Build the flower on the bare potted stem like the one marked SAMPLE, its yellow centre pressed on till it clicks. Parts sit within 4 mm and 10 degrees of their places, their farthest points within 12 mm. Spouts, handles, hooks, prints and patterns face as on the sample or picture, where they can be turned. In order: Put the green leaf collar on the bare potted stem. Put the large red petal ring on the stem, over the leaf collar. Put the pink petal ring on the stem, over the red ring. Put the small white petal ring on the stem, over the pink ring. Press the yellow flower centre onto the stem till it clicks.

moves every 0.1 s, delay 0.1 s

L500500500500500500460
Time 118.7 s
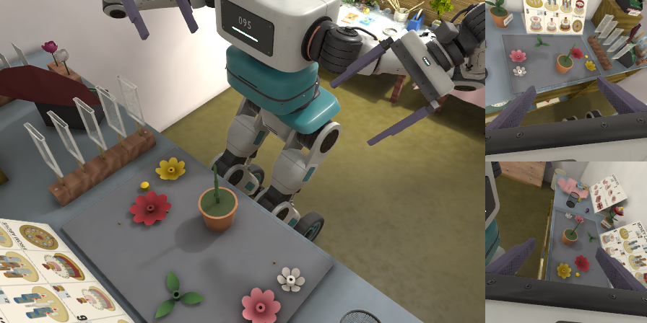C548 R458615458543559431429475434128e401634542 L554626397425566490452457576128e637634447

L495504497500501500460
L487509491499502499460
L476516484497504499500
L466522479496506498460
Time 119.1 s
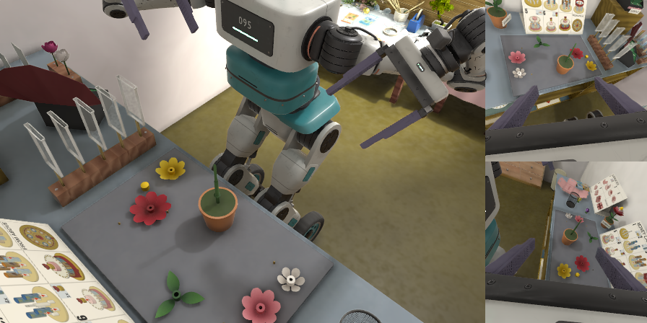C548 R458615458543559431429475434128e401634542 L550628394425566491453458578107e636634445

L461525475496507498460
L459526474495508498460
L459527473494508498468e486492463
L459527473494509498500e483494461
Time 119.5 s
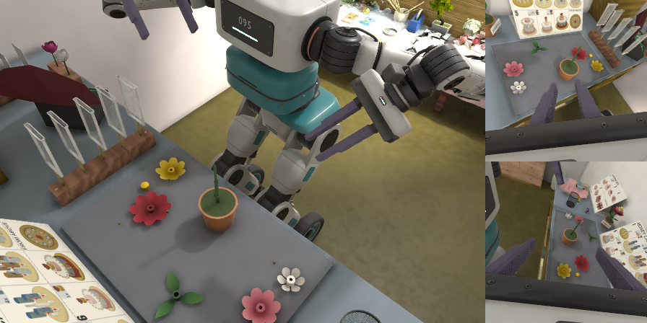C548 R458615458543559431429475434128e401634542 L533640384427568495462465585027e633630432

L459527473494509498500e479493461
L460527473493509497500e477493461
L460527474493509497500e472494461
L459526473493509498500e468497462
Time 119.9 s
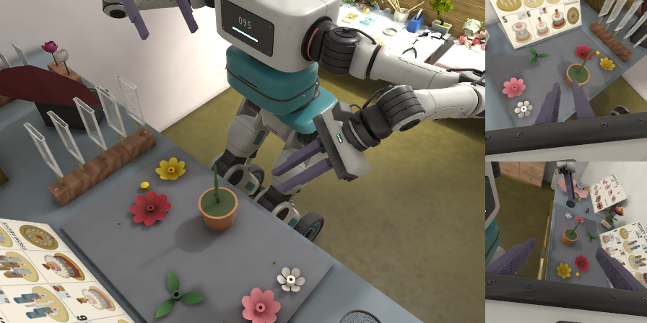C548 R458615458543559431429475434128e401634542 L515651372429571500473474593025e624627414

L459526473493510498500
L459527473494510498500
L459527473494509497500
L459527473493509497500
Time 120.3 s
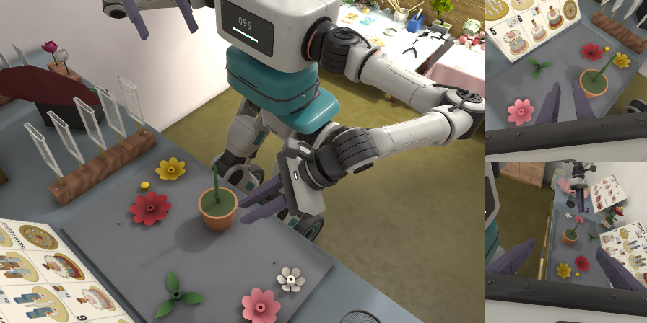C548 R458615458543559431429475434128e401634542 L498663360433574505488483598025e609626398

L459527473493509498500e455504474
L459527473494509498500e452504478
L459526472494508498500e449504481
L459527472494508498500
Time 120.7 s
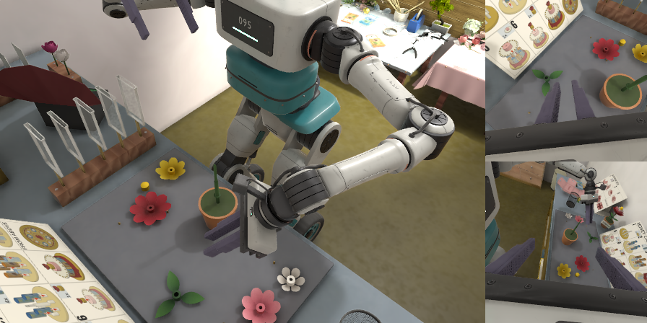C548 R458615458543559431429475434128e401634542 L480675349437577508502491600025e588628386

L462526474494507498500
L466527477495506498500
L474524482496504499500
L484520489497502500500
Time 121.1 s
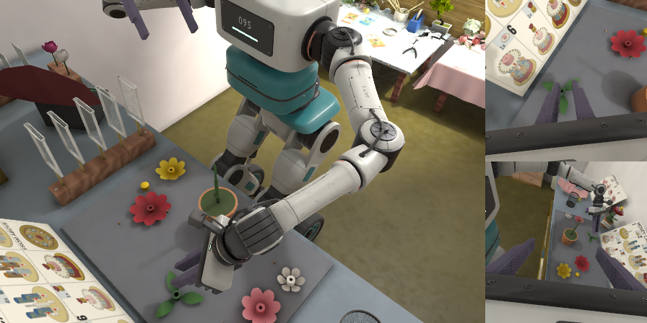C548 R458615458543559431429475435128e401634542 L464687339440579509513498599025e565632381

L494512494498501500500
L498504498
hold
hold
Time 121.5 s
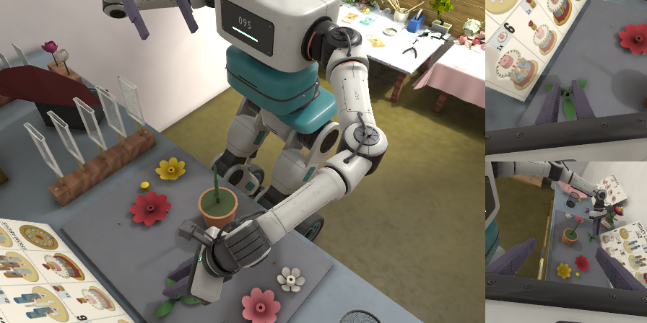C548 R458615458543559431429475434128e401634542 L462692337440580509514500599025e558634381

L501500500500499500500
L503500503500492498500
L506500507500486497500
L506500509500483497500
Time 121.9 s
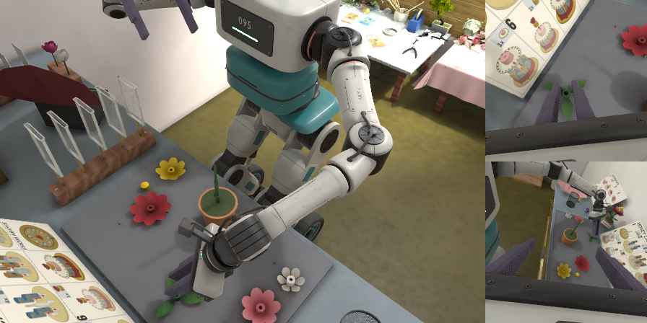C548 R458615458543559431429475434128e401634542 L463692338441581504506500600025e560633381

L506500509500482497500
L505500508501482496500
L505500507501482496500
L506501507501481497500
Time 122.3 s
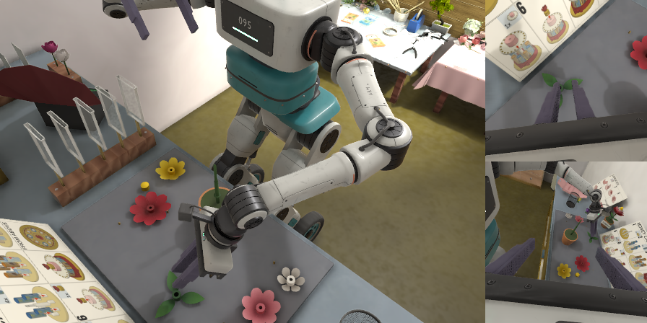C548 R458615458543559431429475434128e401634542 L465692341447584489480500598025e568630381

L506500507502481497500
L506500507502482497500
L506501508502482496500
L506500509502482497500
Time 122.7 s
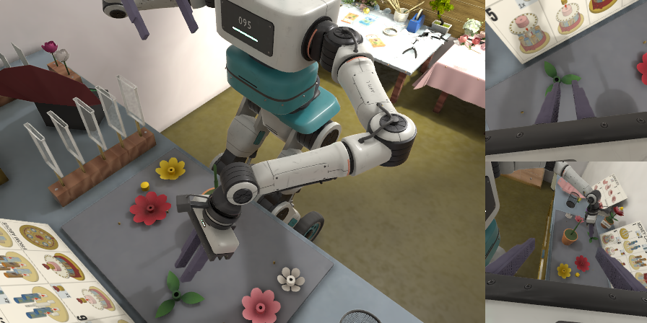C548 R458615458543559431429475434128e401634542 L468692344456587477454500589025e570627381

L506500509502485497500e495493500
L504501505501491498500
hold
hold
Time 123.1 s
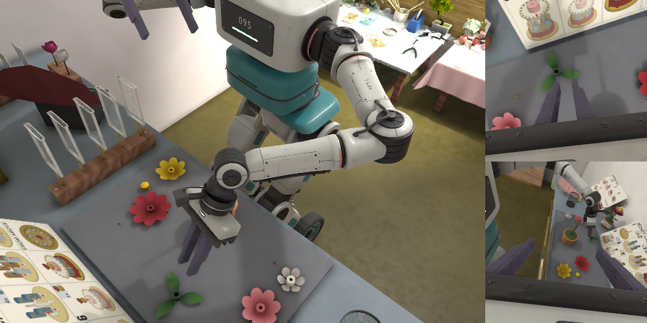C548 R458615458543559431429475434128e401634542 L470692347463588471438501579025e568625381

L500500500
L499500499501499500500
L495500493500496501500
L491500485498492503500
L488500478497488504500
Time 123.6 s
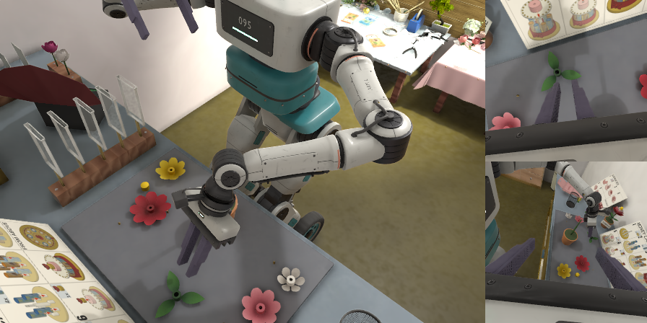C548 R458615458543559431429475434128e401634542 L469692346464588470436500577025e567625381

L488499476496486504500
L489499480497489503500
L492500485498492502500
L496500492
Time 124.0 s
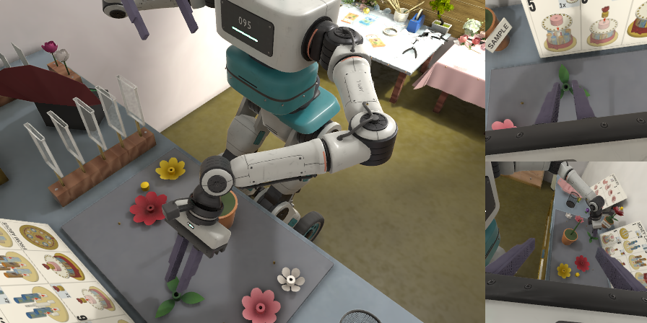C548 R458615458543559431429475434128e401634542 L464692337466585460424500565025e560626381

L499500498499499500500
hold
hold
L500506500
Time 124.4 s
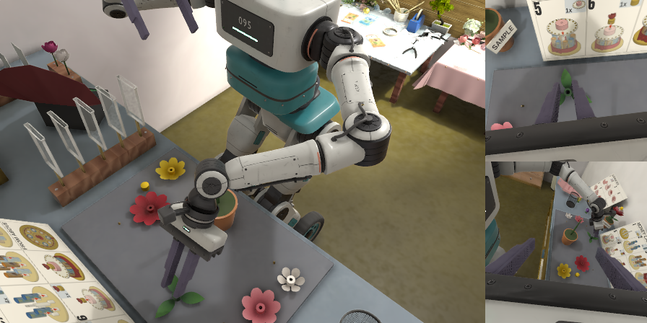C548 R458615458543559431429475434128e401634542 L463692335467584457421500562025e558626381

L500512500
L500517500
L500518500
L500515500
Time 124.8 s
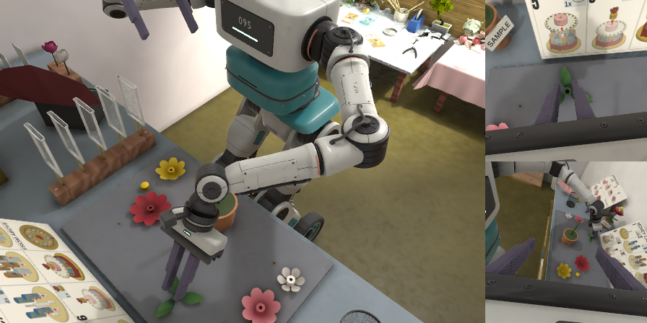C548 R458615458543559431429475434128e401634542 L463696335467584458421500562025e558628381

L500511500
L500506500
hold
hold
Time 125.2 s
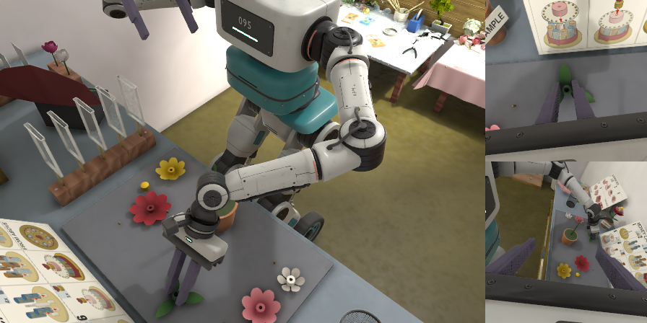C548 R458615458543559431429475434128e401634542 L463702334467584457421500562025e557630381

hold
L500500500500500500491
hold
hold
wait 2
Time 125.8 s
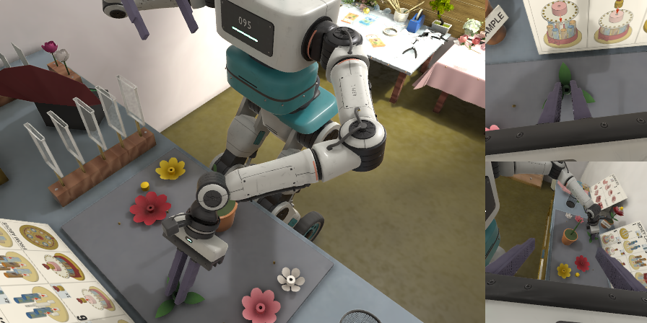C548 R458615458543559431429475434128e401634542 L463702335467584457421500562019e557630381

hold
L500494500500500500496
L500485500
L501473504500498500500e503487499
L505463510500495500500e506482500
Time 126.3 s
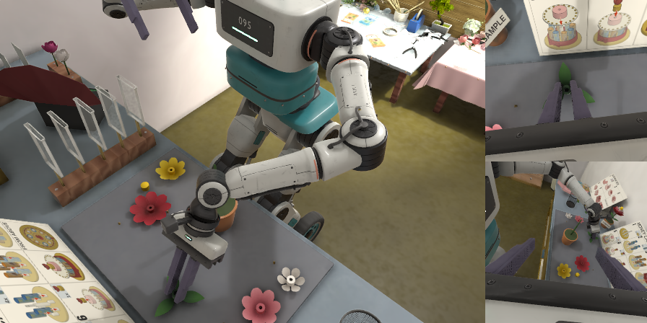C548 R458615458543559431429475434128e401634542 L463699335466584457421500562019e558629381

L508457516500493500500e506482500
L510455521500492500500e507480501
L511455524500491499500
L512456525500491499500
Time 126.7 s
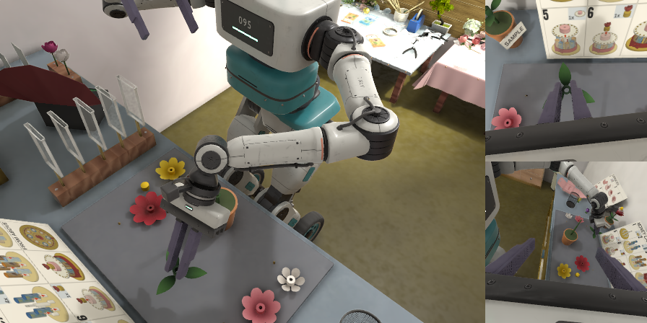C548 R458615458543559431429475434128e401634542 L466681341470584454416499554019e561621381

L512455526501491500500
L512455526501490500500
L513457527500490499500
L514461531500491499500
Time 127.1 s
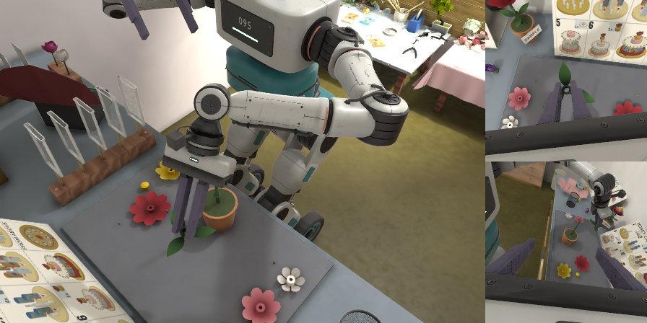C548 R458615458543559431429475434128e401634542 L471661352476584451409499542019e561613382

L516469537501491499500
L518478543501491499500e495483504
L519488544500492500500e494484505
L518496542500493500500e497483505
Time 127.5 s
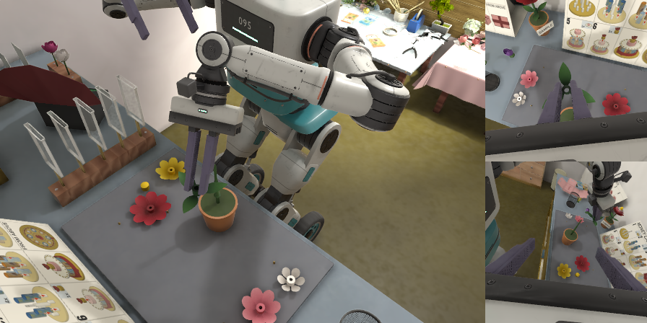C548 R458615458543559431429475434128e401634542 L478647368484584448404500529019e560606383

L515501535501494499500e497480507
L510502525501496499500e499481507
L506502515e500488505
L502501506501499500500e500495502
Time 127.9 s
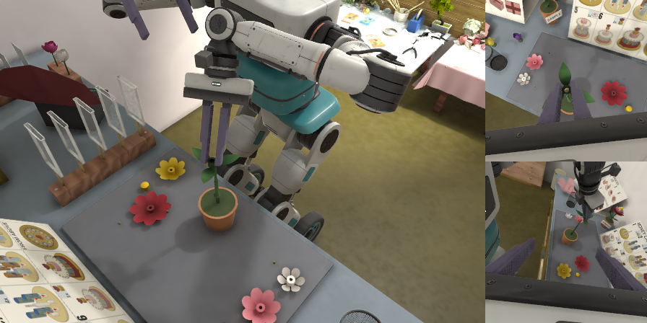C548 R458615458543559431429475434128e401634542 L484646383488583446402500521019e559598386

hold
hold
L500500500
L500505501
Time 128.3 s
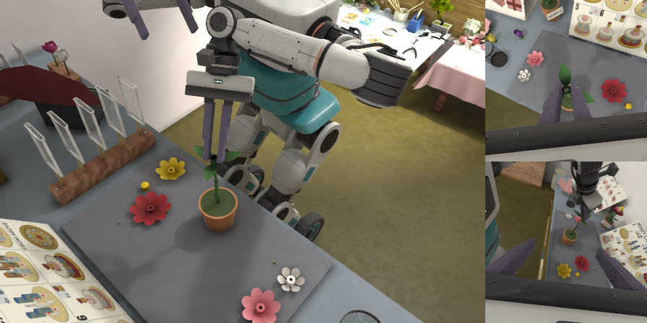C548 R458615458543559431429475434128e401634542 L485646384489584447402500520019e559597387

L500513501
L500522501
L500529500
L500530500
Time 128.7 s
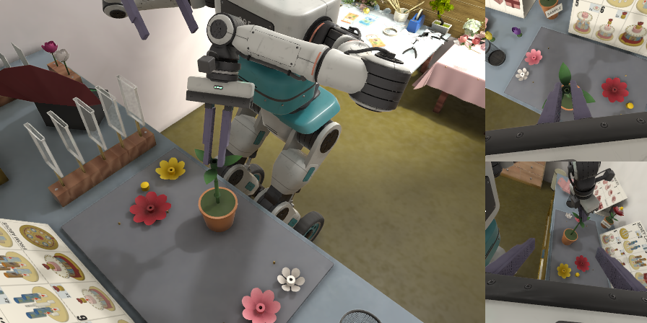C548 R458615458543559431429475434128e401634542 L485651385489584447402500520019e558599386

L500526500
L500519500
L500511500
L500508501
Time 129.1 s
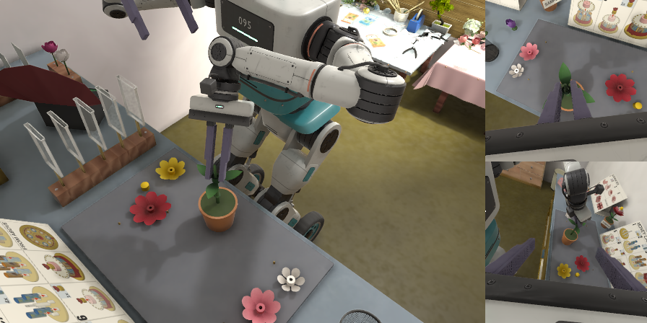C548 R458615458543559431429475434128e401634542 L484662385489583446402500520019e558604384

L500508500
hold
hold
L501504501
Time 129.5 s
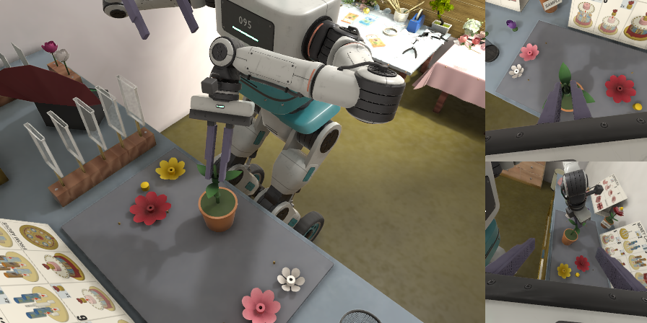C548 R458615458543559431429475434128e401634542 L485662385488583445402499520019e557604384

L502500501
L501499502
L500499502
L498500501
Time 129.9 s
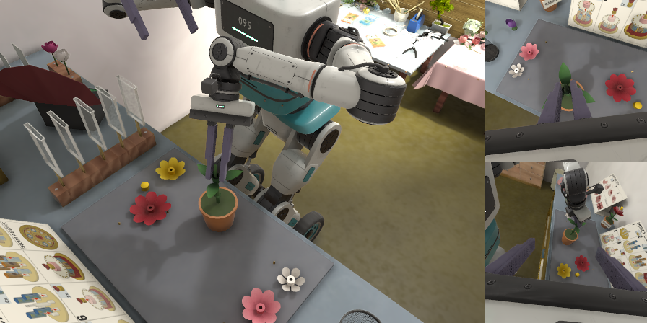C548 R458615458543559431429475434128e401634542 L485662385489584446402500520019e558604384

L497500500
L498500499e499496501
L499500498
L500500497
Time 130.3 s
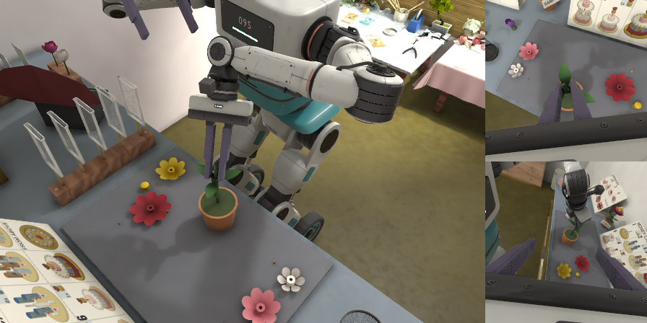C548 R458615458543559431429475434128e401634542 L484662385489584447402500520019e557603384

hold
L502500499
L503500500
L502500501
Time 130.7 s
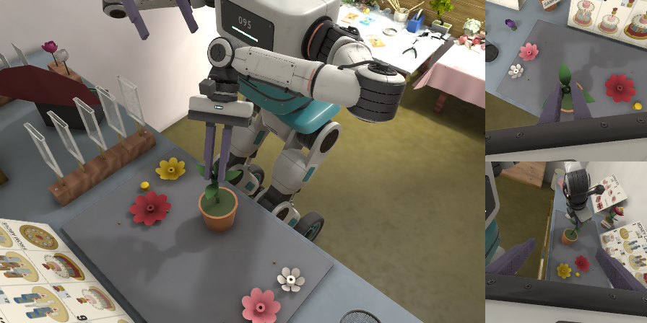C548 R458615458543559431429475434128e401634542 L484662384489584447402500520019e558603384

L501500502
hold
L500501502
L499501501
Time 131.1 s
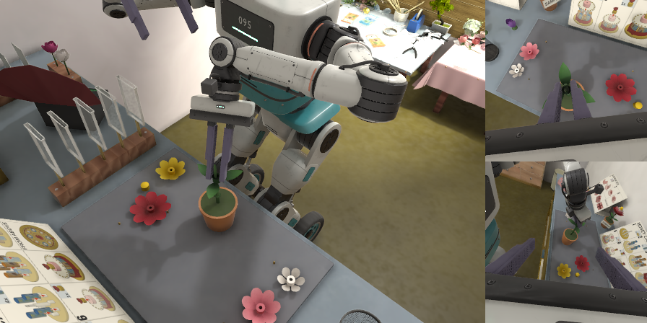C548 R458615458543559431429475434128e401634542 L485662385489584447402500520019e558603384

L498501501
L498501500
L499501499
L499501498
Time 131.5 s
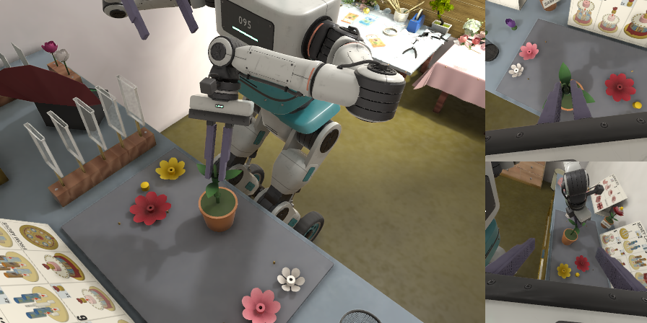C548 R458615458543559431429475434128e401634542 L484662385489584446402500520019e557603384

L500501498
hold
L501501499
hold
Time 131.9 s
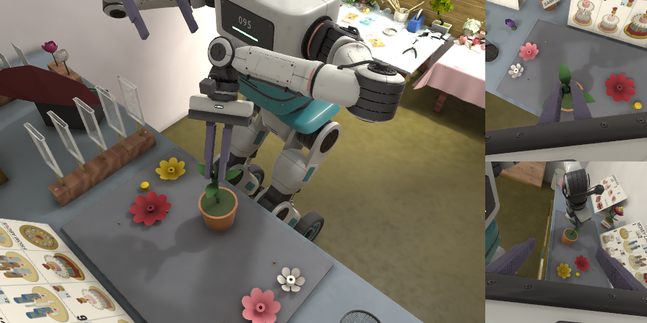C548 R458615458543559431429475434128e401634542 L484662385489584447402500520019e557603384

L501502499
L501504500
L500506501
hold
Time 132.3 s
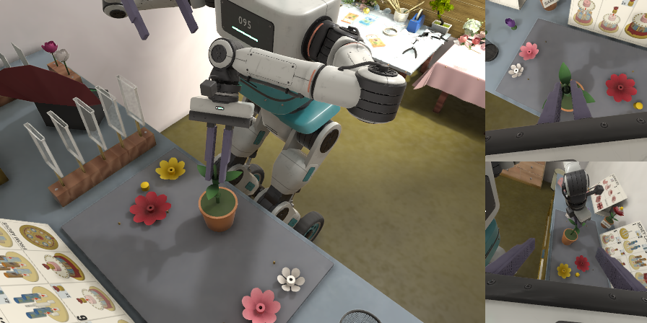C548 R458615458543559431429475434128e401634542 L485663385489584447402500520019e558603384

hold
hold
hold
hold
L500509500
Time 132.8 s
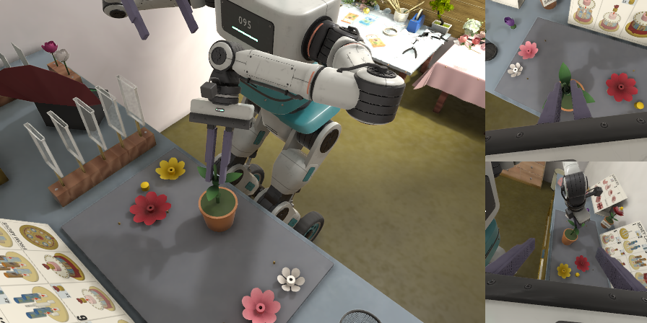C548 R458615458543559431429475434128e401634542 L485664385489584447402500520019e558604384

L500518500
L500523500
L500522500
L500517500
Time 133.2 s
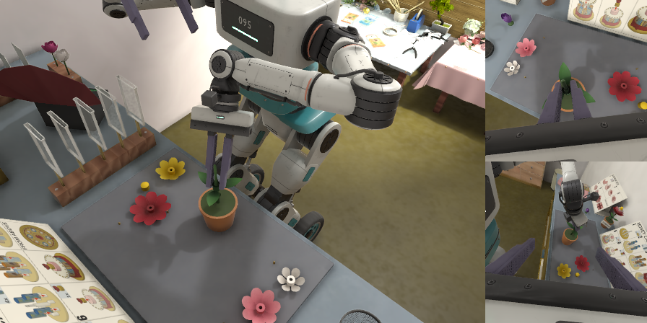C548 R458615458543559431429475434128e401634542 L485670385489584447402500520019e557607383

L500511500
hold
L500502500
hold
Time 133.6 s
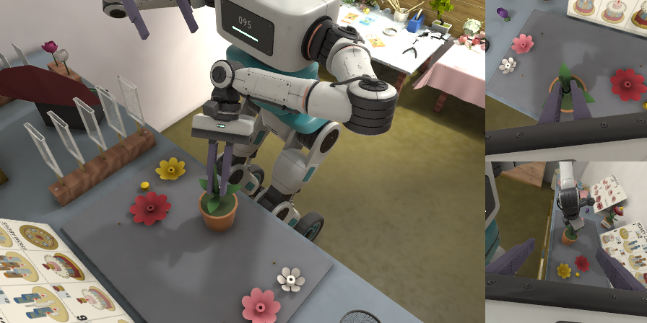C548 R458615458543559431429475434128e401634542 L485675385489584446402500520019e556609383

hold
L500500500500500500500
hold
hold
hold
L500500500500500500523
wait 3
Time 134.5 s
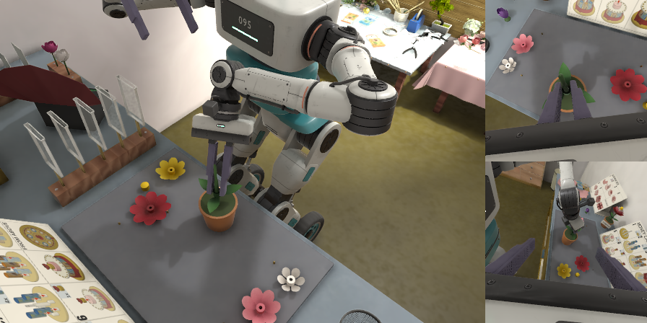C548 R458615458543559431429475434128e401634542 L484675385489584446402500520019e556609383

hold
hold
hold
hold
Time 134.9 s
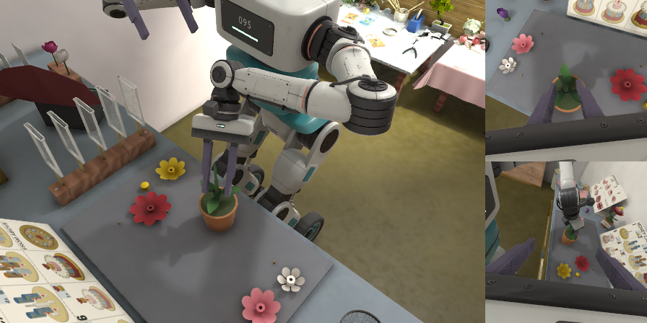C548 R458615458543559431429475434128e401634542 L484675385489584446402500520042e556609383

L500496500
L500487500501501500500
L500474500
L500460500500502500500
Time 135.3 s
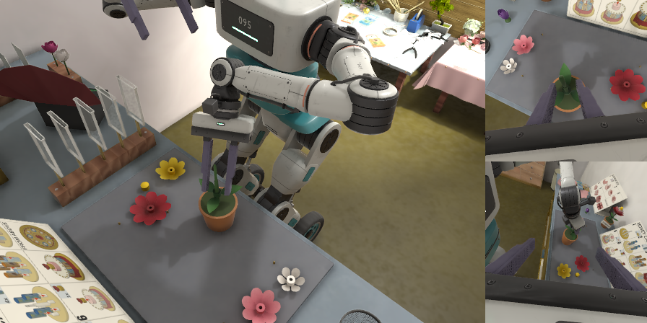C548 R458615458543559431429475434128e401634542 L484673385488584447402500521042e557608383

L500452500499503500500
L499453500499503500500
L495462501499503500500e500482506
L486476502499503500500
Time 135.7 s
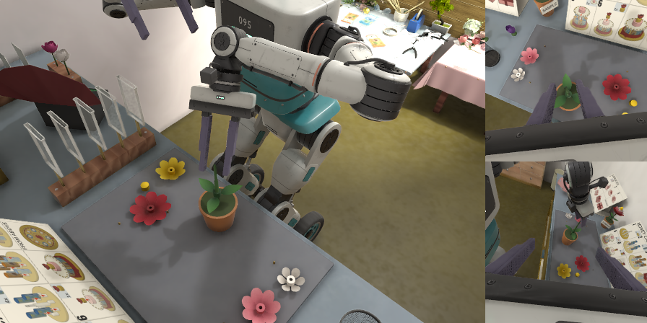C548 R458615458543559431429475434128e401634542 L484654385486584447403499525042e560601385

L476492503500503500500
L466510505500504500500
L461524506499505500500
L460533506499505500500
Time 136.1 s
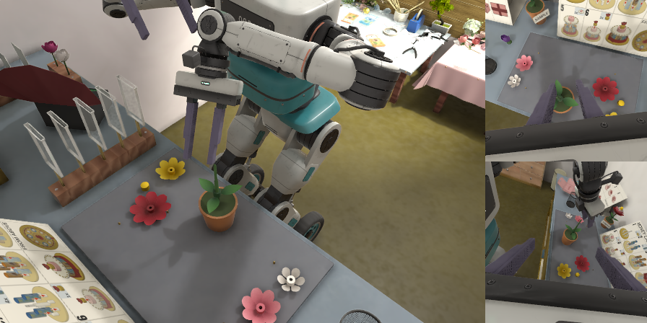C548 R458615458543559431429475434128e401634542 L475649386484583447404500530042e552598386

L460538506499505501500
L462541506499505501500
L463542506499505501500e469516506
L464542506499505501500
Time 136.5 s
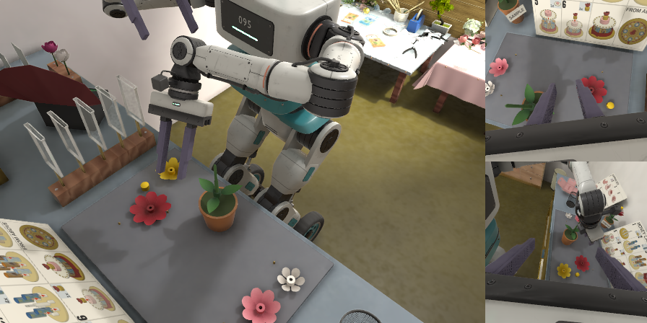C548 R458615458543559431429475434128e401634542 L457665389480583448407501536042e536604388

L466542506499505501500
L471542505500505501500
L479537503500504502500
L489528502
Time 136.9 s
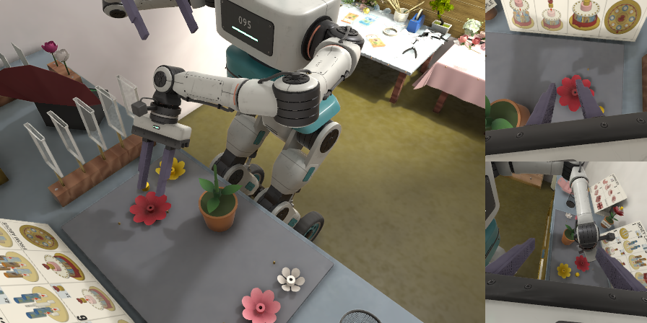C548 R458615458543559431429475434128e401634542 L443683391476582448410501543042e524613391

L495518501500501501500
hold
L500502500
hold
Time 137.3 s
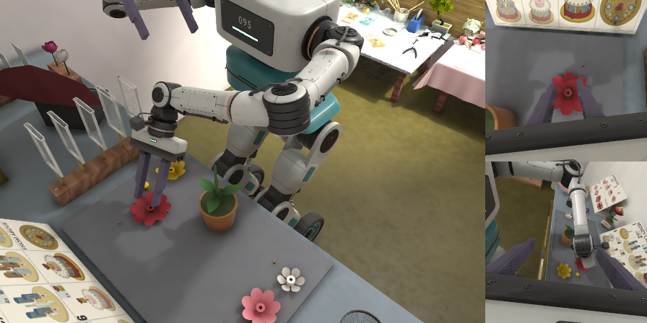C548 R458615458543559431429475434128e401634542 L440692392474582449410500544042e521618392

hold
L500505499500500500484
L500511500
L500515500
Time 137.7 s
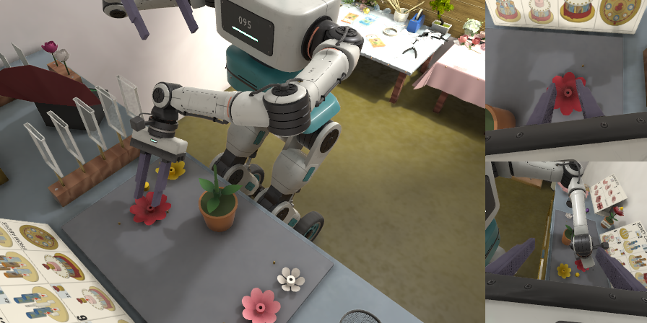C548 R458615458543559431429475434128e401634542 L440693391474582449411500545042e521618392

L500515500
L500513500
L500510500
L499505500
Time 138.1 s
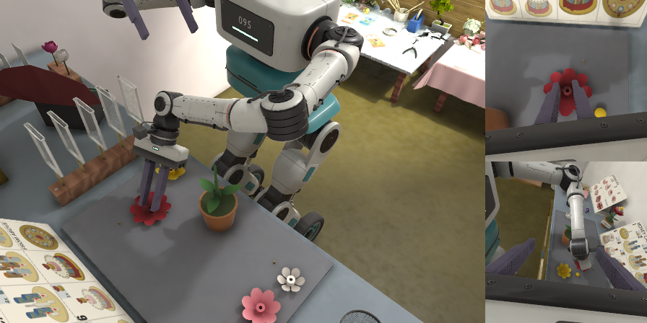C548 R458615458543559431429475434128e401634542 L440699392474582449410500545026e520622392

hold
L500500500
hold
L500500500500500500490
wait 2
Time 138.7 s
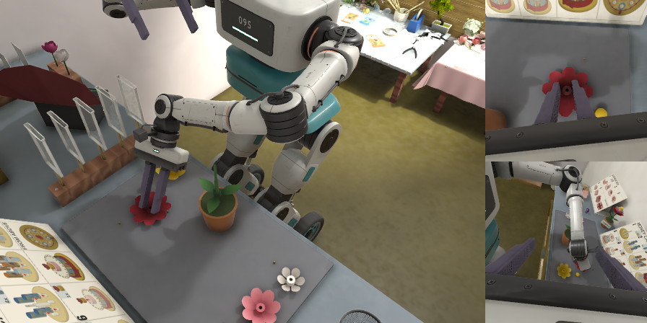C548 R458615458543559431429475434128e401634542 L440700391474582449410500545026e520622392

hold
L500499500e499495501
L501490500
L501479500500501500496
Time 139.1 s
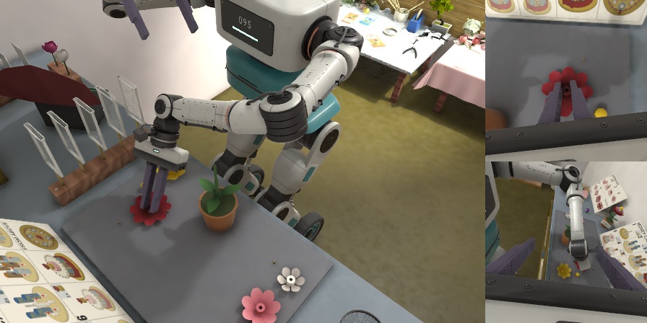C548 R458615458543559431429475434128e401634542 L440700391474582449410500545018e520622392

L504467499
L507457498
L511451498
L513449498
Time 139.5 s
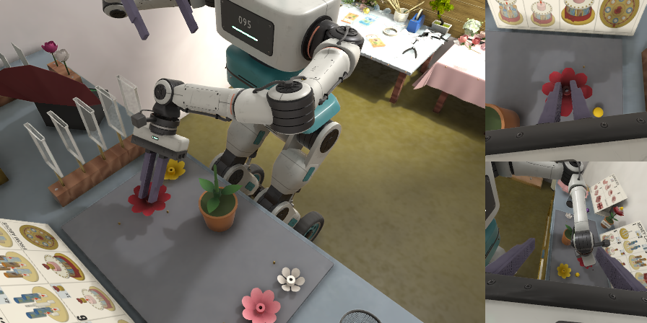C548 R458615458543559431429475434128e401634542 L441687391473582449411500545018e524615391

L514449498500501499500e519473498
L515449497e519473500
L517450497500501500500
L519453497
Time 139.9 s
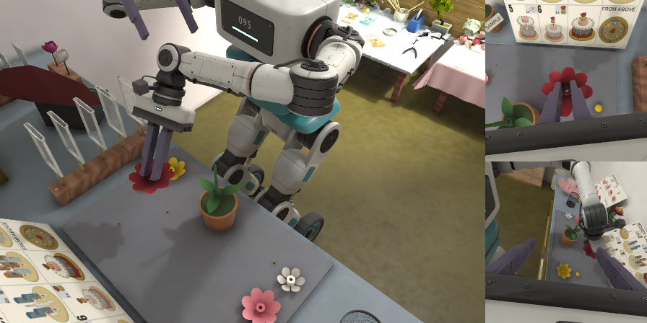C548 R458615458543559431429475434128e401634542 L447664390473582449411500547018e532603390

L526460496
L534470494
L543482492499501499500
L548492492
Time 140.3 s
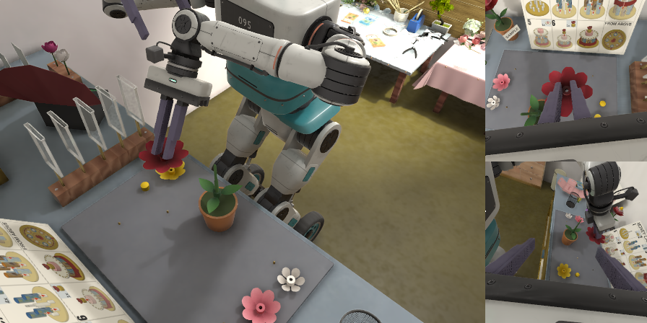C548 R458615458543559431429475434128e401634542 L459646389472582449412499547018e544597388

L547499492
L542501493501500500500e542507497
L531502495
L520502497500500499500
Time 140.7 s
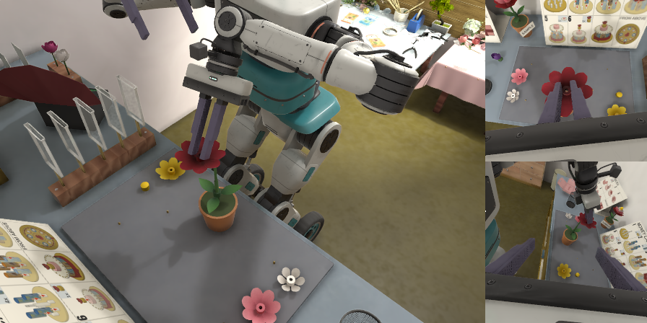C548 R458615458543559431429475434128e402634542 L479644386471581449413499549018e564600386

L510501498
hold
hold
hold
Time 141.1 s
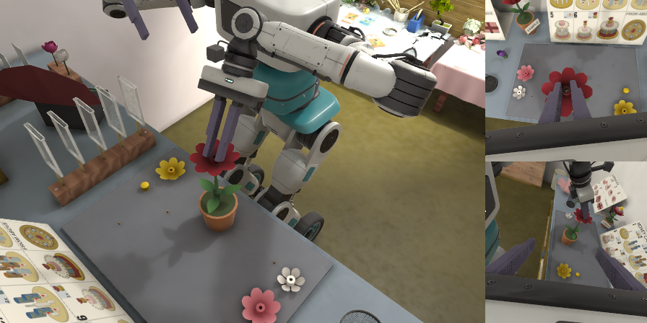C548 R458615458543559431429475434128e401634542 L484645385472582449413500549018e570601386

L499504500
L499509500
L499510500
L500511500
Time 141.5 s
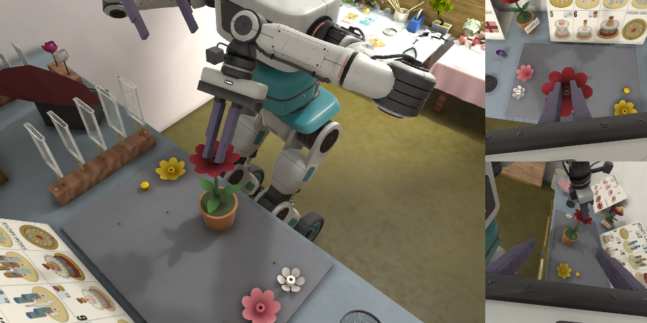C548 R458615458543559431429475434128e401634542 L484647385472582449413500549018e569602385

L500515500
L500520500
L500523500
L500522500
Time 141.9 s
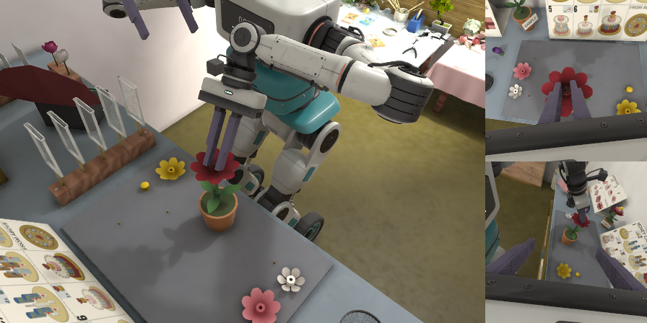C548 R458615458543559431429475434128e401634542 L484653385472582449413500549018e569604384

L500516500
L500510500
L500505500
hold
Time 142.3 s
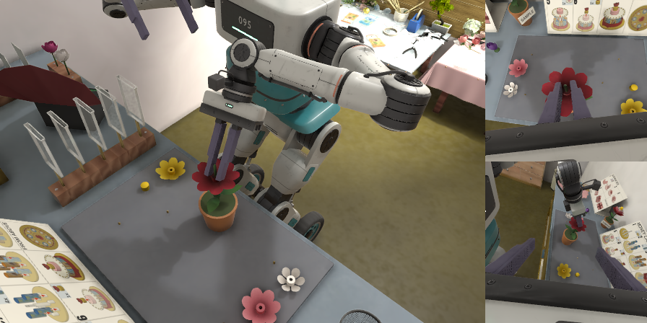C548 R458615458543559431429475434128e401634542 L484661385472582449413500549018e569607383

hold
L500501500500500500510
L500501500500500500507
hold
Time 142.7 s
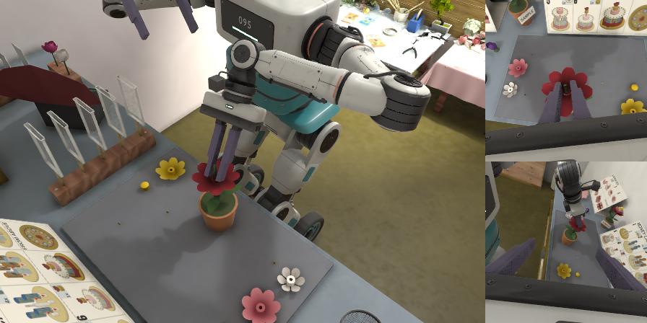C548 R458615458543559431429475434128e401634542 L484661385472581449413500549018e569608383

hold
L500500500
hold
L500494500
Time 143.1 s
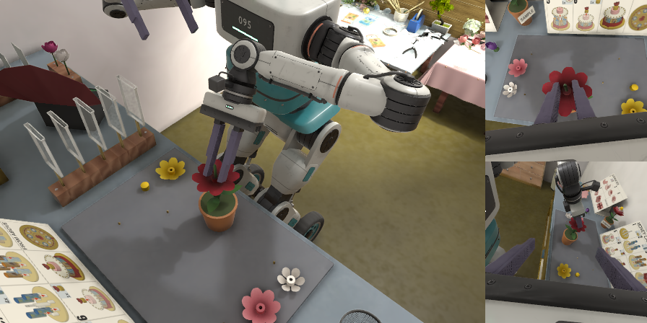C548 R458615458543559431429475434128e401634542 L484661385472582449413500549025e569608383

L500483500e502489503
L500474499
L501469497500499500500
L504473491
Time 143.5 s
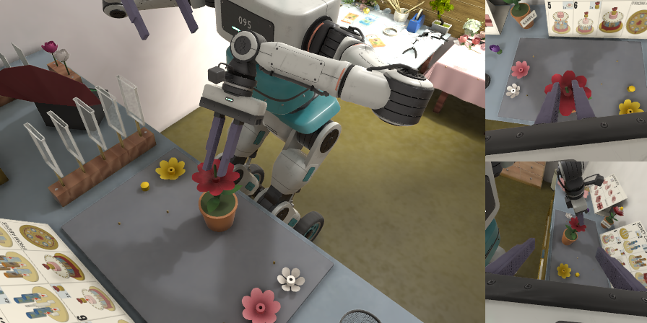C548 R458615458543559431429475434128e401634542 L484654385472581449413500549025e570604384

L508484481500499500500
L512499470500498500500
L516512461500498500500
L518521457500498500500
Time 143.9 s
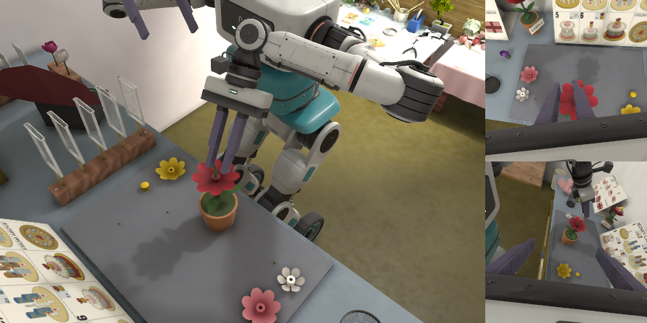C548 R458615458543559431429475434128e401634542 L487647377473582449412500547025e575605385

L518527456500497500500
L517530457499497500500
L517532459499497500500
L517533461
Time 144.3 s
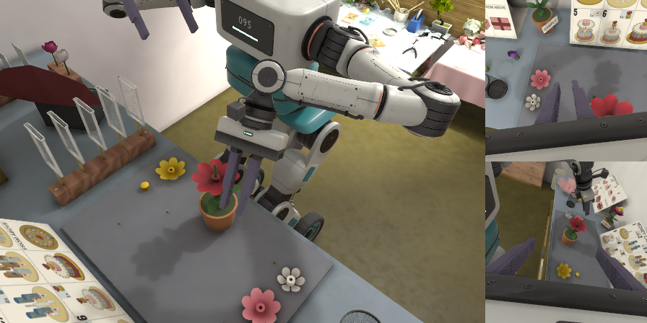C548 R458615458543559431429475434128e401634542 L495659358475582448410500543025e586614386

L516534461500497500500e514511504
L516534461500497501500e510508504
L516535462499497501500
L515535465499498500500
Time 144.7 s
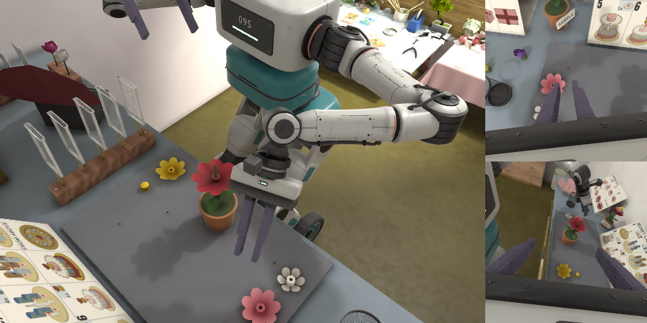C548 R458615458543559431429475434128e401634542 L503673341477582447408500540025e592620388

L512535471500498500500
L508531480
L504523490
L501514497
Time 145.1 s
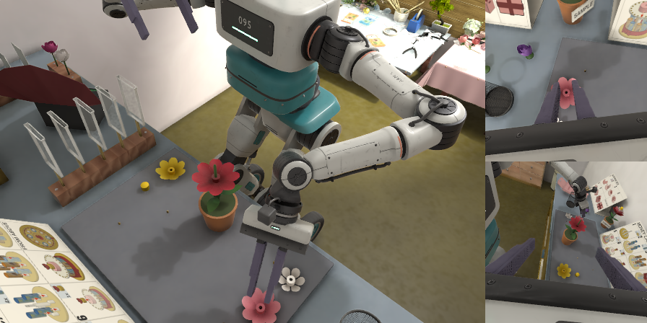C548 R458615458543559431429475434128e401634542 L508689328479582447407500537025e593624388

hold
hold
hold
hold
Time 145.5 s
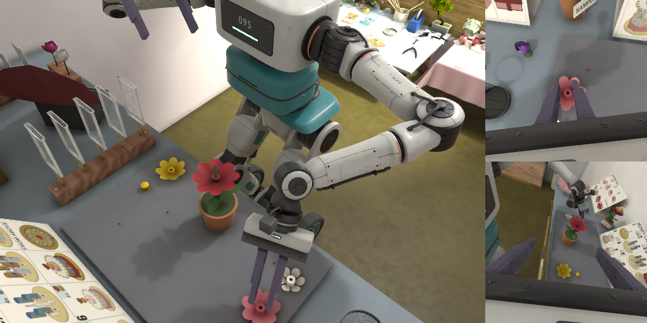C548 R458615458543559431429475434128e401634542 L509692327478582446407500537025e593624388

L500505499
L500511499500499500500
L500515500
L499515500
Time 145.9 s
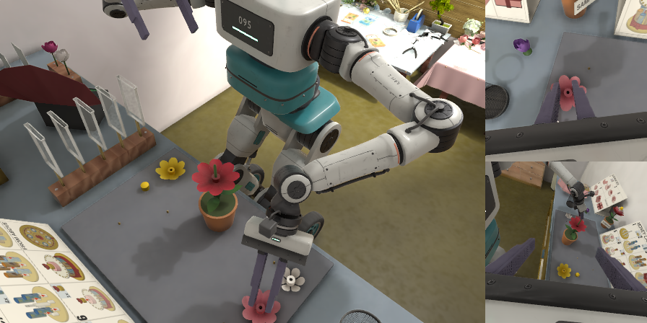C548 R458615458543559431429475434128e401634542 L509695327479582446407500536025e593625388

L500513500
L500510500
L501506500
hold
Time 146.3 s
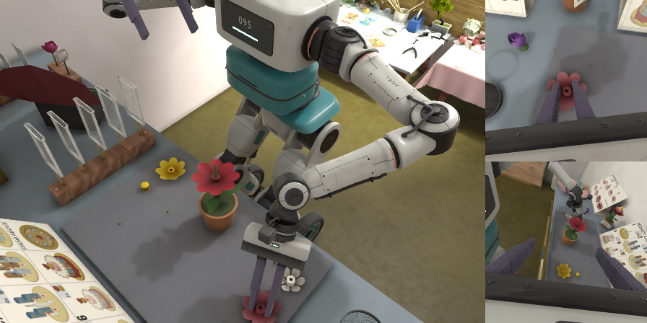C548 R458615458543559431429475434128e401634542 L509700327479582446407500536025e592626387

L500500500
hold
hold
hold
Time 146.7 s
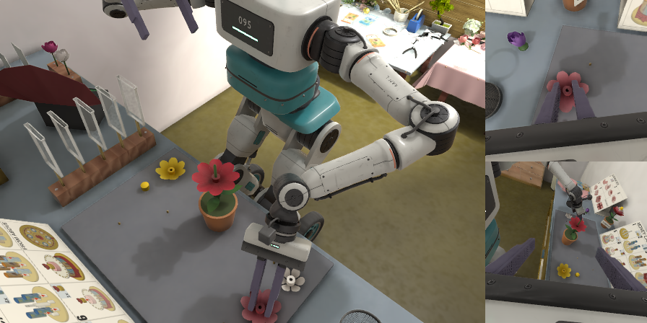C548 R458615458543559431429475434128e401634542 L509701327479582446407500536025e592626387

L500500500500500500490
hold
hold
hold
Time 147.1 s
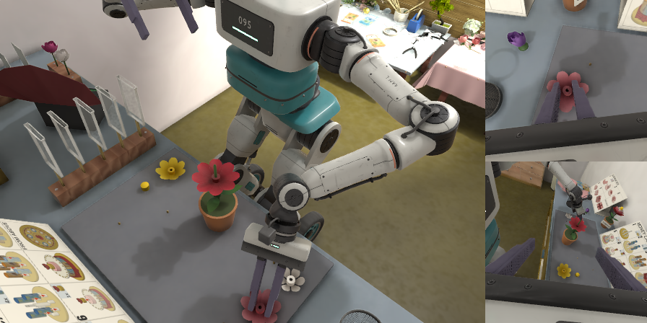C548 R458615458543559431429475434128e401634542 L509701327479582446407500536020e592626387

hold
hold
L500497500500500500496
L500488501500501500500
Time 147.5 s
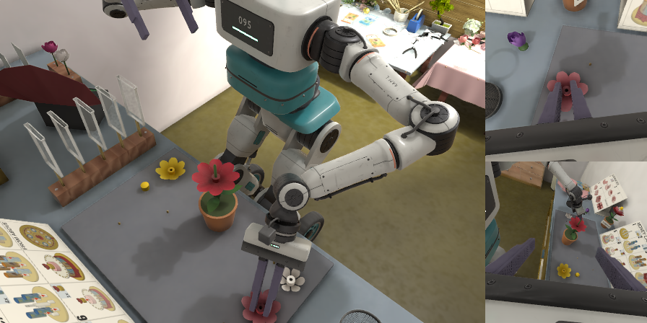C548 R458615458543559431429475434128e401634542 L509701327479582446407500536018e592626387

L499476504
L495466511500502500500
L491460520500504500500e504490503
L488458528500505500500
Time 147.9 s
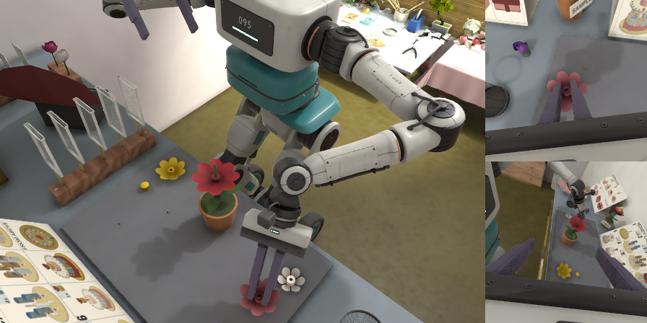C548 R458615458543559431429475434128e401634542 L507689330477581447408500539018e594625388

L487459532500506500500
L486460533500506499500
L485460534500506499500
L485459534500507500500
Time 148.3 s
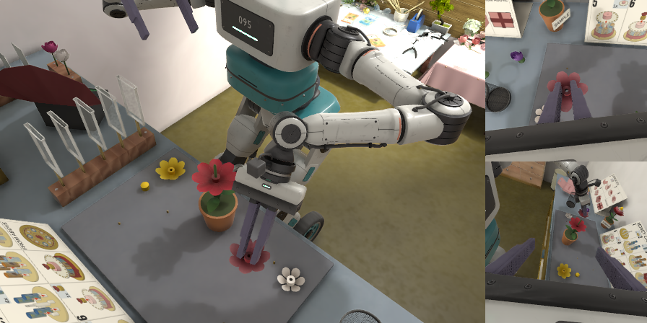C548 R458615458543559431429475434128e401634542 L501671344473581448412500547018e594621389

L486460534501507500500
L485461535501507500500e487484497
L484464537500506500500e484481497
L482470541500506500500e482480497
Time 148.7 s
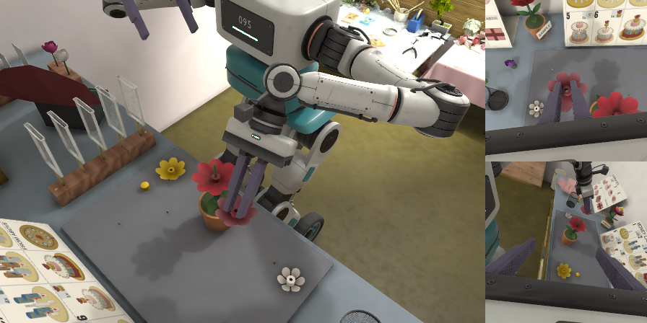C548 R458615458543559431429475434128e401634542 L495653359467581452417500556018e591615388

L481479544500506500500e479481497
L482488543500505500500e478483497
L484496538501504500500e479486498
L487500529501503500500
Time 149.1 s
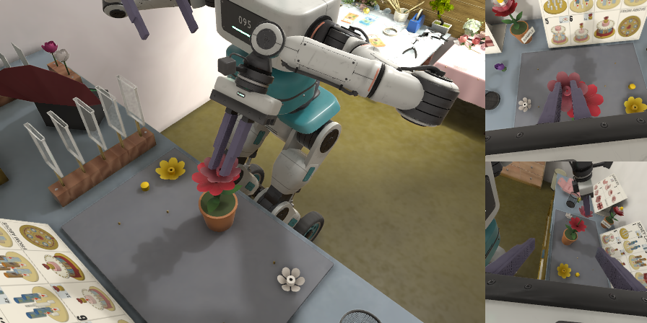C548 R458615458543559431429475434128e401634542 L487645378464581454422501562018e582607386

L492501518
L497500508
hold
hold
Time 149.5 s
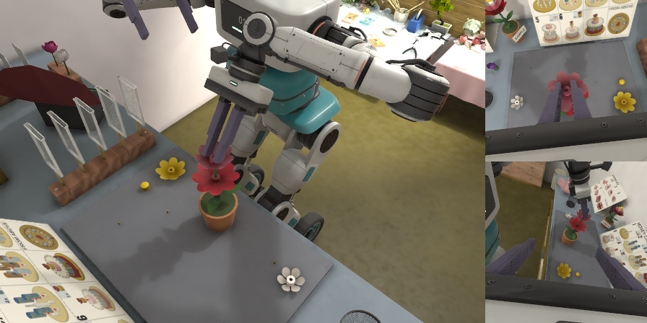C548 R458615458543559431429475434128e401634542 L484645385463581455423500563018e576604386

L500505500
L499509500
L500510500
L500510500
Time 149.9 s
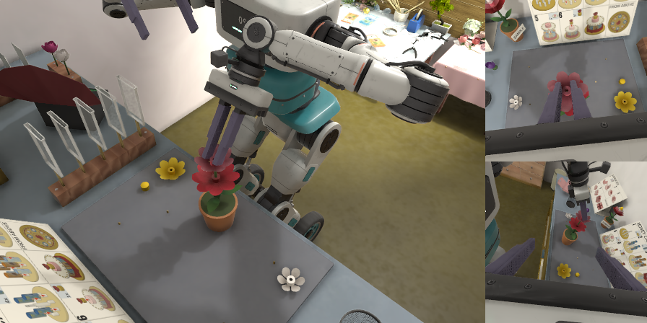C548 R458615458543559431429475434128e401634542 L484647385463581455423500563018e576605386

L500515500
L500519499
L500518500
L500514500
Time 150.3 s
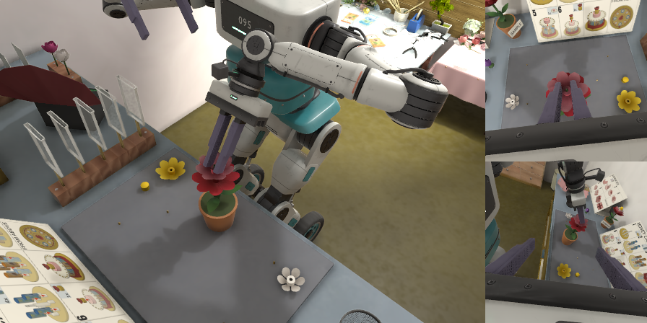C548 R458615458543559431429475434128e401634542 L484654385463581455423500563018e577607385

L500508500
L500504500
hold
hold
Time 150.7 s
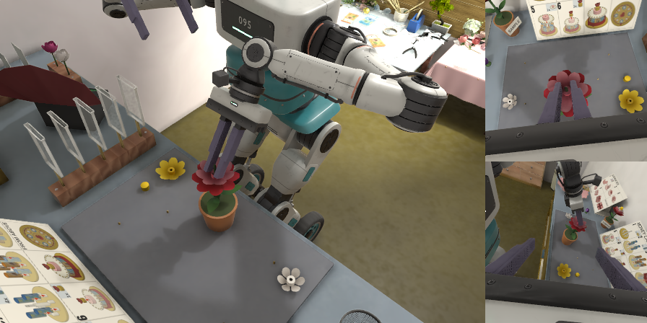C548 R458615458543559431429475434128e401634542 L484657385463581455423500563018e577609385

L500501500500501500510
L500501500500501500507
L500501500500500500500
hold
hold
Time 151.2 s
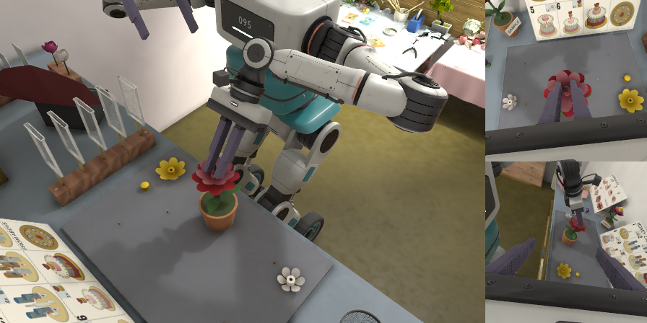C548 R458615458543559431429475434128e401634542 L484657385463581455423500564018e577609385

hold
L500494500
L500485500
L501478499500499500500
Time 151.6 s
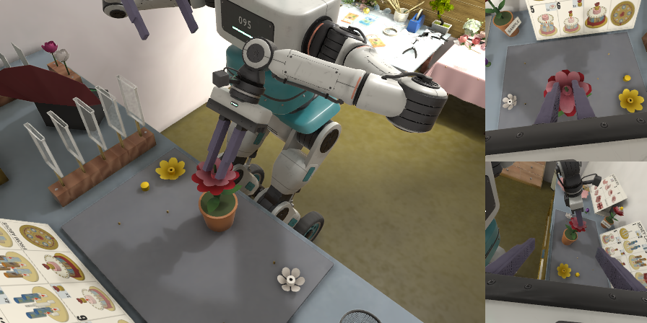C548 R458615458543559431429475434128e401634542 L484657385463581455423500564025e577609385

L504475496500497500500e502489503
L510481490500496500500
L517492482501496500500
L525506475501495499500
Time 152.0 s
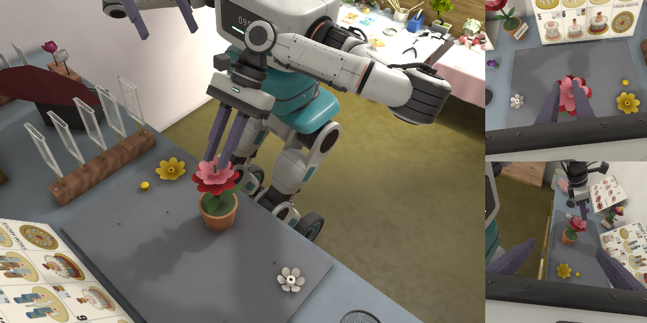C548 R458615458543559431429475434128e401634542 L486647383464581454421500561025e578606386

L530517470500494499500
L531524468500493500500
L530527469500492500500
L529530470500492499500
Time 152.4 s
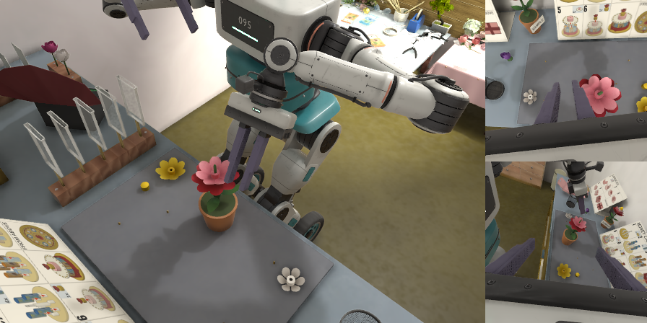C548 R458615458543559431429475434128e401634542 L498653370469582452416500554025e591614388

L529531471500492499500
L528533472501491500500
L528533472501492500500
L527534472500492500500
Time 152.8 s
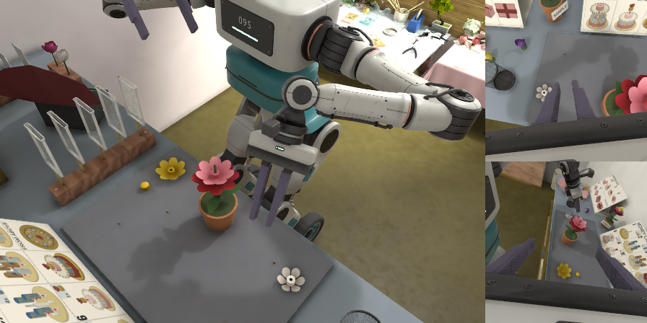C548 R458615458543559431429475434128e401634542 L511667358475583449410500543025e602622393

L527534473500492500500
L524534476500493499500
L519533481500495499500
L513529487500496500500
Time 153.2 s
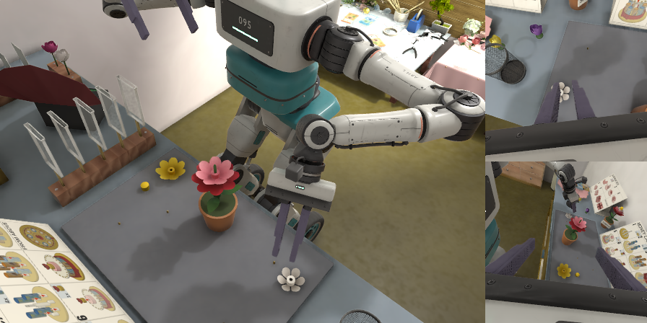C548 R458615458543559431429475434128e401634542 L522682346482583447405500533025e608626397

L507522493500497500500
L503513498
L500505500
hold
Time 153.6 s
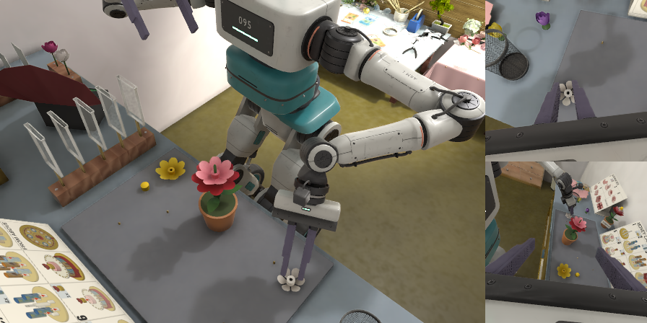C548 R458615458543559431429475434128e401634542 L526692342484583447404500529025e609627398

hold
L500505500
L500511501
L500515501
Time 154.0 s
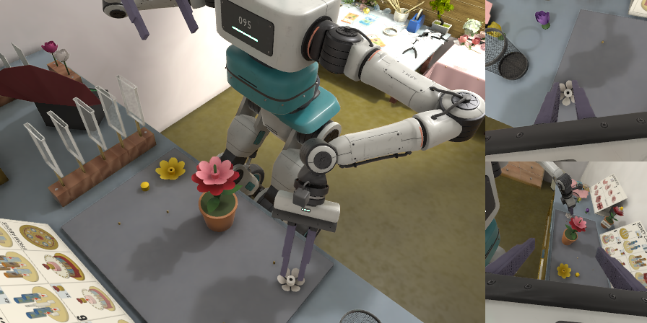C548 R458615458543559431429475434128e401634542 L526693343484583447404500529025e609627398

L500515500
L499513500
L500510500
hold
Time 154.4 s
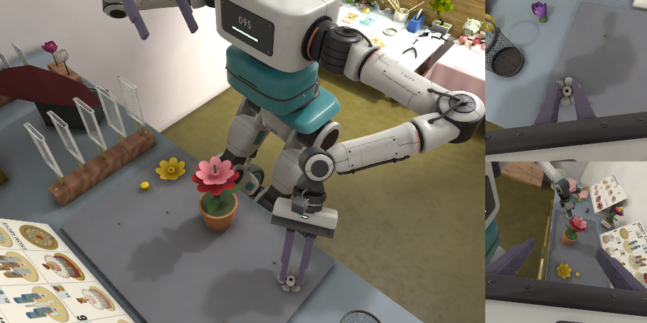C548 R458615458543559431429475434128e401634542 L526699343484583447404500529025e608628397

L500501500
hold
hold
hold
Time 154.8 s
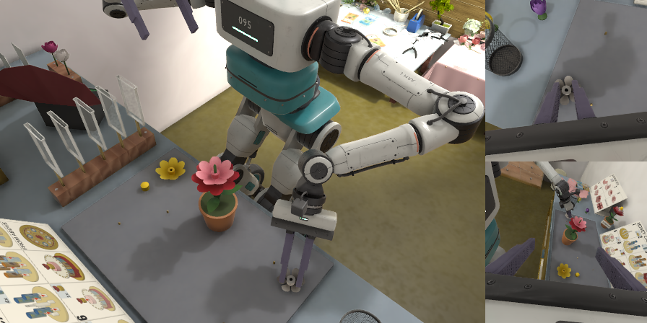C548 R458615458543559431429475434128e401634542 L526701343484583447404500529025e608628397

L500500500500500500490
hold
hold
hold
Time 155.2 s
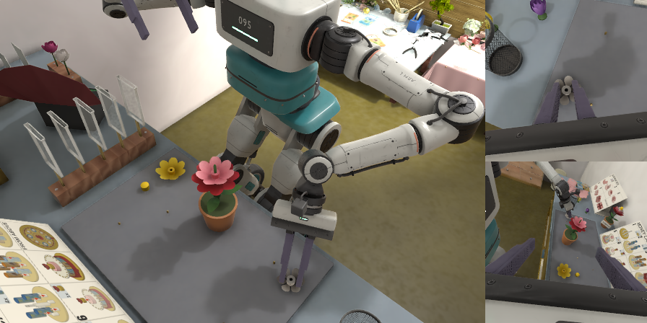C548 R458615458543559431429475434128e401634542 L526701343484583447404500529022e608628397

hold
hold
L500495500500500500496
L500485500
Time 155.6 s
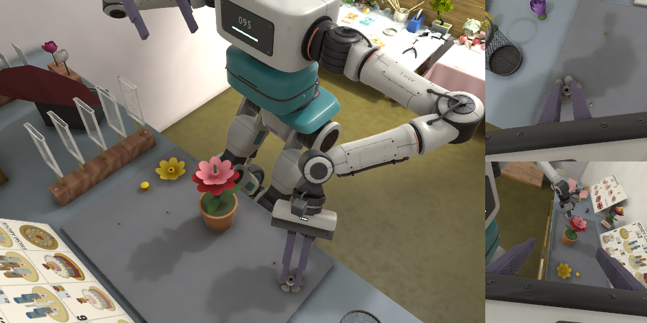C548 R458615458543559431429475434128e401634542 L526701343484583447404500529018e608628397

L496474504500503501500
L490465510500506500500
L484460517500509500500
L478460522500511500500
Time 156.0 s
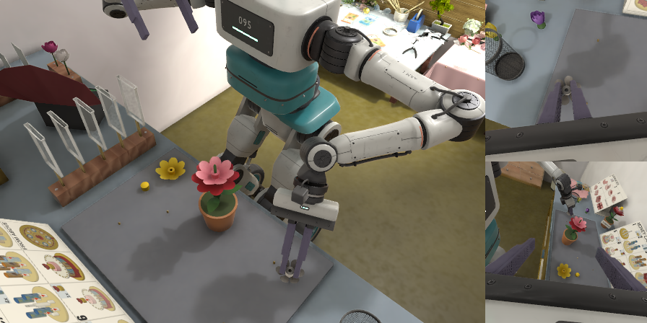C548 R458615458543559431429475434128e401634542 L524690345481583447406500533018e609627398

L476460524500512500500
L475460525500512499500
L475461525501513500500
L474461525501513500500e486486492
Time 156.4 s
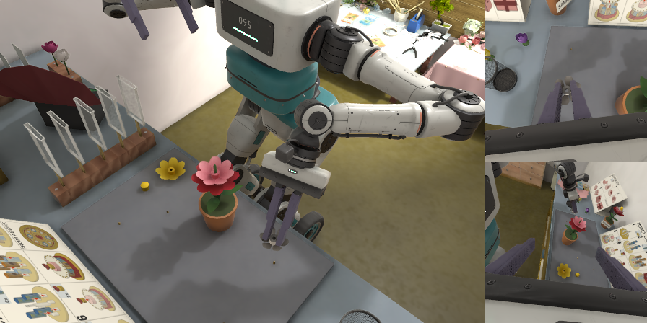C548 R458615458543559431429475434128e401634542 L514672355473583451413500549018e606625396

L474461526500513500500e484483491
L474461526500513500500e483482491
L473466528500513500500e480482491
L469471531500513500500e477481490
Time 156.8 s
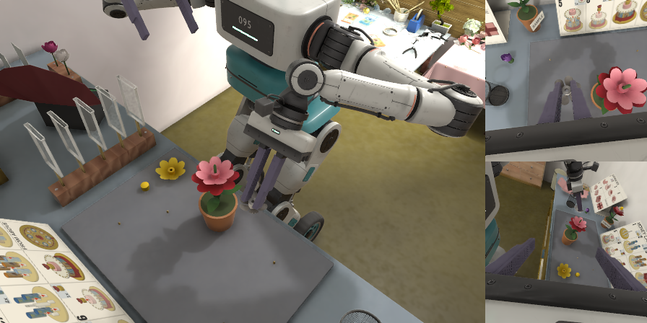C548 R458615458543559431429475434128e401634542 L503655366464583458424500565018e600619392

L468479532500511500500e474480491
L469488531501509500500
L473494527500507501500
L481499519500505501500
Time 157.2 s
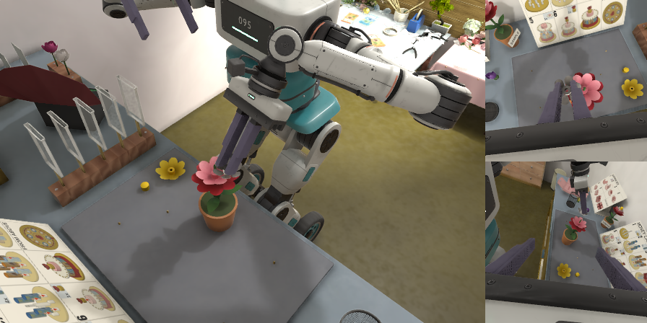C548 R458615458543559431429475434128e401634542 L489645380458583464436500577018e588610388

L489501511500503500500
hold
hold
hold
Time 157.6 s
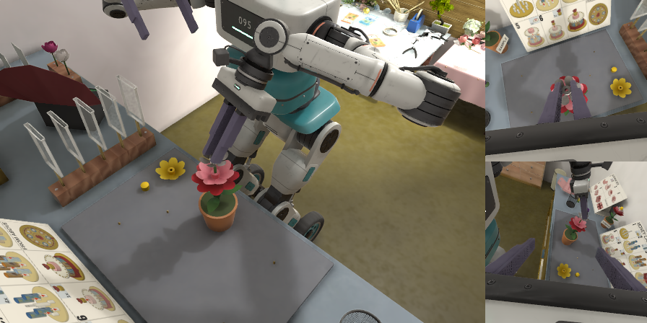C548 R458615458543559431429475434128e401634542 L483645385456583466440500580018e583607387

hold
L500504500
L500509500
L500510500
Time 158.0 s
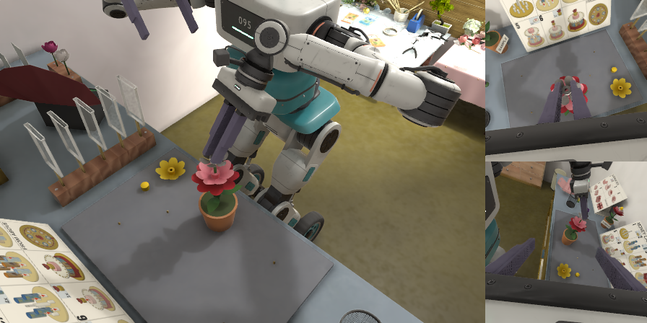C548 R458615458543559431429475434128e401634542 L483646385456583466440500580018e583608387

L500510500
L500512500
L500514500
L500511500
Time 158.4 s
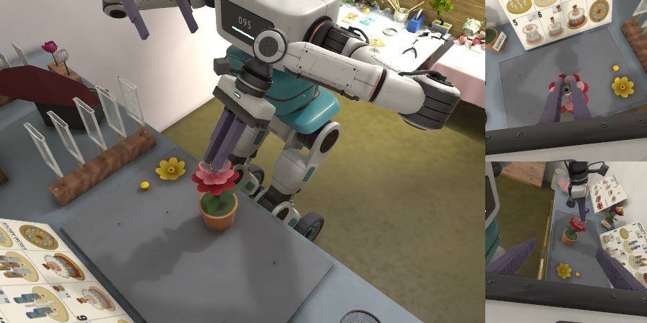C548 R458615458543559431429475434128e401634542 L483651385456583466440500580018e584610386

L500506500
hold
L500501500
hold
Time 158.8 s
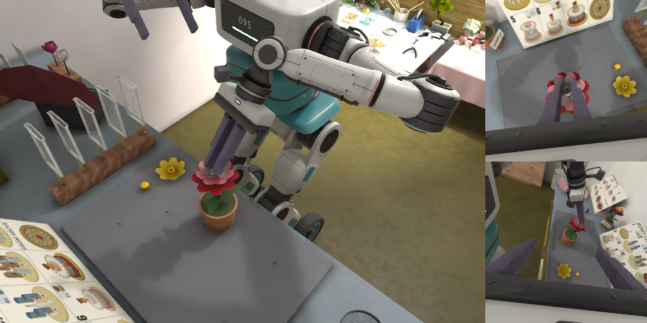C548 R458615458543559431429475434128e401634542 L483654385456583466440500580018e584611386

hold
L500500500500500500512
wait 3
L500495500
L499485501500501500500
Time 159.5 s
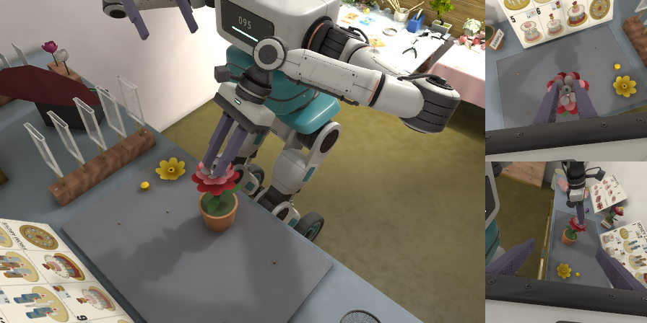C548 R458615458543559431429475434128e401634542 L483654385456583466440500580030e584611386

L493480504
L484482508500502500500e484484499
L473491513500503500500
L462501520500504501500
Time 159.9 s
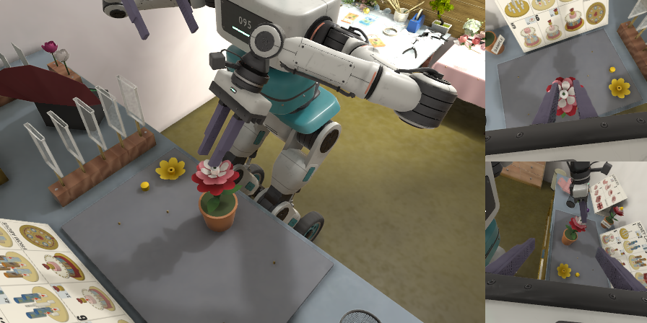C548 R458615458543559431429475434128e401634542 L480647387455583467441500581030e580607386

L455511524500505501500
L453517524500506501500
L455522523500507501500e457497501
L458528522500507501500
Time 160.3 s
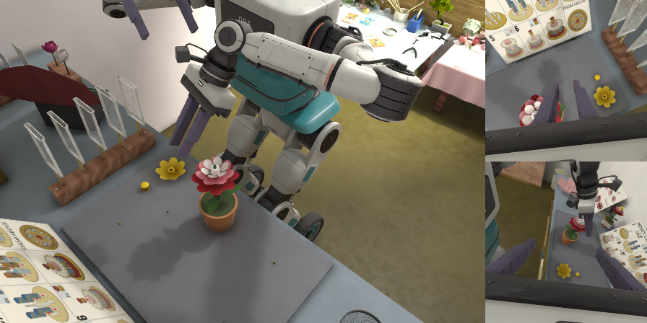C548 R458615458543559431429475434128e401634542 L462650396453583471447500585030e561603384

L461533520499507501500
L464538518499507501500
L467541517500506502500
L470544515500506502500
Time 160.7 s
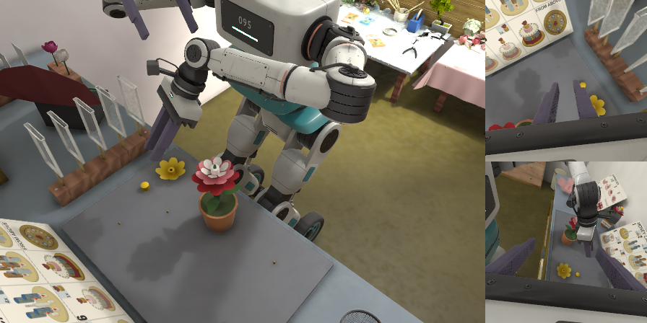C548 R458615458543559431429475434128e401634542 L444665405450583475456501590030e544605385

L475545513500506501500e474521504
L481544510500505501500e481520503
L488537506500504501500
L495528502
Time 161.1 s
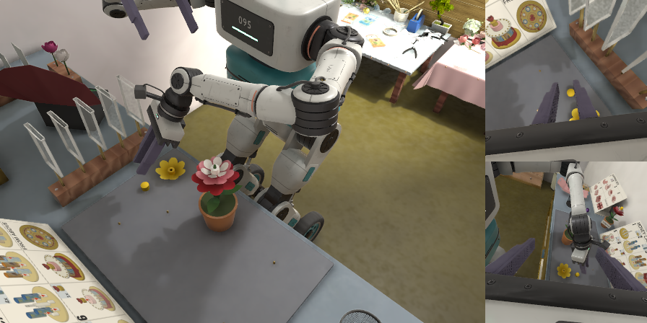C548 R458615458543559431429475434128e401634542 L433684411447582479464500593030e532614387

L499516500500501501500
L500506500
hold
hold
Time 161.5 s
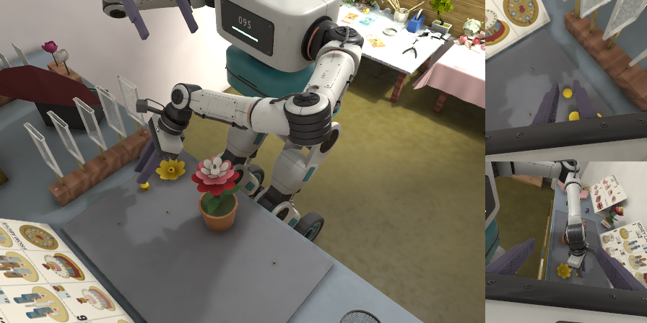C548 R458615458543559431429475434128e401634542 L432692412446582480466500594030e531619387

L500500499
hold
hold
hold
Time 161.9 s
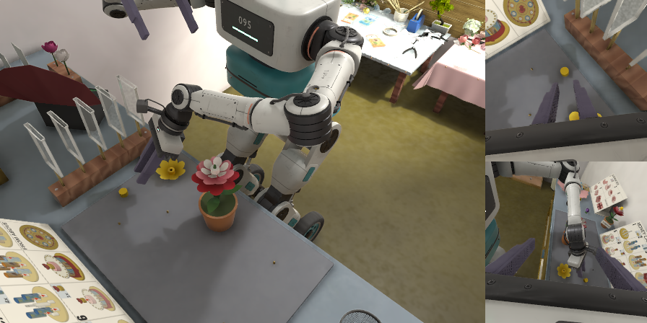C548 R458615458543559431429475434128e401634542 L432692411445581480466500594030e531619387

L500500499
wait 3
L491500497500502499500
L483500494500504498500
L476500493501507497500
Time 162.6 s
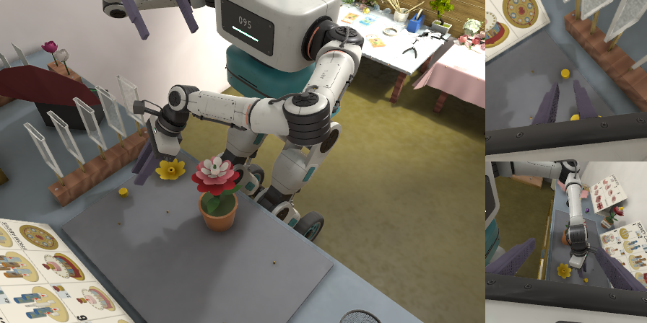C548 R458615458543559431429475434128e401634542 L429692410446582481468500595030e530619387

L473500491501508497500
L477500492501506498500
L485500495500504499500
L493499498
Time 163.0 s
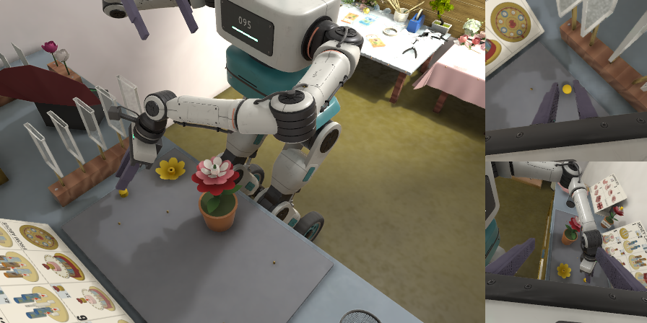C548 R458615458543559431429475434128e401634542 L419692407448584488477500597030e524620390

hold
L500500500
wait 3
L500501500
hold
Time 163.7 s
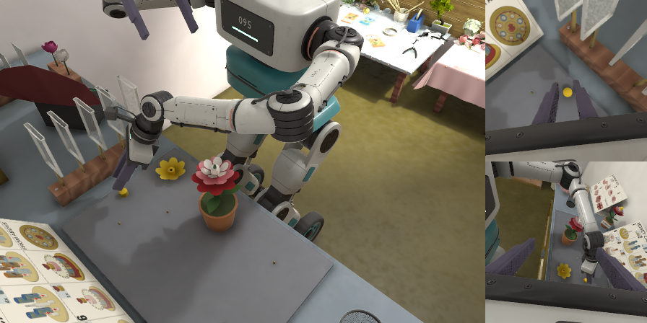C548 R458615458543559431429475434128e401634542 L418692406448584488478500597030e523620390

hold
hold
L500507500e498500501
L500514500
L500518500
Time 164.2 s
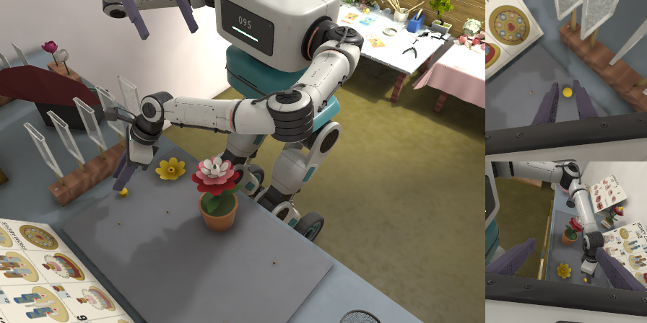C548 R458615458543559431429475434128e401634542 L418693406448584488478500597030e523621390

L500519500
L500516500
L500512500
hold
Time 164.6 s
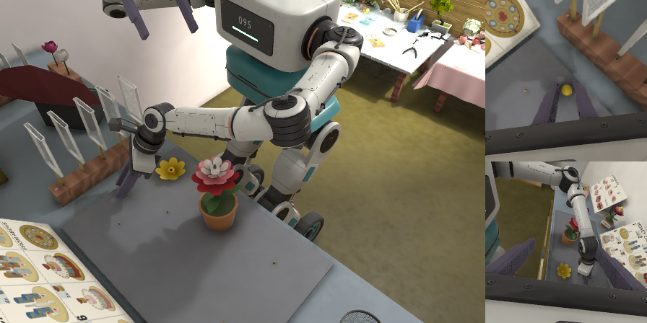C548 R458615458543559431429475434128e401634542 L418701406448584488478500597030e522624391

L500502500
hold
hold
L500500500500500500484
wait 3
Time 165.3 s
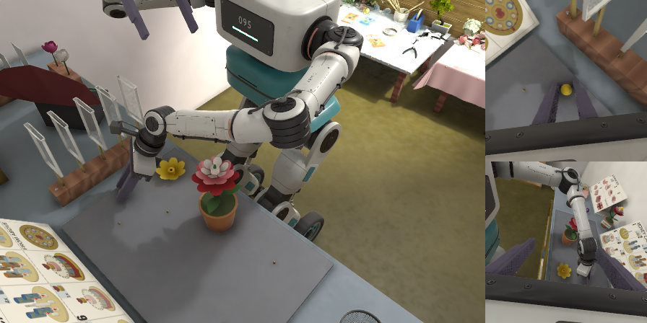C548 R458615458543559431429475434128e401634542 L418702406448584488478500597030e522625391

hold
hold
L501495499
L501486499500499500492
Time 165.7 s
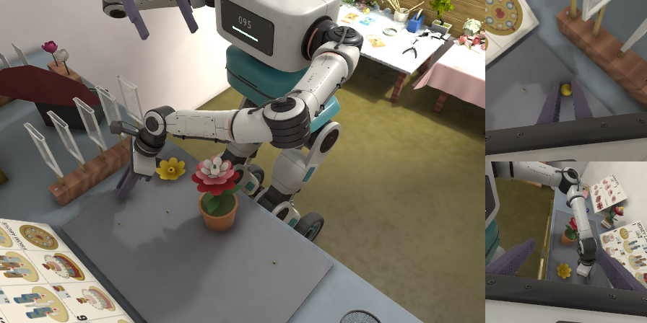C548 R458615458543559431429475434128e401634542 L418702406448584488478500598021e522625391

L505476498500498500500
L512469497500496500500
L521466493501494500500
L530466489501492500500e525478491
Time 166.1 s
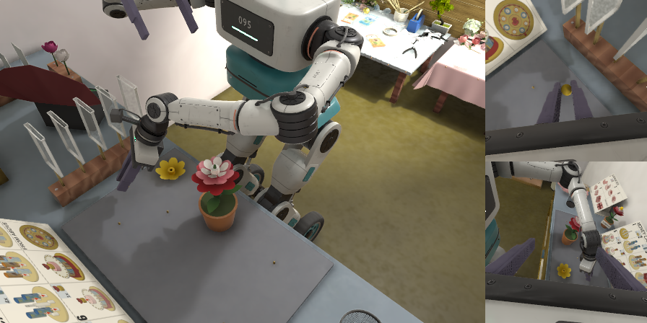C548 R458615458543559431429475434128e401634542 L422691405448584485473500596021e525621389

L536467488500492499500e530477491
L537468488500491499500e531481492
L537468487500490499500e531482494
L537468487500490499500e531482496
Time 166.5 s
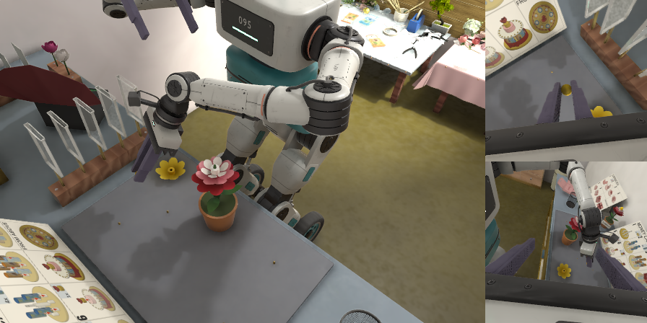C548 R458615458543559431429475434128e401634542 L437676400450584479461500592021e538612385

L537467488500490499500
L537467488500490499500
L537467487500490500500
L538468487500490500500
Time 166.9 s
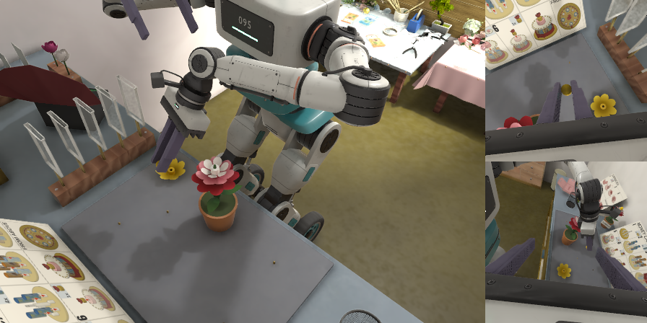C548 R458615458543559431429475434128e401634542 L453662395454584472448500585021e552605384

L539470487500491499500
L541473486500491499500
L541479486500492499500e534497504
L539487487500493499500e534501504
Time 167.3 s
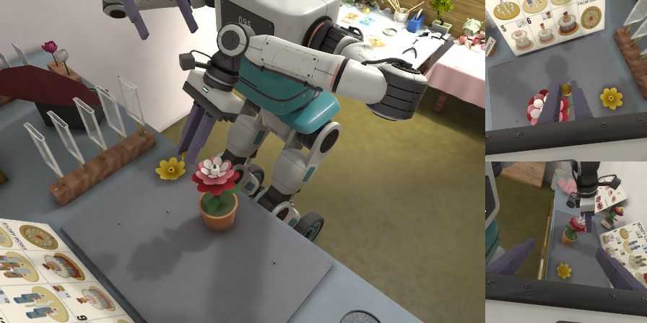C548 R458615458543559431429475434128e401634542 L470649389458584466437500577021e566602385

L532494489501494499500
L523498492
L513500495500498499500
L505500498
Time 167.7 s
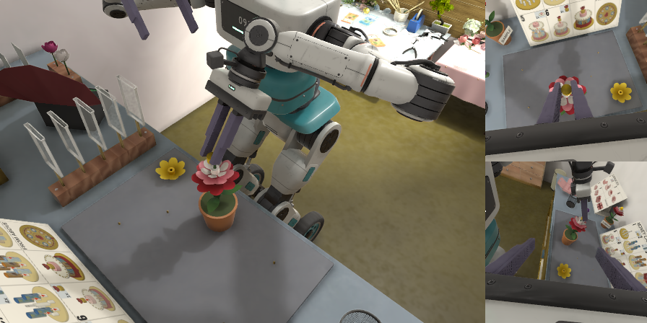C548 R458615458543559431429475434128e401634542 L483647385461585464432499573021e579604386

hold
L500500500
hold
L500503500
L500507500
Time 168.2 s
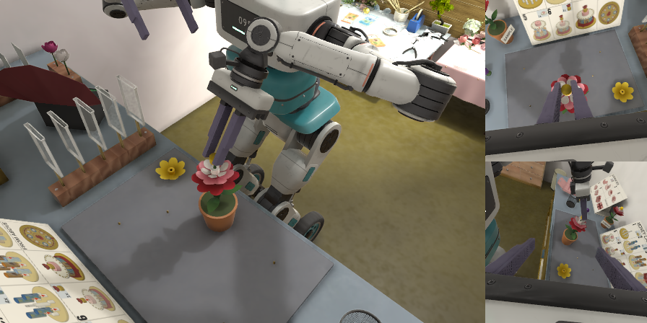C548 R458615458543559431429475434128e401634542 L484647385461585463431500572021e580604386

L500509500
L499510500
L499510500
L500509500
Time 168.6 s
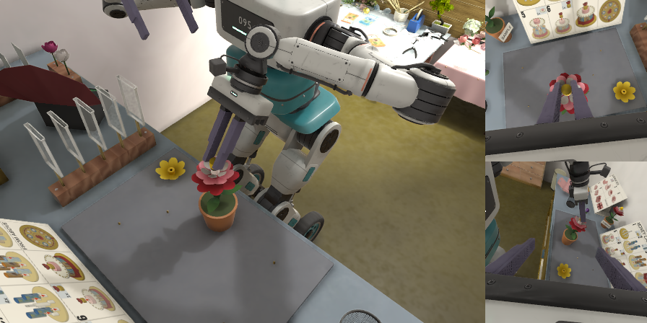C548 R458615458543559431429475434128e401634542 L483651385461585463431500572021e580606386

L501508500
L501510500
L501511500501500499500
hold
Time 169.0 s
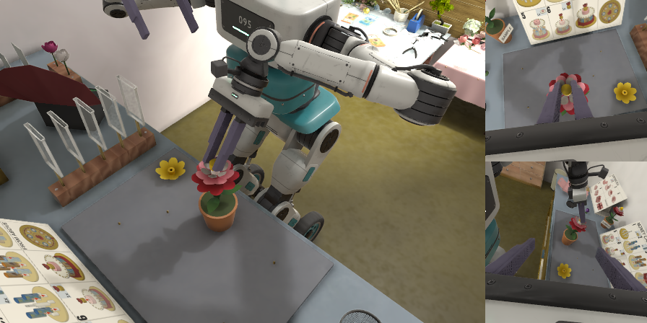C548 R458615458543559431429475434128e401634542 L483651385460583462431500572021e580607386

hold
hold
L501513500
L501515500
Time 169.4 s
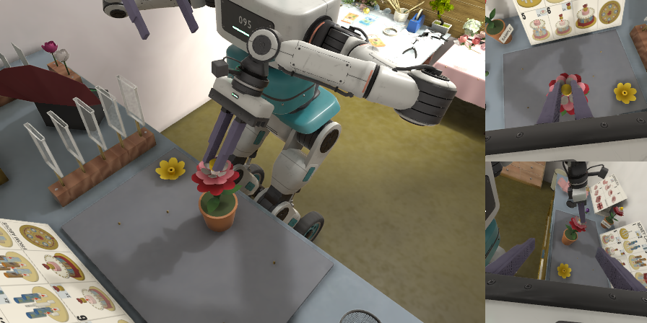C548 R458615458543559431429475434128e401634542 L483651385460583462431500572021e581607386

L501517500
L501519500
hold
hold
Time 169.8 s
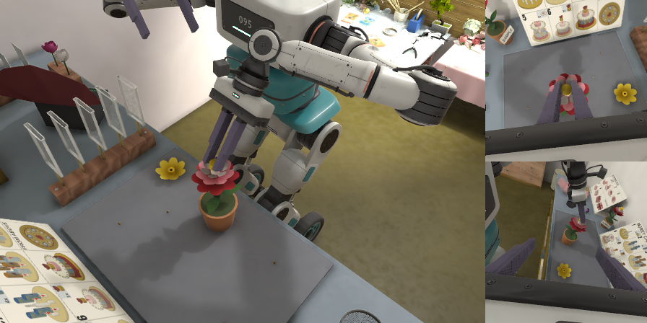C548 R458615458543559431429475434128e401634542 L483651385459582461431500572021e581607386

hold
L501520500
L501521500
L501523500
hold
L501524500
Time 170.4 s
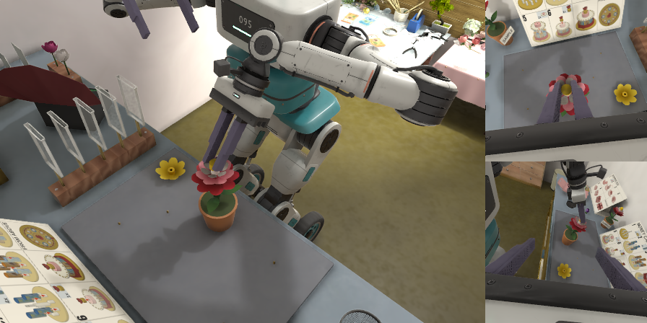C548 R458615458543559431429475434128e401634542 L483651385458582460431500572021e581607386

hold
hold
hold
L501517499
L501512500
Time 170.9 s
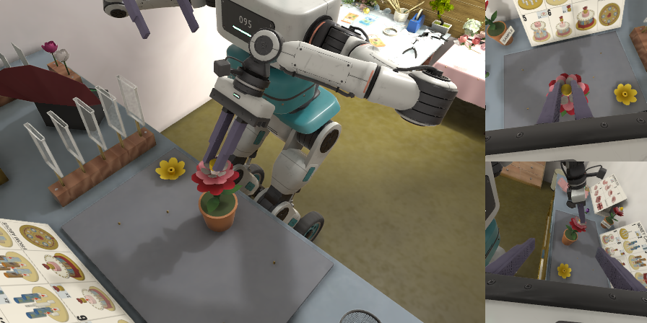C548 R458615458543559431429475435128e401634542 L484651385458582460431500572021e581608386

L500507500
L500503500
L500501500
L500500500
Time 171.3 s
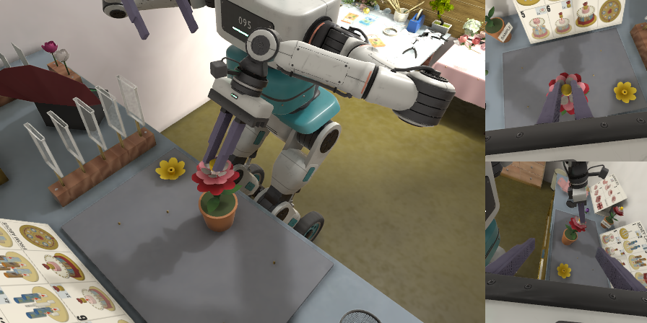C548 R458615458543559431429475434128e401634542 L483652385461584463431500572021e580607386

hold
L500499500
hold
hold
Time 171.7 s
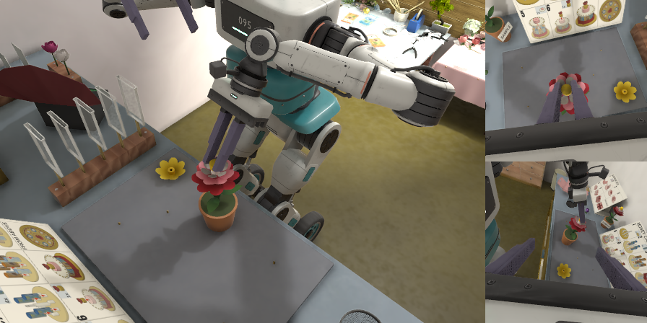C548 R458615458543559431429475434128e401634542 L483652385461584463431500572021e580607386

hold
hold
L500499500500500500529
hold
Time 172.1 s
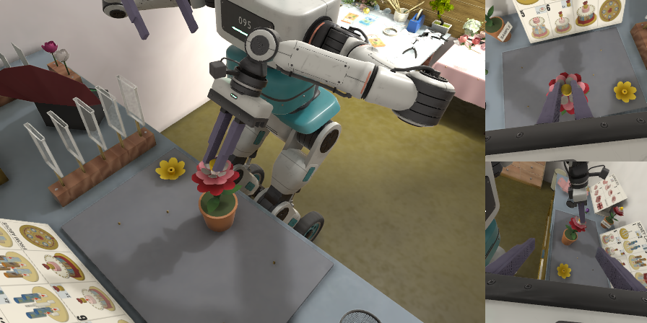C548 R458615458543559431429475434128e401634542 L484652385461584463431500572021e580607386

hold
hold
hold
L501494501e502496501
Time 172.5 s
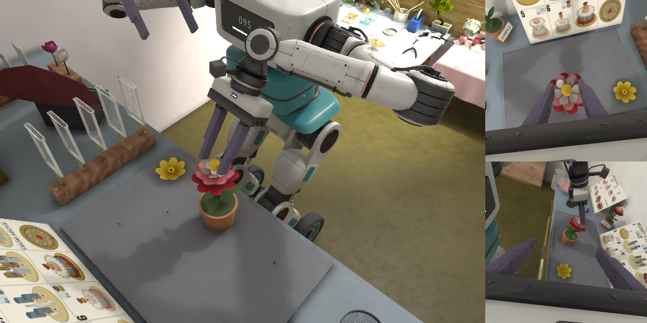C548 R458615458543559431429475434128e401634542 L483651385461584463431500572050e580607386

L501484501e501492502
L504476504e501490503
L508474508e503490504
L514474512
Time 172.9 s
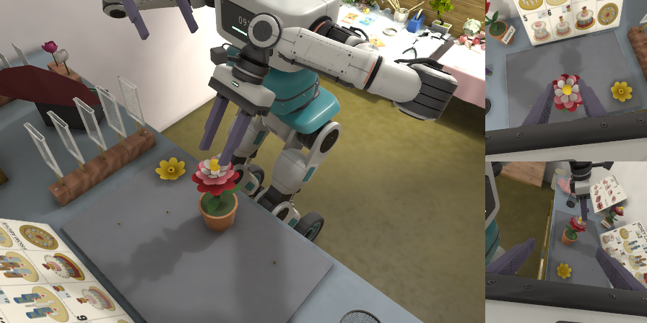C548 R458615458543559431429475434128e401634542 L485643386461584463431500573050e580604387

L518476516
L517481515
L513487512
L507493507
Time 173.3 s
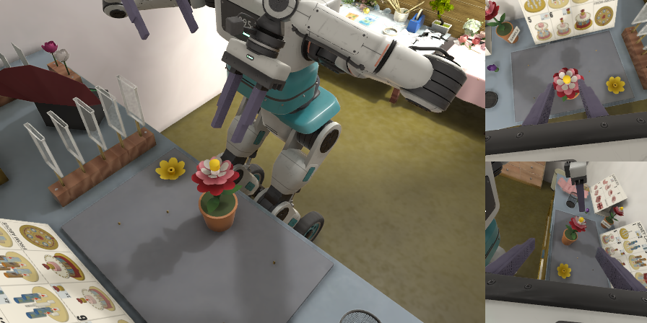C548 R458615458543559431429475434128e401634542 L492634393461584463431500573050e583601389

hold
hold
hold
hold
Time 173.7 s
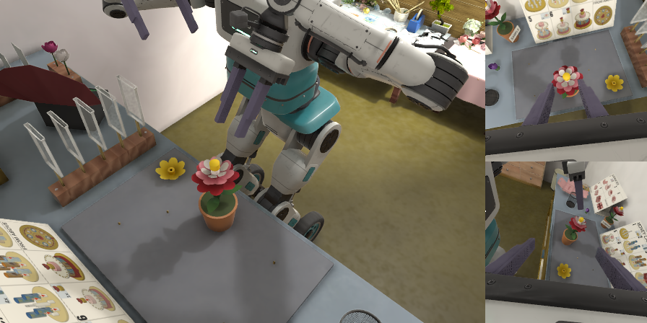C548 R458615458543559431429475434128e401634542 L493633394461584463431500572050e584600389

hold
hold
hold
hold
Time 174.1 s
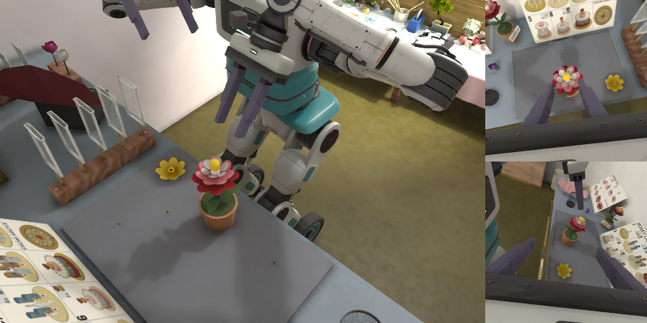C548 R458615458543559431429475434128e401634542 L493633394461584463431500572050e584600389

hold
hold
hold
hold
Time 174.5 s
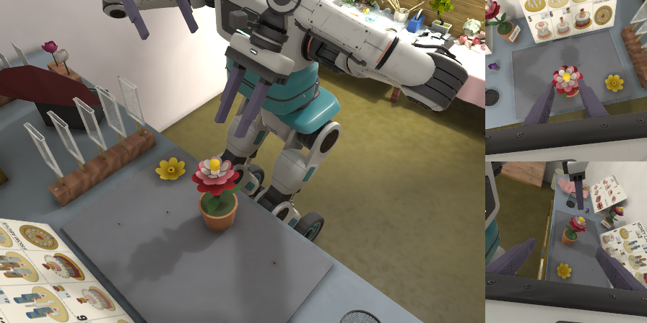C548 R458615458543559431429475434128e401634542 L493633394461584463431500572050e584600389

done
